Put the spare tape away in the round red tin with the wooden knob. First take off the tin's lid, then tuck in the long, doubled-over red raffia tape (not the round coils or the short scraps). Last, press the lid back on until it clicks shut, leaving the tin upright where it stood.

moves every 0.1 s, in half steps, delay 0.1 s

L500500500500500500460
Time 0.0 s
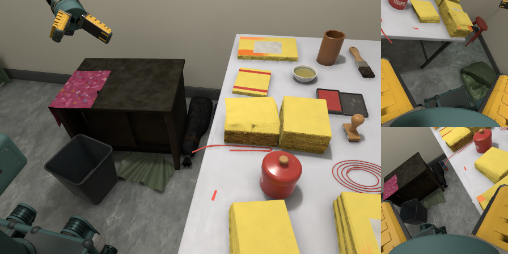C546 R462574257532539587584530456087e392490219 L430574399553542427440458432087e382480399

L523504487503496503460
L560510467512492508460
L585512453516488513500
L589512452518486513465
L587512454518488513500
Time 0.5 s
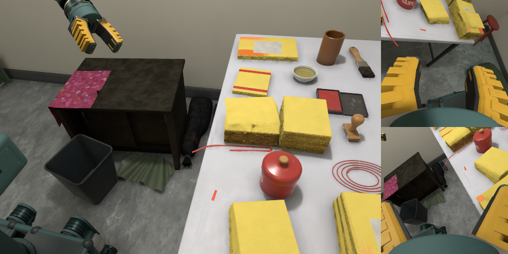C546 R462574257532539587584530456087e392490219 L444576391554552434447459425049e384479396

L591512453518488513500
L592512450518486513500
L589512452519486512500
L591512451519486512500
L589512454518486513500
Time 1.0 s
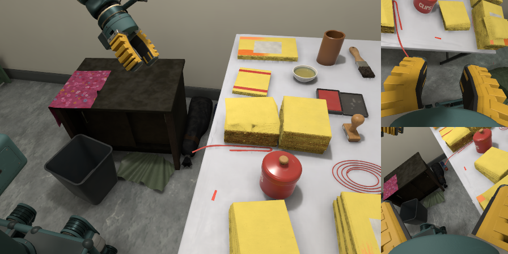C546 R462574257532539587584530456087e392490219 L466579380554566448459466415042e391479394

L591512453518486513500
L587512454517486511500
L580510457517488511500
L573510460514488510500
L569510463514488510500
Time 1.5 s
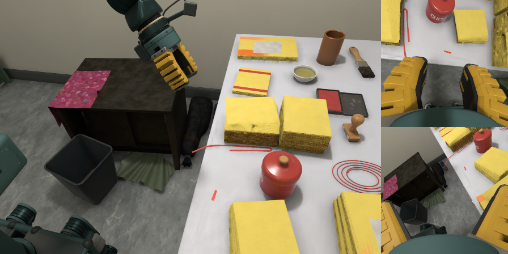C546 R462574257532539586584530456087e392490219 L492583366550580466474477406042e406484389

L571510462514490510500
L575510461514490510500
L579512460515488511500e565522401
L584512456518488513500e565534390
L587514454519486512500e568548378
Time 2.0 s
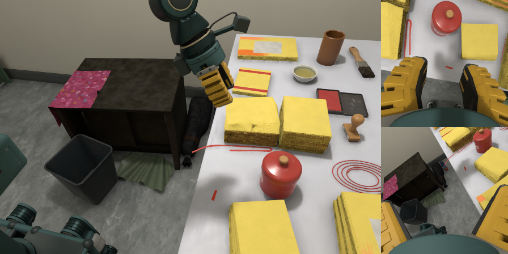C546 R462574257532539586584530456087e392490219 L510586357545587479484485402042e424487367

L589520454520484514500e566566364
L581528461518488513500e560580377
L570538465513492506500e553586409
L555548477e542576452
L539556490
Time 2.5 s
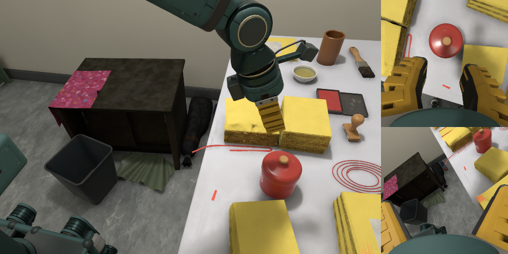C546 R462574257532539587584530456087e392490219 L532592346536593498496499400042e441506337

L525554499500500500500
L518548502
L511532500
L505516502
hold
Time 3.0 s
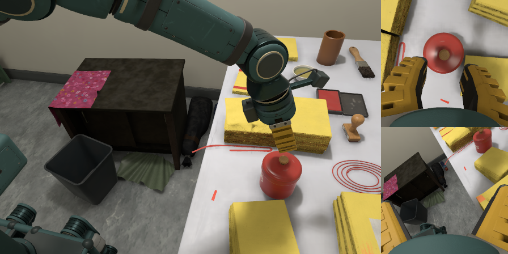C546 R462574257532539587584530456087e392490219 L539605344536593499497500400042e448519334

hold
hold
L504532499
L509562496
L511572496
L511558496
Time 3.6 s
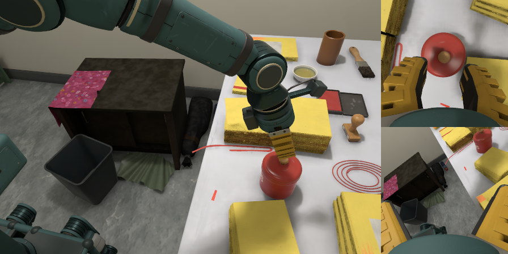C546 R462574257532539587584530456087e392490219 L540610344536593499497500400042e450524335

L510548498
L511538500
L509530501
L506522500
L504510499
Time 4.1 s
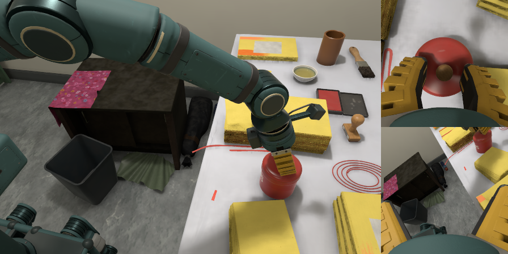C546 R462574257532539587584530456087e392490219 L543624344536593499497500400042e454536335

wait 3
L500500500500500500460
L500500500500500500460
L500500500500500500460
hold
hold
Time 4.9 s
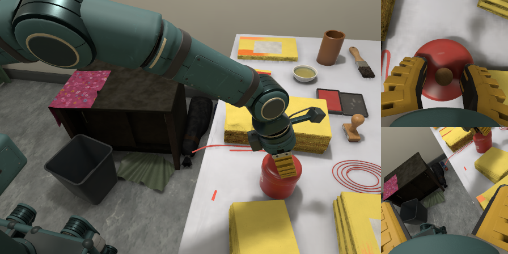C546 R462574257532539587584530456087e392490219 L544626343536593499497500400040e454537335

L500500500500500500467
hold
hold
L500496500
L500486500
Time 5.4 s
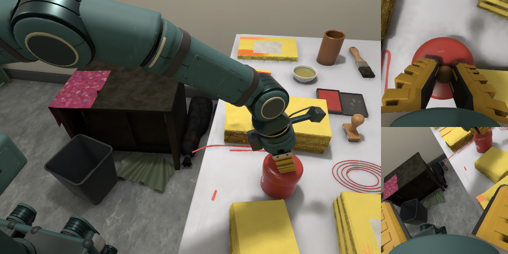C546 R462574257532539587584530456087e392490219 L544625343536593499497500400013e454537335

L502472499
L502456499
L500458500
hold
hold
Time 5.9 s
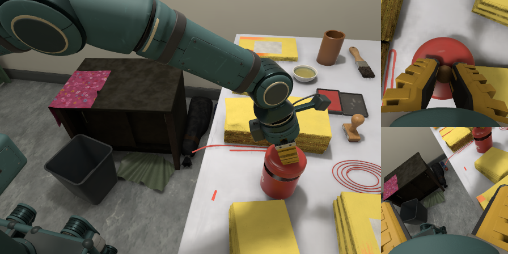C546 R462574257532539587584530456087e392490219 L544617343536593499497500400013e453532335

hold
hold
L481498505
L461496510500498500500
L444494515500496500500
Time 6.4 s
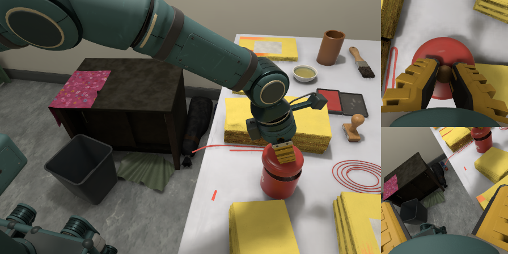C546 R462574257532539587584530456087e392490219 L542617344536593499497500400013e452530335

L430496518
L417498523501496502500
L413502524
L423522523500496500500
L442548516
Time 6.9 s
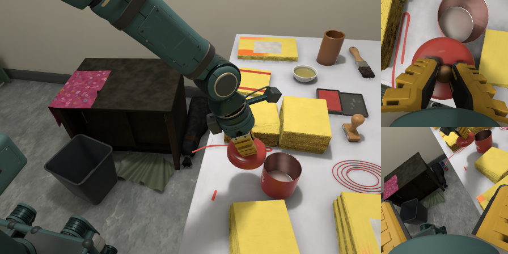C546 R462574257532539587584530456087e392490219 L520617350536593500500500400013e445512338

L471564509
L491568504
L498564501
L500554500
L500546500
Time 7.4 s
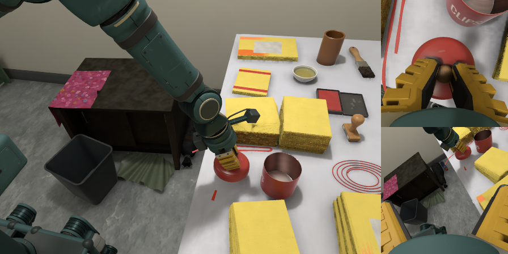C546 R462574257532539587584530456087e392490219 L515632351536593501501500400013e449518344

L502538499
L500528500
L500520500
L500510500
hold
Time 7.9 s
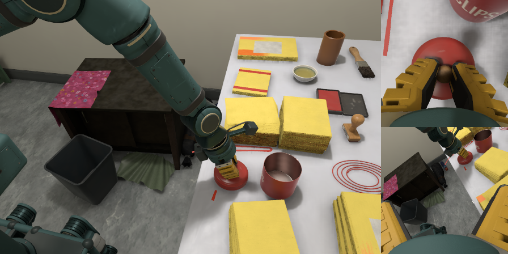C546 R462574257532539587584530456087e392490219 L515642351536593501501500400013e452525346

hold
L500502500501500502521
hold
hold
hold
hold
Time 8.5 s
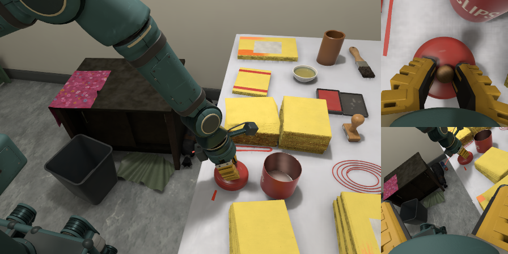C546 R462574257532539587584530456087e392490219 L515642351536593501501500400029e452526345

hold
L498490501
L498472501
L494452502
L487442505
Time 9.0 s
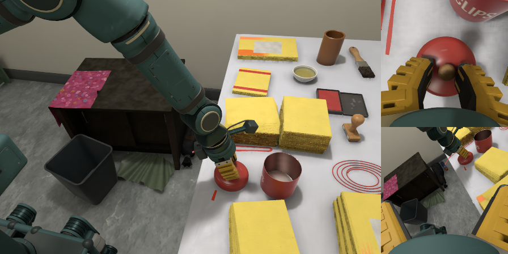C546 R462574257532539587584530456087e392490219 L514641351536593501501500400029e451523345

L486448509503506497500
L487472511509518495500
L483494513515528494500
L482504513517530494500
L481506518518530491500
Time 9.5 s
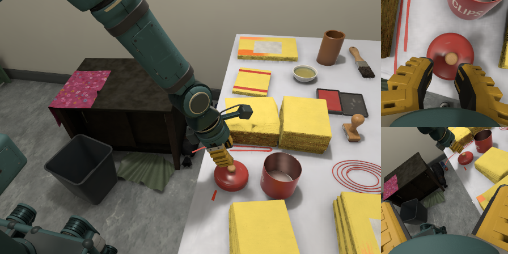C546 R462574257532539587584530456087e392490219 L511629353538592502492505400029e447513348

L479508519516530492500
L477512519517530494500
L479512519516530492500e499502526
L478510517516530492500e498502524
L477510519516530492500e498502524
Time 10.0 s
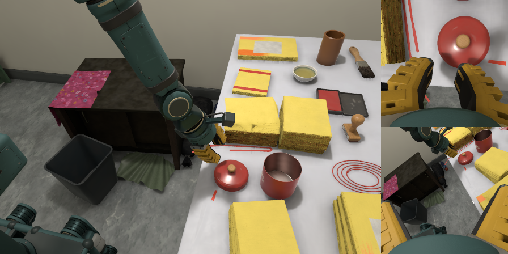C546 R462574257532539587584530456087e392490219 L505632358547588505463524410029e446512357

L479510519516530492500e500504523
L478512517516530492500
L477512519516530492500
L477512519517530494500
L477510519516530492500
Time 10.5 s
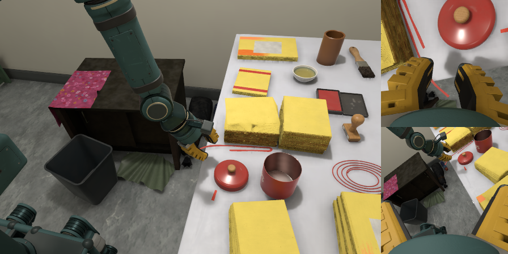C546 R462574257532539587584530456087e392490219 L499635363555584504442541430029e446514363

L477512517516530492500
L477512519516530492500
L479510519516528492500
L477512519517528494500
L479512519518530491500
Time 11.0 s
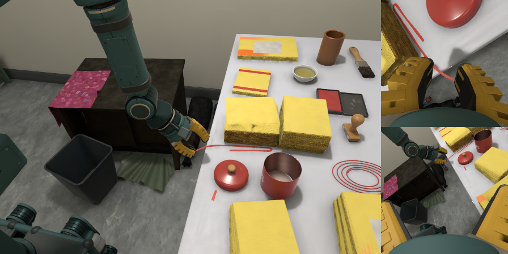C546 R462574257532539587584530456087e392490219 L493637368561579500430554453029e446516368

L479510519516530492500e506514504
L477510519516530492500
L477512519516530492500
L477512519517530494500
L479510519517530494500
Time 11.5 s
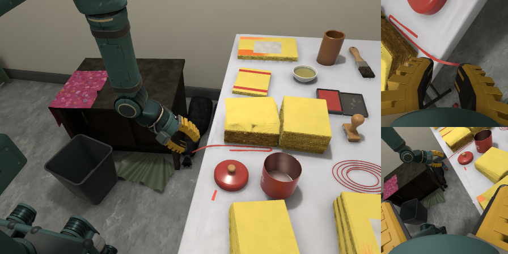C546 R462574257532539587584530456087e392490219 L486641373566575494425565487029e448520370

L478510517516530492500
L483510513512522493500
L492506507
L499500503502502499500
hold
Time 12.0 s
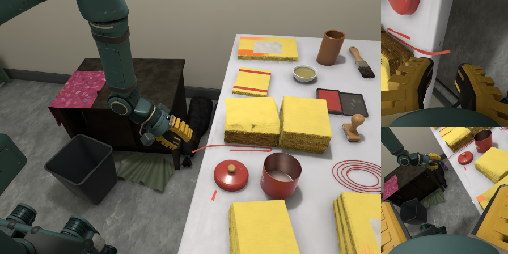C546 R462574257532539587584530456087e392490219 L482643377569572489429569511029e449524372

hold
L504512499497500486500e510530503
L506522498494502472500e516560509
L504526500494502466500
L504526500493500464500
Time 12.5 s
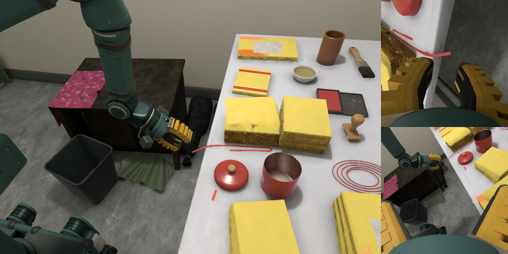C546 R462574257532539587584530456087e392490219 L482645377575564487436576511029e450530373

L504524500493500464500
L506524498494502466500
L510522498494502468500
L516518496496502472500
L528512494497500482500
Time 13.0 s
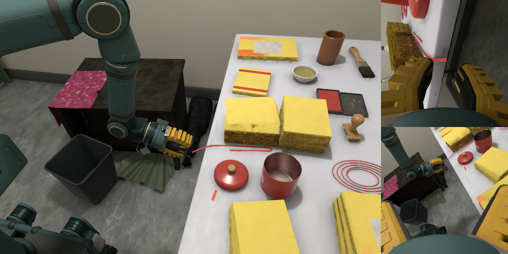C546 R462574257532539587584530456087e392490219 L484652377592536483464593507029e452551379

L536508493e505516490
L532504494e505502485
L524500495
L514500497
hold
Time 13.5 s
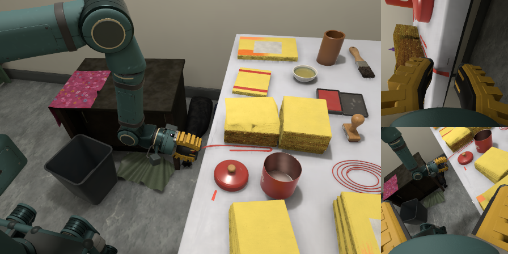C546 R462574257532539587584530456087e392490219 L492654375594529483472596506029e453556378

hold
L500500500
L500500500500500500471
hold
hold
hold
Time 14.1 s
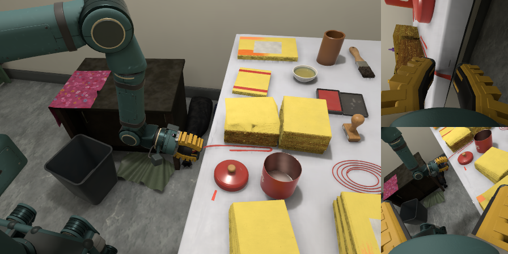C546 R462574257532539587584530456087e392490219 L493654375594529483472596506016e453556378

hold
hold
L500498500501502502500
L502484499503504507500
L504466500504508516500
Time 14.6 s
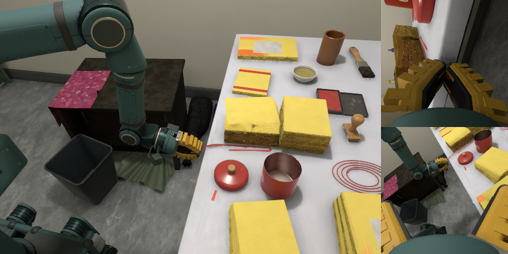C546 R462574257532539587584530456087e392490219 L493653375594530482470595506000e453555378

L506448500507514523500
L510436498511518528500
L515430499511518530500e483388472
L521426499510518533500e476390471
L525424497510518533500
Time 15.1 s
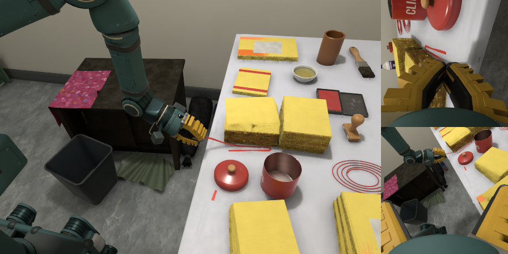C546 R462574257532539587584530456087e392490219 L495637375580553473451585519000e450532374

L527424498509516531500
L527432498504504526500
L528438500498492522500
L527446498491480516500
L525454499487472511500e478466493
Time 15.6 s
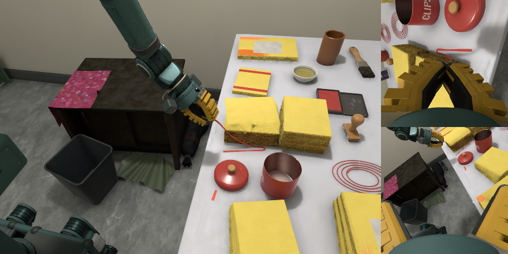C546 R462574257532539587584530456087e392490219 L502620375565571471434571524000e441508371

L527458498485468510500
L527458498485466510500
L527456498485466512500
L526456496485468512500
L527458498486468509500
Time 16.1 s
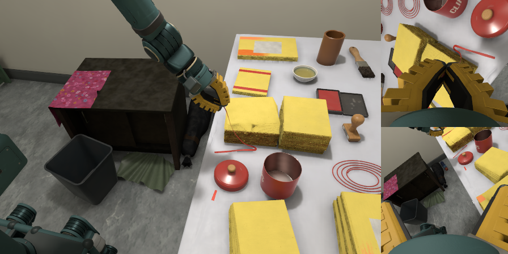C546 R462574257532539587584530456087e392490219 L510607374564575481423563491000e435500371

L525462499486468509500
L519472499488476509500e482492532
L512482498491484505500e485500544
L510488498493488505500e481510563
L510486498495490504500e479518574
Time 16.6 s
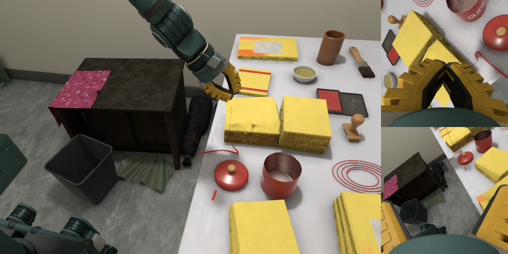C546 R462574257532539587584530456087e392490219 L515599374562578487424555467000e430497378

L511480500494488502500e478522572
L514474497491482505500e484518553
L521468492488476509500e493508520
L526462488485470510500e502496493
L525462486485468510500e506490476
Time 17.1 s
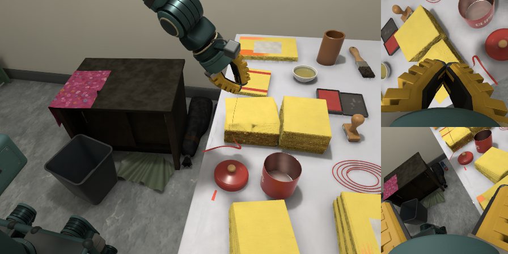C546 R462574257532539587584530456087e392490219 L519592373559580491428547449000e425501392

L524462485486468509500e511488466
L525462482487468511500e513488461
L528460477485466512500e515490456
L530460472485466510500e516490451
L531460469485468510500e519494448
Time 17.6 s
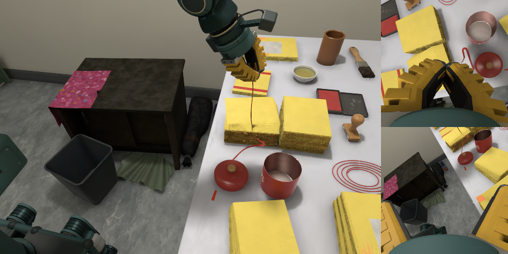C546 R462574257532539587584530456087e392490219 L526581368552585497445531423000e428498383

L532458465485468512500e519496444
L529462459487468511500e521500441
L527464458486468509500e521502441
L529464457485466510500e523506430
L527466458485468512500e524510416
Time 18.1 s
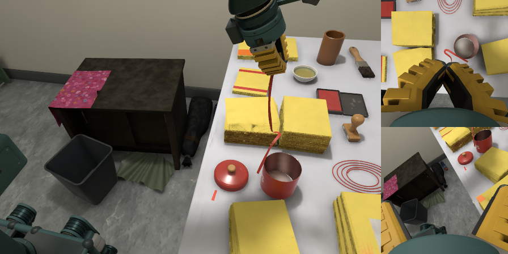C546 R462574257532539587584530456087e392490219 L534571359545589499466516407000e434497368

L526468456487470511500e523514412
L525470459488472509500e521522415
L520476469489476506500e519526426
L516480475493482505500e515526443
L510486486497490503500e509516467
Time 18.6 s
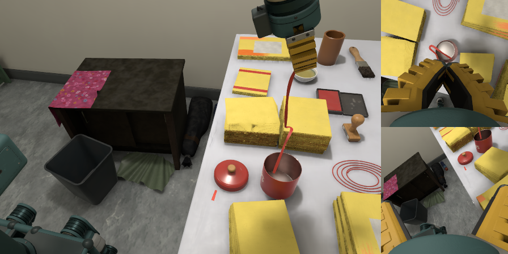C546 R462574257532539587584530456087e392490219 L541563347536593499493501400000e440502346

L504494494498496501500e503506486
hold
hold
hold
hold
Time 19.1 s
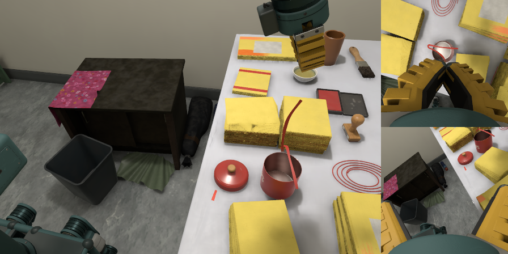C546 R462574257532539587584530456087e392490219 L542561346536593499496500400000e441504342

hold
hold
hold
hold
L499500503
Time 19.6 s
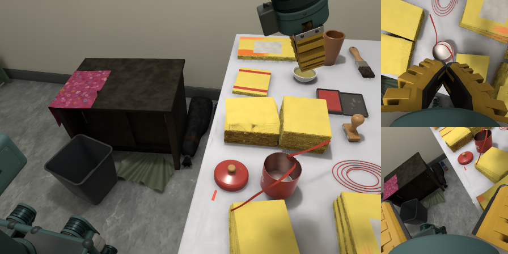C546 R462574257532539587584530456087e392490219 L542561346536593499496500400000e441504342

hold
L500500500
hold
hold
hold
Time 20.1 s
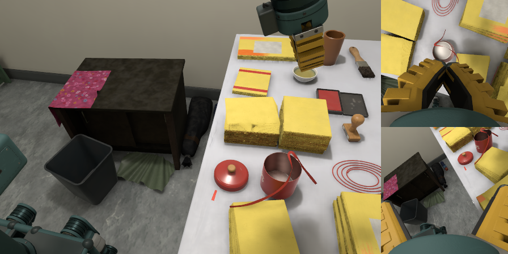C546 R462574257532539587584530456087e392490219 L542561346536593499496500400000e441504342

L497506499499500498540
L481528494499502492540e479474484
L462550489498504484540e462456472
L448564486499504479540e457454471
L442572488497502475540e463460486
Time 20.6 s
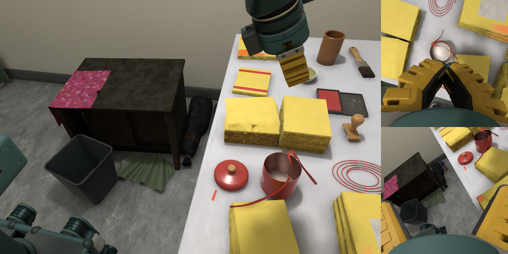C546 R462574257532539587584530456087e392490219 L536569344543590497494499400005e437499339

L439580486496502474532e472464517
L437582485499504475500
L439578486500504477500
L441578486497504475500
L444574487497504475500e522528603
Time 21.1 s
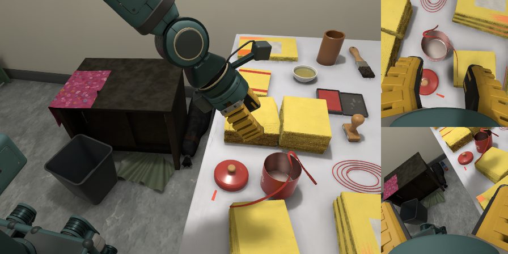C546 R462574257532539587584530456087e392490219 L520591340563578494491500400049e431491347

L444574487498504473500e529544577
L445580480496506472500
L451584482496504474500e549578550
L458584486495504476500e550588537
L470582488497504480500e548590520
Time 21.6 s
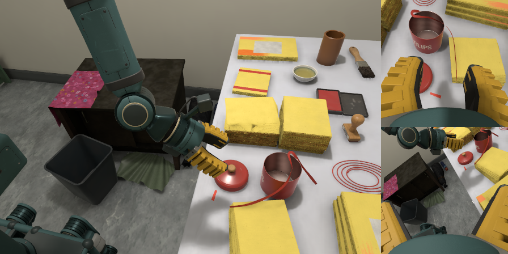C546 R462574257532539587584530456087e392490219 L505613336579560490488500401049e440505367

L483574489498502484500e541590523
L490568491498502488500e533588524
L494558496498502490500
L496546495498502490500
L496532495
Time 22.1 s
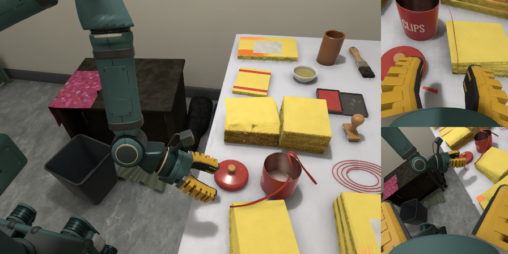C546 R462574257532539587584530456087e392490219 L501631333586549487486500401049e450528372

L497518499499500496500
hold
hold
hold
L500500500
L506502493500496496473
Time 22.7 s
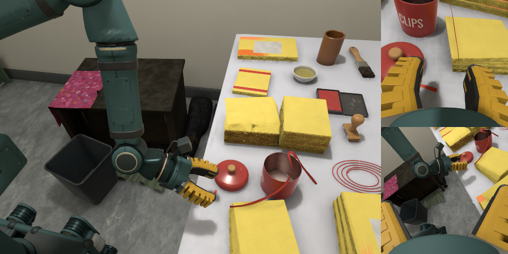C546 R462574257532539587584530456087e392490219 L501634333588546487485500401049e451534373

L518508480501488485500
L529514468499482475500
L532514465498480471500
L534514470499480475500
L539512479499486481500
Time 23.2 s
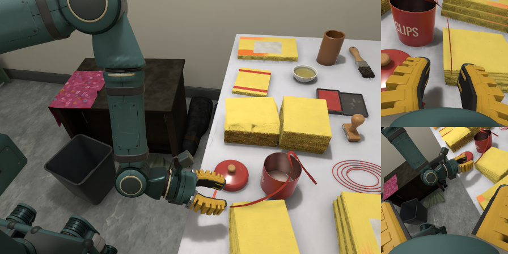C546 R462574257532539587584530456087e392490219 L506636327595532497497501400025e455545365

L544510486500492487500e505534474
L545508494e503518480
L540506500
L530504501
L522500500
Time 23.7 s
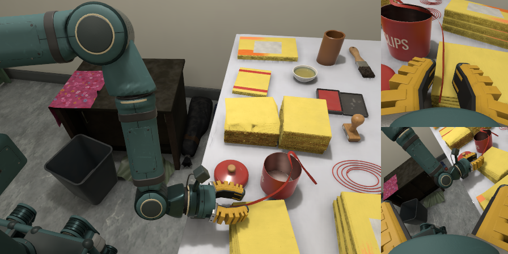C546 R462574257532539587584530456087e392490219 L517639324597522505505500400024e456554359

hold
hold
hold
hold
L509502501
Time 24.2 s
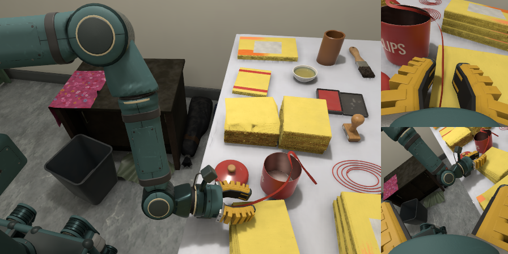C546 R462574257532539587584530456087e392490219 L521639324597522504505500400024e457554359

L516502503
hold
hold
hold
hold
hold
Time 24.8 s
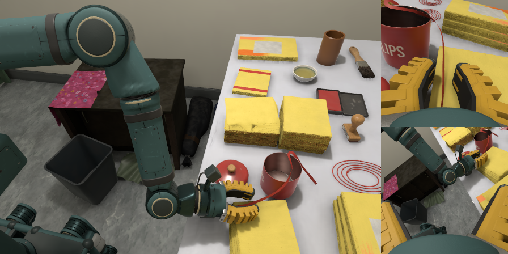C546 R462574257532539587584530456087e392490219 L523639325597522504505500400024e457554359

L501500497
hold
hold
hold
L500500500500500500476
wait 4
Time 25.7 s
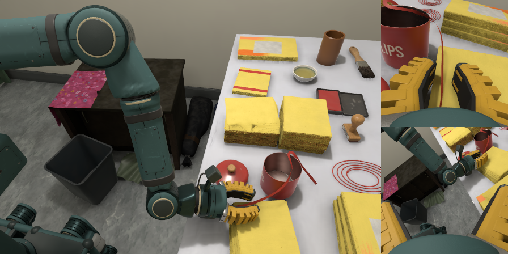C546 R462574257532539587584530456087e392490219 L523639324597522504505500400016e457555359

hold
L501494502499500503500
L501486502499500509500
L503474503499500513500
L503464503500500517500
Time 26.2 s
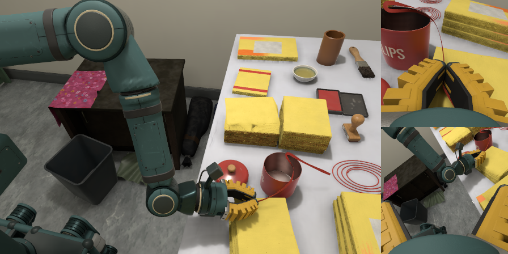C546 R462574257532539587584530456087e392490219 L523637325596526504504500400000e456552360

L504458505500500522500
L503456503499500526500
L503464501499500520500
L502482499499500509500
L500498500
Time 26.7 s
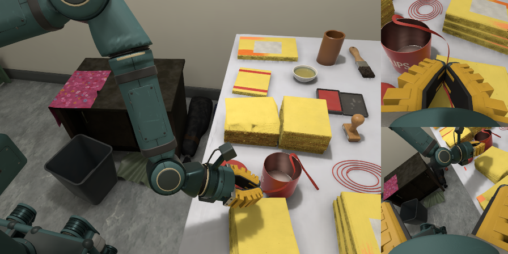C546 R462574257532539587584530456087e392490219 L524627325590543504505500400000e454536363

hold
hold
hold
hold
hold
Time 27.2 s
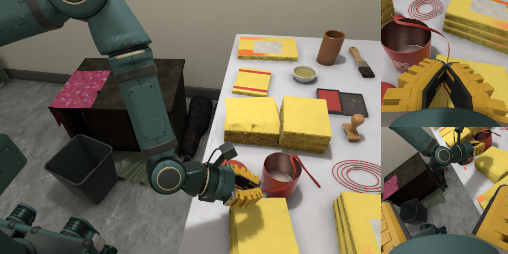C546 R462574257532539587584530456087e392490219 L524627325590544504505500400000e454536363

hold
hold
hold
hold
hold
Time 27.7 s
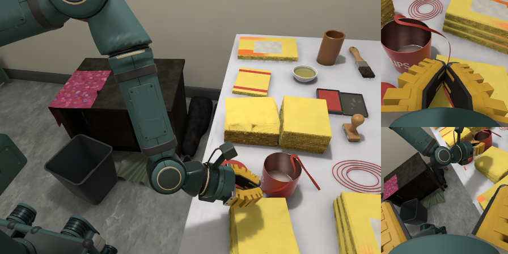C546 R462574257532539587584530456087e392490219 L524627326590544504505500400000e454536363

hold
hold
hold
hold
hold
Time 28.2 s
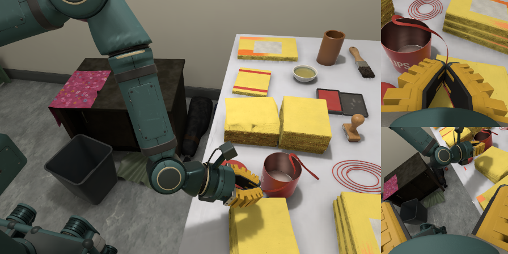C546 R462574257532539587584530456087e392490219 L524627325590544504505500400000e454536363

hold
hold
hold
hold
hold
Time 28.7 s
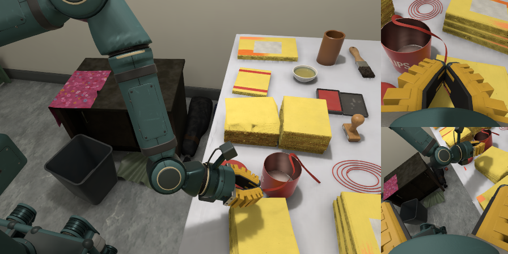C546 R462574257532539587584530456087e392490219 L524627325590544504505500400000e454536363

hold
hold
hold
hold
hold
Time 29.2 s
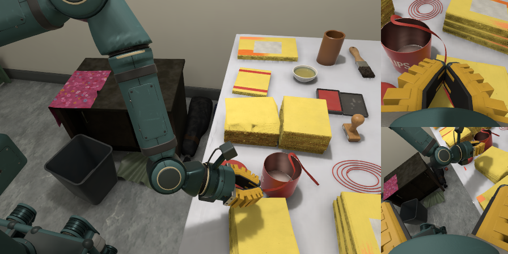C546 R462574257532539587584530456087e392490219 L524627326590544504505500400000e454536363

hold
hold
hold
hold
hold
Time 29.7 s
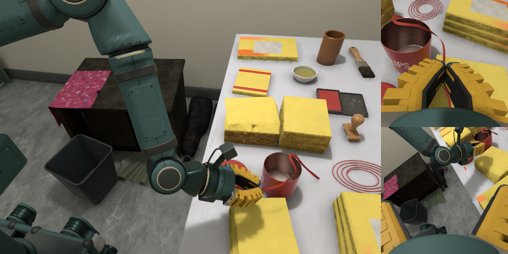C546 R462574257532539587584530456087e392490219 L524627325590544504505500400000e454536363

hold
hold
hold
L502484506501500508500
L507464512500502517500
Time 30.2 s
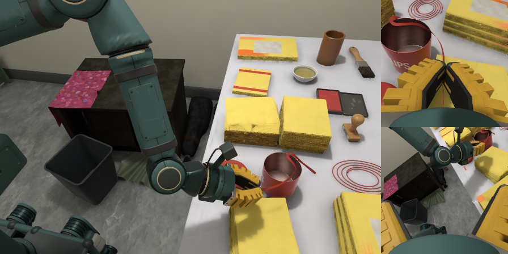C546 R462574257532539587584530456087e392490219 L524627326590544504505500400000e454536363

L509446518500502523500e477426507
L508438522501502530500e470416501
L511428524500504534500e463410493
L511430524500504534500e461414481
L509444518499502526500e468434467
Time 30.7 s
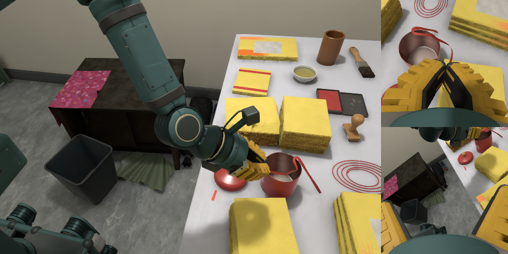C546 R462574257532539587584530456087e392490219 L526611331575566502502501400000e447517364

L506462511498500518500e478454464
L504476509500500513500e483468461
L504476509500500513500e486474463
L504474509500500513500e485476467
L505472509500500511500
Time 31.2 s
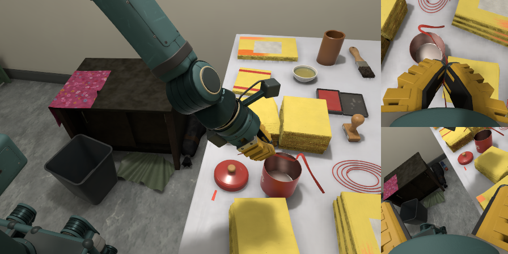C546 R462574257532539587584530456087e392490219 L527601334564577501501500400000e441504355

L508472510500502511500
L509470512500502513500e497498542
L507468512500500517500e497504555
L504468511500502517500
L508458514501502519500
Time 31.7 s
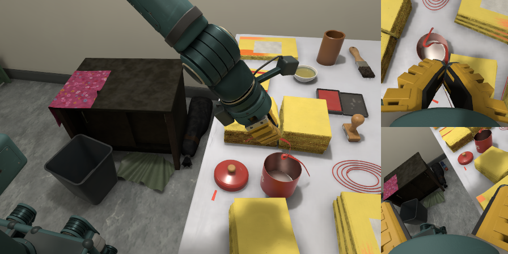C546 R462574257532539587584530456087e392490219 L529593337554584500500500400000e439502360

L515438522502502527500
L519430527501502532500
L518434525501504530500
L516442520499504526500
L513454517500502523500
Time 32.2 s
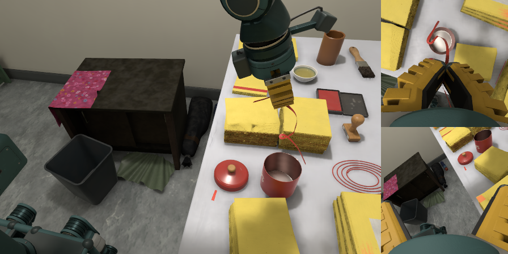C546 R462574257532539587584530456087e392490219 L533578343534594500498500400000e440506370

L510462515501500519500
L508472510500500513500
L505482507501500508500
hold
hold
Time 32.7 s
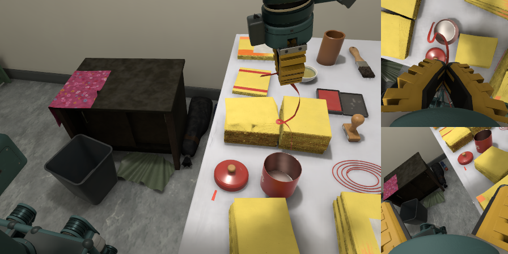C546 R462574257532539587584530456087e392490219 L535568346519598499497500400000e444512367

hold
hold
hold
hold
hold
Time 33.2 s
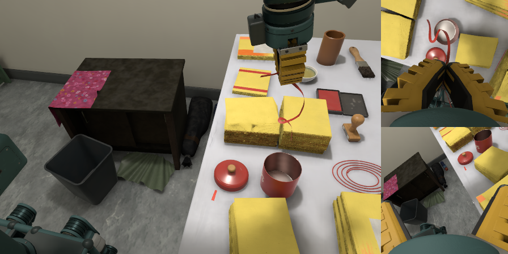C546 R462574257532539587584530456087e392490219 L535568346519598499497500400000e444512367

hold
hold
hold
hold
hold
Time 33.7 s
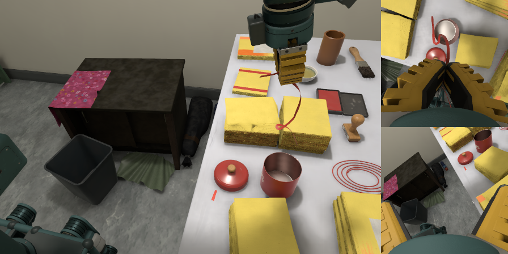C546 R462574257532539587584530456087e392490219 L535568346519598499497500400000e444512367

hold
hold
hold
hold
hold
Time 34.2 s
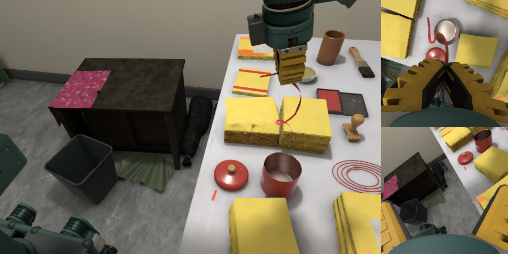C546 R462574257532539587584530456087e392490219 L535568346519598499497500400000e444512367

hold
hold
hold
hold
hold
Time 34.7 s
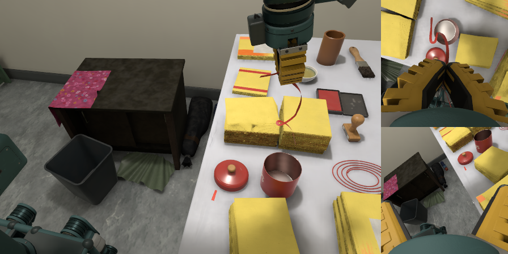C546 R462574257532539587584530456087e392490219 L535568346519598499497500400000e444512367

hold
hold
hold
hold
hold
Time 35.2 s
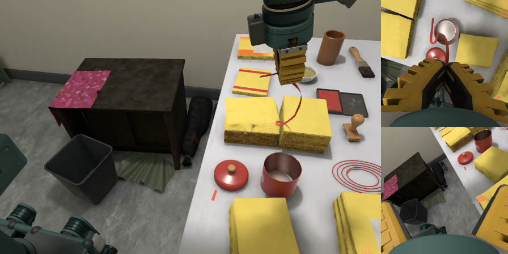C546 R462574257532539587584530456087e392490219 L535568346519598499497500400000e444512367

hold
hold
hold
hold
hold
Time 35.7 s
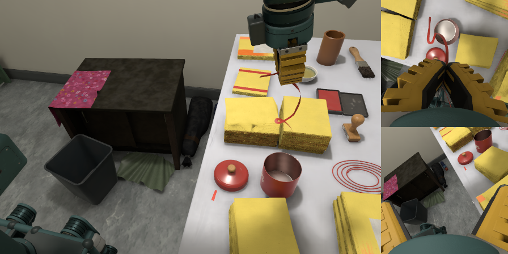C546 R462574257532539587584530456087e392490219 L535568346519598499497500400000e444512367

hold
hold
hold
hold
hold
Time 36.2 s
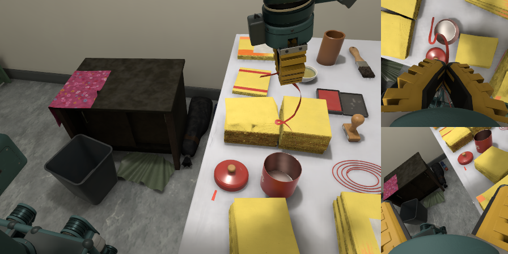C546 R462574257532539587584530456087e392490219 L535568346519598499497500400000e444512367

hold
hold
hold
hold
hold
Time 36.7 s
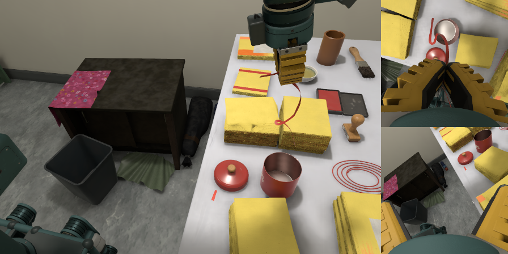C546 R462574257532539587584530456087e392490219 L535568346519598499497500400000e444512367

hold
hold
hold
hold
hold
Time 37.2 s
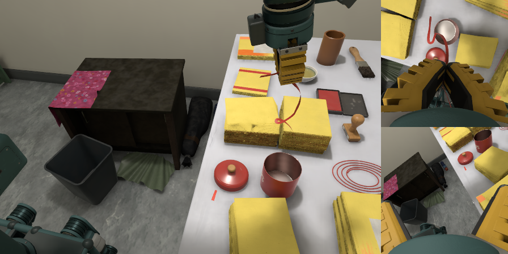C546 R462574257532539587584530456087e392490219 L535568346519598499497500400000e444512367

hold
hold
hold
hold
hold
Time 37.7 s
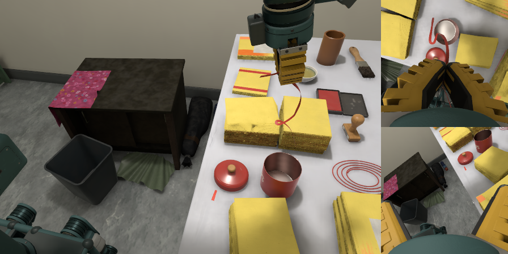C546 R462574257532539587584530456087e392490219 L535568346519598499497500400000e444512367

hold
hold
hold
hold
hold
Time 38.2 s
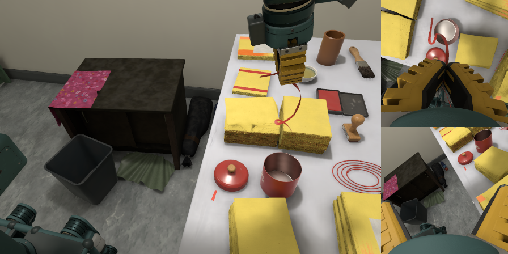C546 R462574257532539587584530456087e392490219 L535568346519598499497500400000e444512367

hold
L493500488
L486502475
L481502467
L478502464
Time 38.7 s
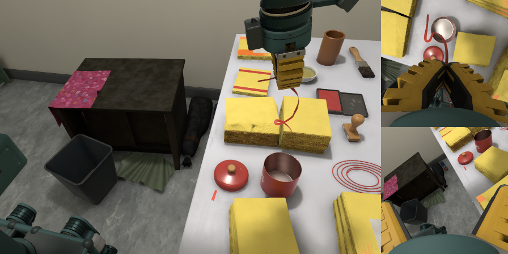C546 R462574257532539587584530456087e392490219 L533568343519598499497500400000e443511366

L476504460
L478508459
L485520471
L492536486
L499546496
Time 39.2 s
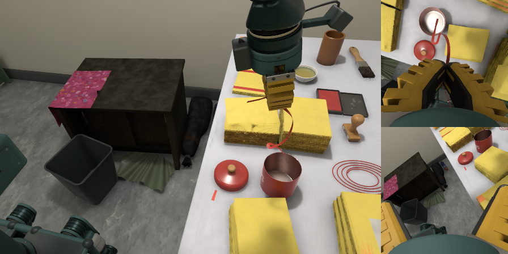C546 R462574257532539587584530456087e392490219 L528572334519598500497500400000e442507365

L504546499
L509544501
L511546502
L514544503
L514544503
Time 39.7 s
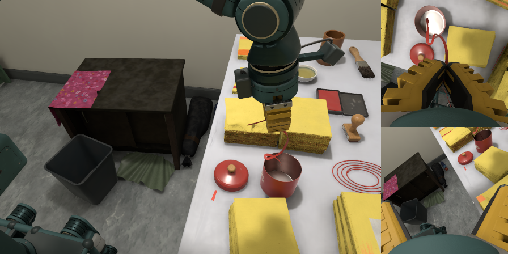C546 R462574257532539587584530456087e392490219 L530584333519598499497500400000e445512364

L511544502
L511546502
L509544501
L507546502
L507546502
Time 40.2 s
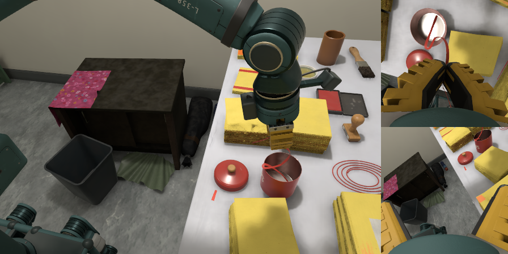C546 R462574257532539587584530456087e392490219 L533597334519598499497500400000e449521363

L508546504
L507546506
L507546506
L509546507
L512544510
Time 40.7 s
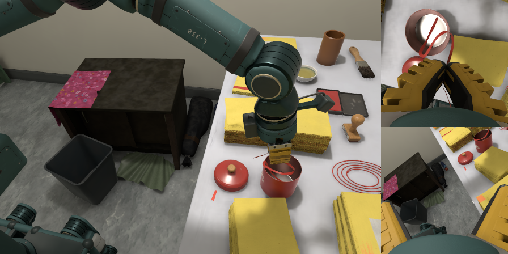C546 R462574257532539587584530456087e392490219 L535609335519598499497500400000e452529363

L513542512
L514538514
L513534512
L512526508
L506514504
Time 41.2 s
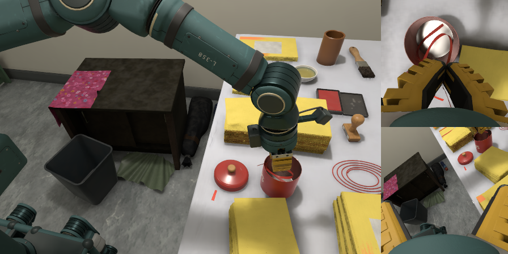C546 R462574257532539587584530456087e392490219 L538620339519598499497500400000e455539362

hold
L501498502
hold
hold
hold
L507514506
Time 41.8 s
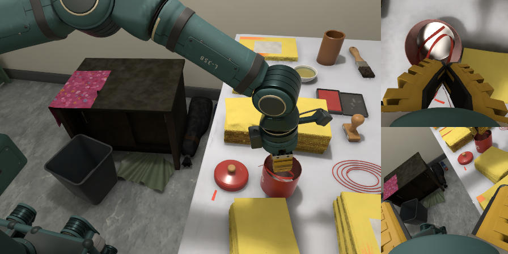C546 R462574257532539587584530456087e392490219 L539621339519598499497500400000e455541362

L513528512
L516534513
L516532513
L511530511
L510528509
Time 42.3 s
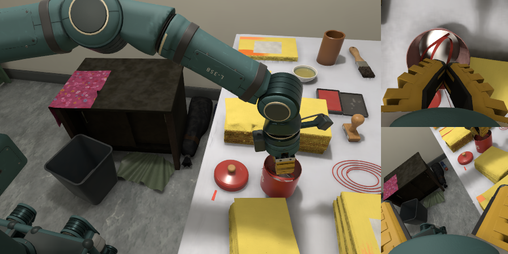C546 R462574257532539587584530456087e392490219 L542627342519598499497500400000e456549360

L508522505
L506516504
L503508503
hold
hold
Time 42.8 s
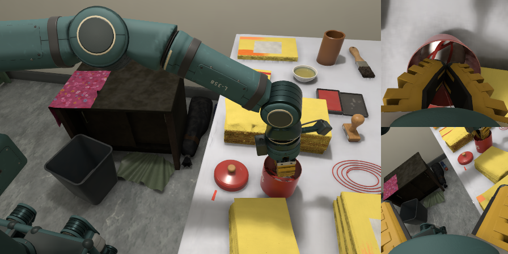C546 R462574257532539587584530456087e392490219 L544633344519598499497500400000e457556359

hold
L500500500500502500510
L500500500500502500508
hold
hold
hold
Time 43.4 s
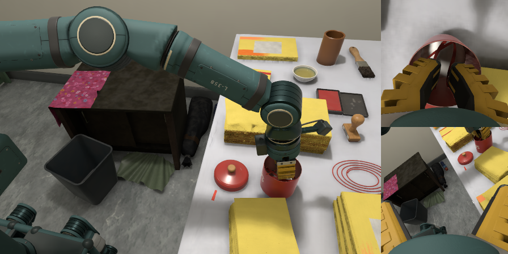C546 R462574257532539587584530456087e392490219 L544633344519598499496500400012e457556359

hold
hold
hold
L500484500500500500512
L500466500
L500446500
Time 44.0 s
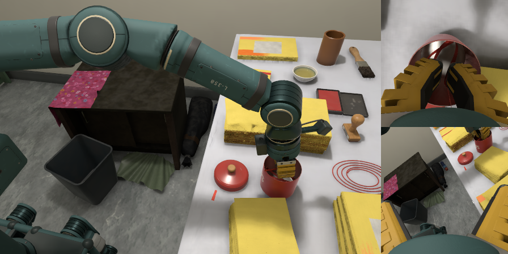C546 R462574257532539587584530456087e392490219 L544631344519598499496500400008e457555359

L499434498
L496430500
L492432501
L485444501
L483458500e489450511
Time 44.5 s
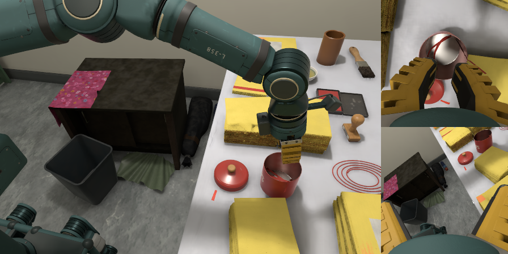C546 R462574257532539587584530456087e392490219 L543614344519598499496500400022e455542363

L490476502
hold
hold
hold
hold
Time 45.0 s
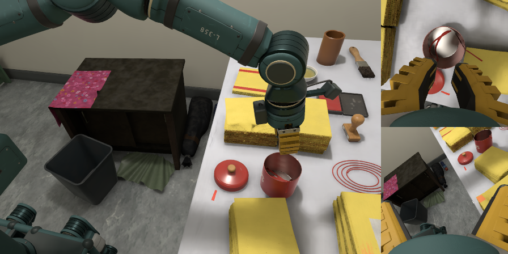C546 R462574257532539587584530456087e392490219 L541609344519598499496500400022e454535364

L498504490502486495500
L499510479505472490500
L497512475507470489500
L498512477507470489500
L498512477507468489500
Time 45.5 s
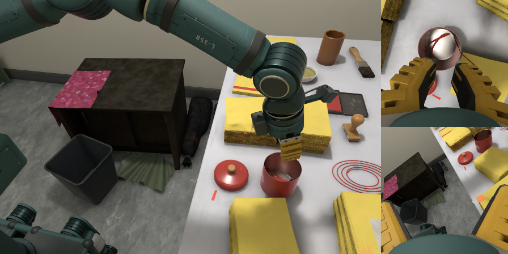C546 R462574257532539587584530456087e392490219 L541610341523597504509502400022e453532360

L497512475507468489500
L497512475505470490500
L498512477505470490500
L498514477507470489500
L498512477507468489500
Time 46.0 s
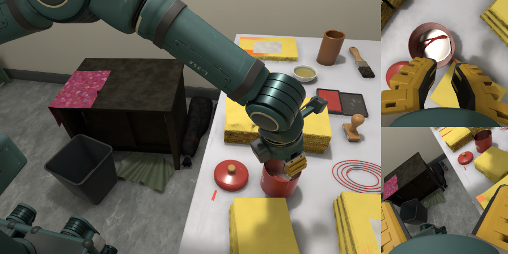C546 R462574257532539587584530456087e392490219 L540614334530594519541505409022e454531350

L498512477507468489500
L496512478507470489500
L497512475507470489500
L497512475507468489500
L497514475507468489500
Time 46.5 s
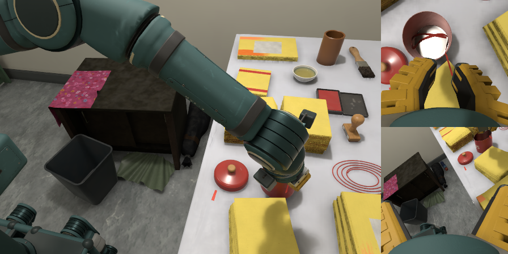C546 R462574257532539587584530456087e392490219 L539617328532589533566504425022e454534338

L498514477507470489500
L498512477507470489500
L496510478505472490500
L497508486502482495500
L499504496501494497500
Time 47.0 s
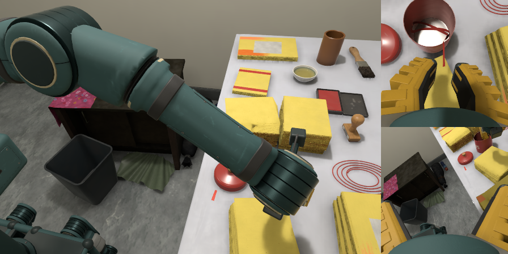C546 R462574257532539587584530456087e392490219 L538620321529583547585500447022e453544327

hold
hold
L508514510
L511530519
L510536522
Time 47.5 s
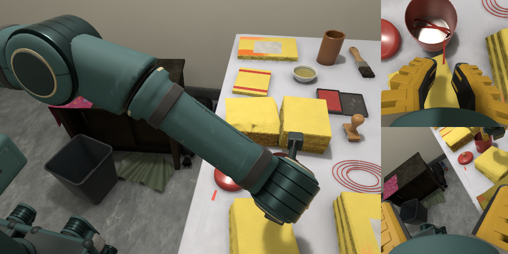C546 R462574257532539587584530456087e392490219 L539622321529583548586499449022e453546326

L511526517
L507518512500500500500
L504516509
L504508505
hold
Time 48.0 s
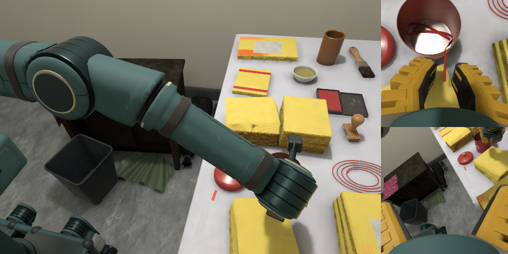C546 R462574257532539587584530456087e392490219 L541629326528583548586500449022e454554328

hold
hold
L500500500500500500478
hold
hold
hold
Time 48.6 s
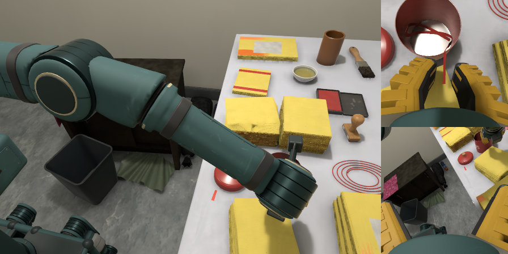C546 R462574257532539587584530456087e392490219 L541629326528583548586500449016e454555328

hold
hold
L501494504498504501500
L502484510495514504500
L503476518492522507500
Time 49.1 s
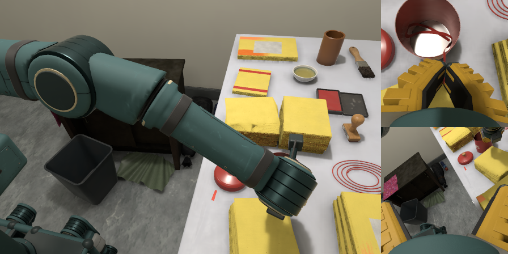C546 R462574257532539587584530456087e392490219 L542628327529584547585500447000e455553329

L502476523490528508500e503442535
L503484525490530508500
L500490523491530510500
L498496524492530512500
L498498524492530512500
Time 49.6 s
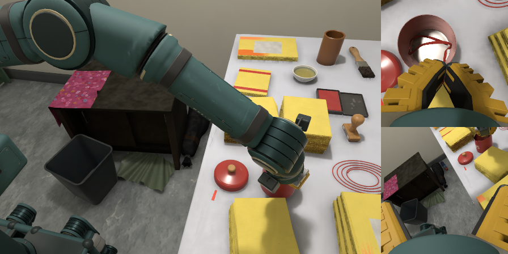C546 R462574257532539587584530456087e392490219 L542623333532589531568501426000e455540339

L498500524490532512500
L498500524490530512500
L498502524492530512500
L499504520492532512500
L502506516493532511500
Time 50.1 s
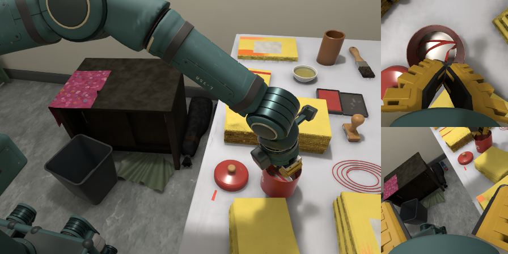C546 R462574257532539587584530456087e392490219 L541624339529595514543501410000e455538352

L502506516497532510500
L502508512499532509500
L503510507498532507500
L503512507498534507500
L505512507498534507500
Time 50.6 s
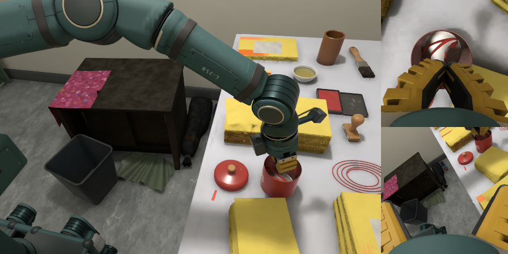C546 R462574257532539587584530456087e392490219 L542626342523597504514500401000e456544360

L506518504498528507500
L508524504500514504500
L508528504501506502500
L507524502
L504516500
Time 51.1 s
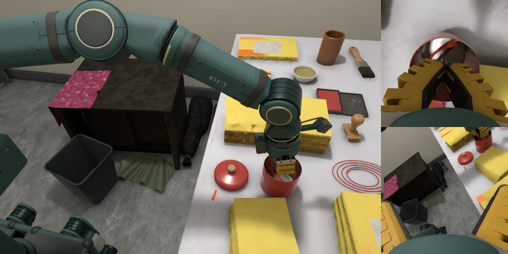C546 R462574257532539587584530456087e392490219 L544632344519598499496500400000e456554360

hold
hold
hold
L502500499
hold
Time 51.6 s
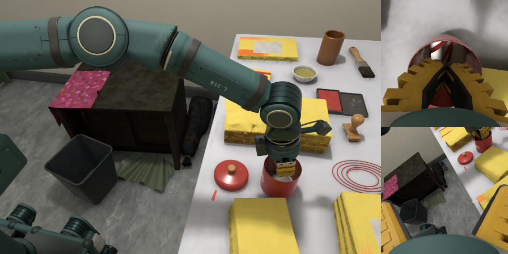C546 R462574257532539587584530456087e392490219 L544633344519598500496500400000e457556359

hold
hold
hold
hold
L500500500500500500510
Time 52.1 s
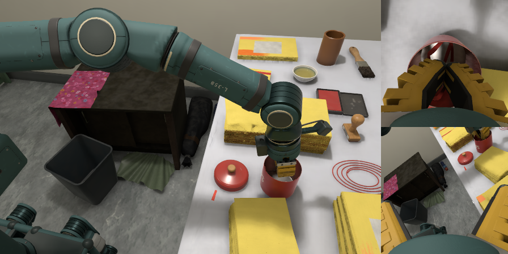C546 R462574257532539587584530456087e392490219 L544633344519598500496500400000e457557358

L500500500500500500508
hold
hold
hold
hold
hold
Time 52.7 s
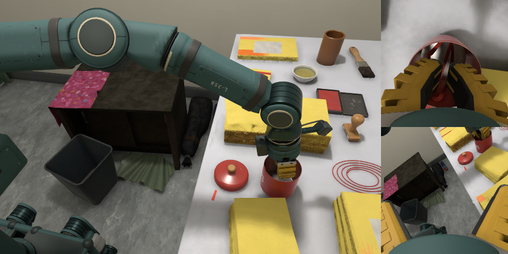C546 R462574257532539587584530456087e392490219 L544633344519598500496500400008e457557358

hold
L500484500500500500512
L500464500
L500444500
L497434499
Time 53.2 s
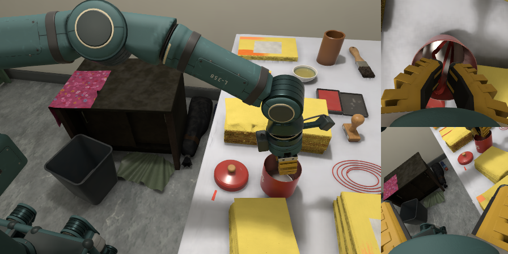C546 R462574257532539587584530456087e392490219 L544628344519598500496500400008e456554359

L496430500
L492432501
L485440501
L484456502e488450513
L490478502e493472505
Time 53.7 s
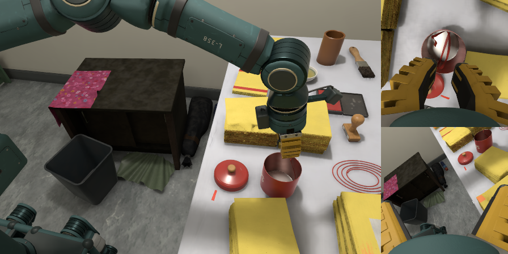C546 R462574257532539587584530456087e392490219 L542610344520598500496500400022e454539364

L496492500e498490501
hold
hold
L471510507499498496516
L439522514499498492500
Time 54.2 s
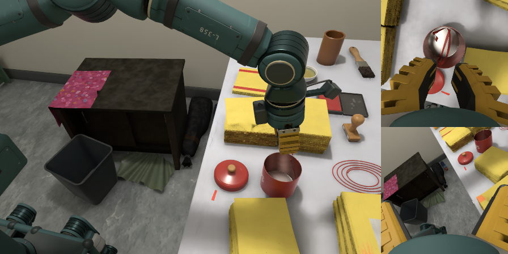C546 R462574257532539587584530456087e392490219 L540609344520598500497500400022e453535364

L420526521500498487500
L413526520500496487500
L409530519500496487500
L413532518500496487500
L429534516500496489500e483454472
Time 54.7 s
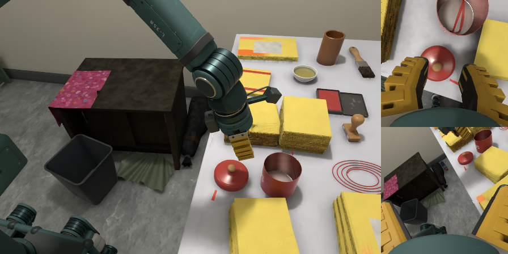C546 R462574257532539587584530456087e392490219 L520615348530595500500500400039e444516374

L449542511500498494500e499478462
L475546507499500496500e509502467
L497544503
L507532502
L504514500
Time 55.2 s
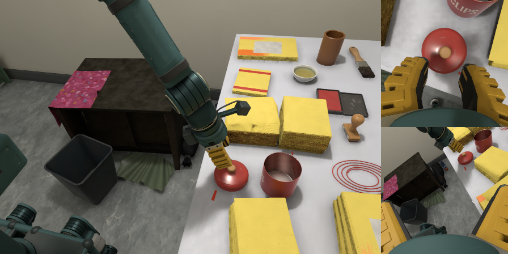C546 R462574257532539587584530456087e392490219 L509627351536593500501500400039e444512366

L500504500
hold
hold
L512526498
L522552496
L523556498
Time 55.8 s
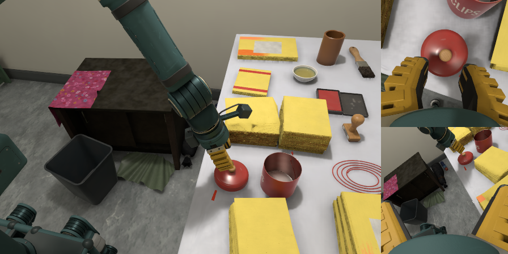C546 R462574257532539587584530456087e392490219 L511630351536593500501500400039e446516365

L518546497
L513532500
L509524501
L504512500
L502504499
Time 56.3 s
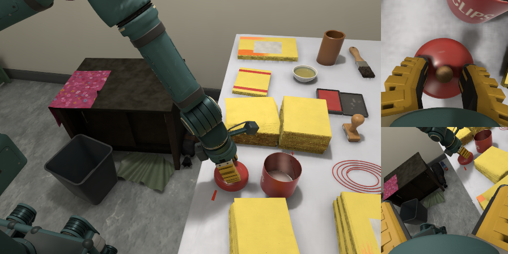C546 R462574257532539587584530456087e392490219 L515642351536593500501500400039e451527364

hold
hold
L500500500500500500461
hold
hold
hold
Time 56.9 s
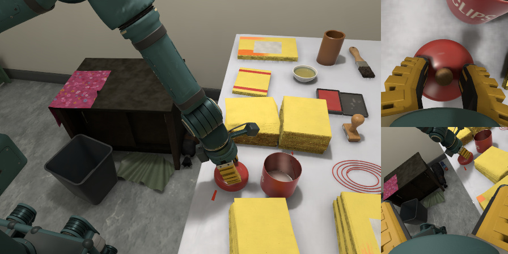C546 R462574257532539587584530456087e392490219 L515642351536593500501500400035e451527364

hold
hold
L500498500
L500484500
L500466500
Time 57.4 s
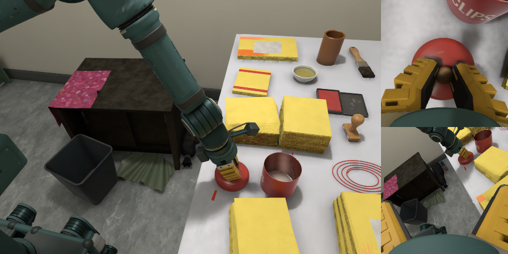C546 R462574257532539587584530456087e392490219 L515642351536593500501500400014e451527364

L500448500
L500434500
L500420500
L506410500
L525416493
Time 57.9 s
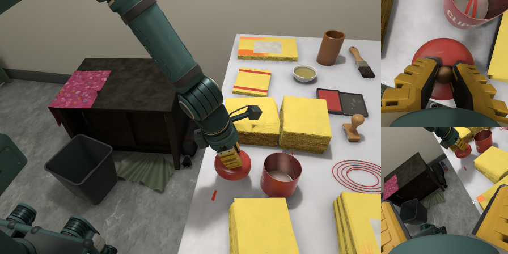C546 R462574257532539587584530456087e392490219 L515627351536593500501500400014e446517369

L551432487501502502500
L575462483
L584490479500504500500
L581500478
L570502482499502498500
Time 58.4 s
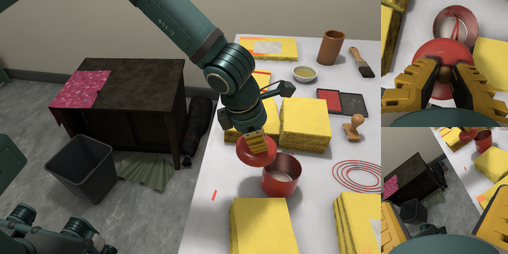C546 R462574257532539587584530456087e392490219 L530612347535594500499500400014e447520373

L556508485
L543518490501502497500
L525524493
L507526497
L500516500
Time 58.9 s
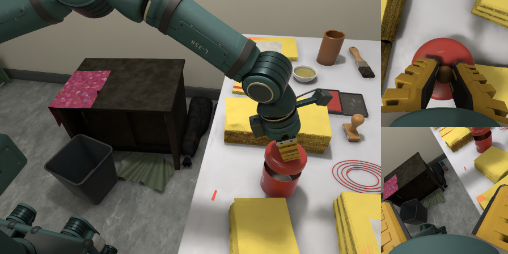C546 R462574257532539587584530456087e392490219 L544616344536593499497500400013e453535367

hold
hold
hold
L501506502
L501514502
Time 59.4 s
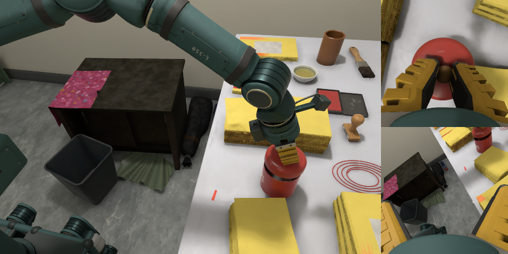C546 R462574257532539587584530456087e392490219 L544618344536593499497500400013e453536367

L500518500
L500518500
L500518500
L500518500
L500518500
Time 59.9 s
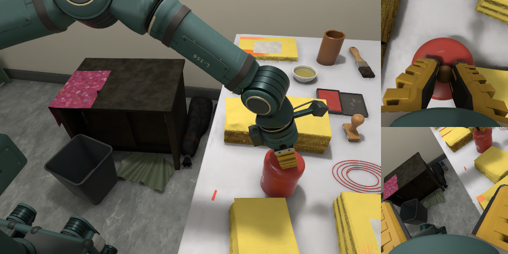C546 R462574257532539587584530456087e392490219 L544622344536593499497500400013e454539367

L500520500
L502518499
L500518500
L498522501
L500526500
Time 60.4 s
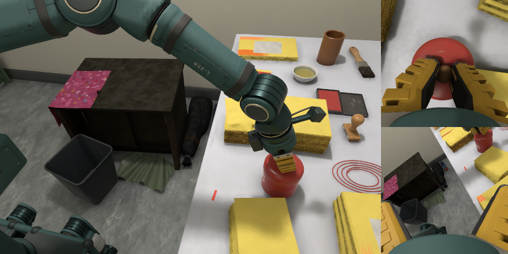C546 R462574257532539587584530456087e392490219 L544626344537593499497500400012e454542366

L500526500
L500524500
L500514500
L500504500e499496496
L500502500e500496494
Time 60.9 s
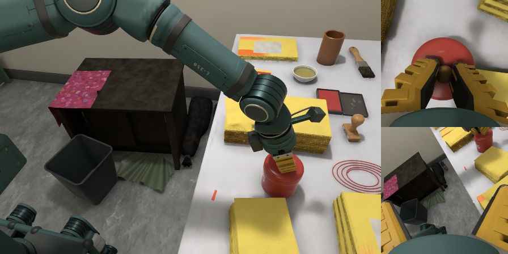C546 R462574257532539587584530456087e392490219 L544626344537593499498500400013e454542366

hold
hold
L500502500
L500502500501500502536
hold
hold
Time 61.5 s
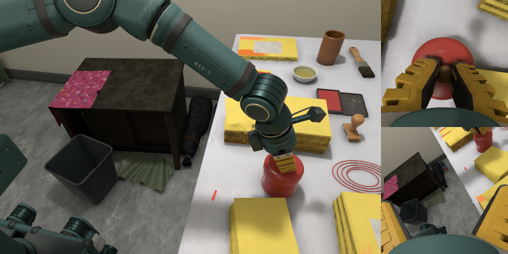C546 R462574257532539587584530456087e392490219 L544626344536593499497500400012e454541365

hold
hold
hold
L500496500
L497484499
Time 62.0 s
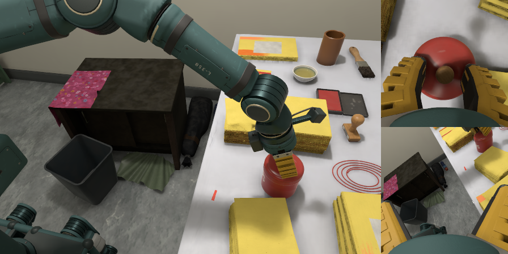C546 R462574257532539587584530456087e392490219 L544626344536593499497500400044e455541365

L497470499
L496454500
L492442501
L477434502
L462432501499500503500
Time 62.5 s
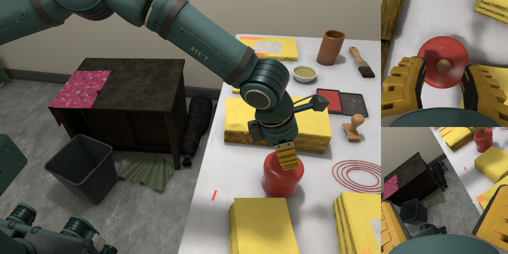C546 R462574257532539587584530456087e392490219 L543616344536593500497500400044e453534367

L454436502
L449444502500502504500
L454454502
L460462502500500504500
L467468502
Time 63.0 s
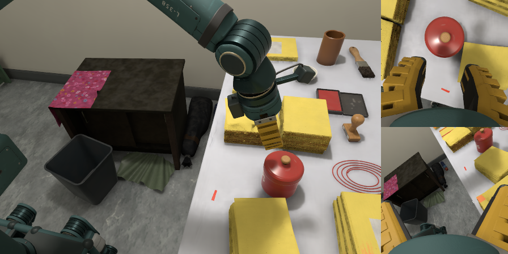C546 R462574257532539587584530456087e392490219 L531600344534594499496500400044e444515372

L475474501
L485486501501500502500
hold
hold
hold
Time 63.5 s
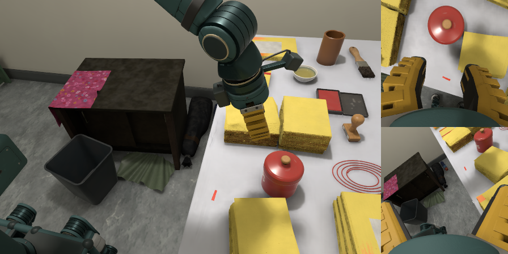C546 R462574257532539587584530456087e392490219 L525595344533594499497500400044e440509374

hold
hold
hold
hold
hold
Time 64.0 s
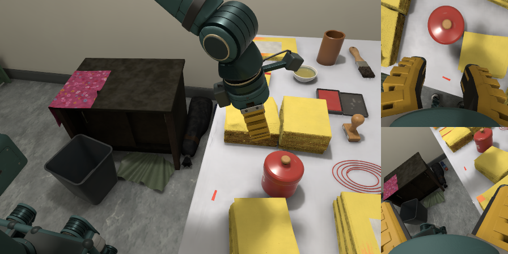C546 R462574257532539587584530456087e392490219 L525595344533595499497500400044e440509374

hold
hold
hold
hold
hold
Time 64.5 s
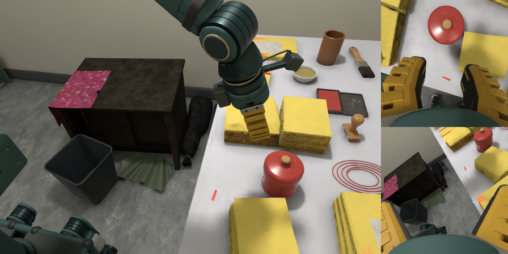C546 R462574257532539587584530456087e392490219 L525595344533595499497500400044e440509374

done
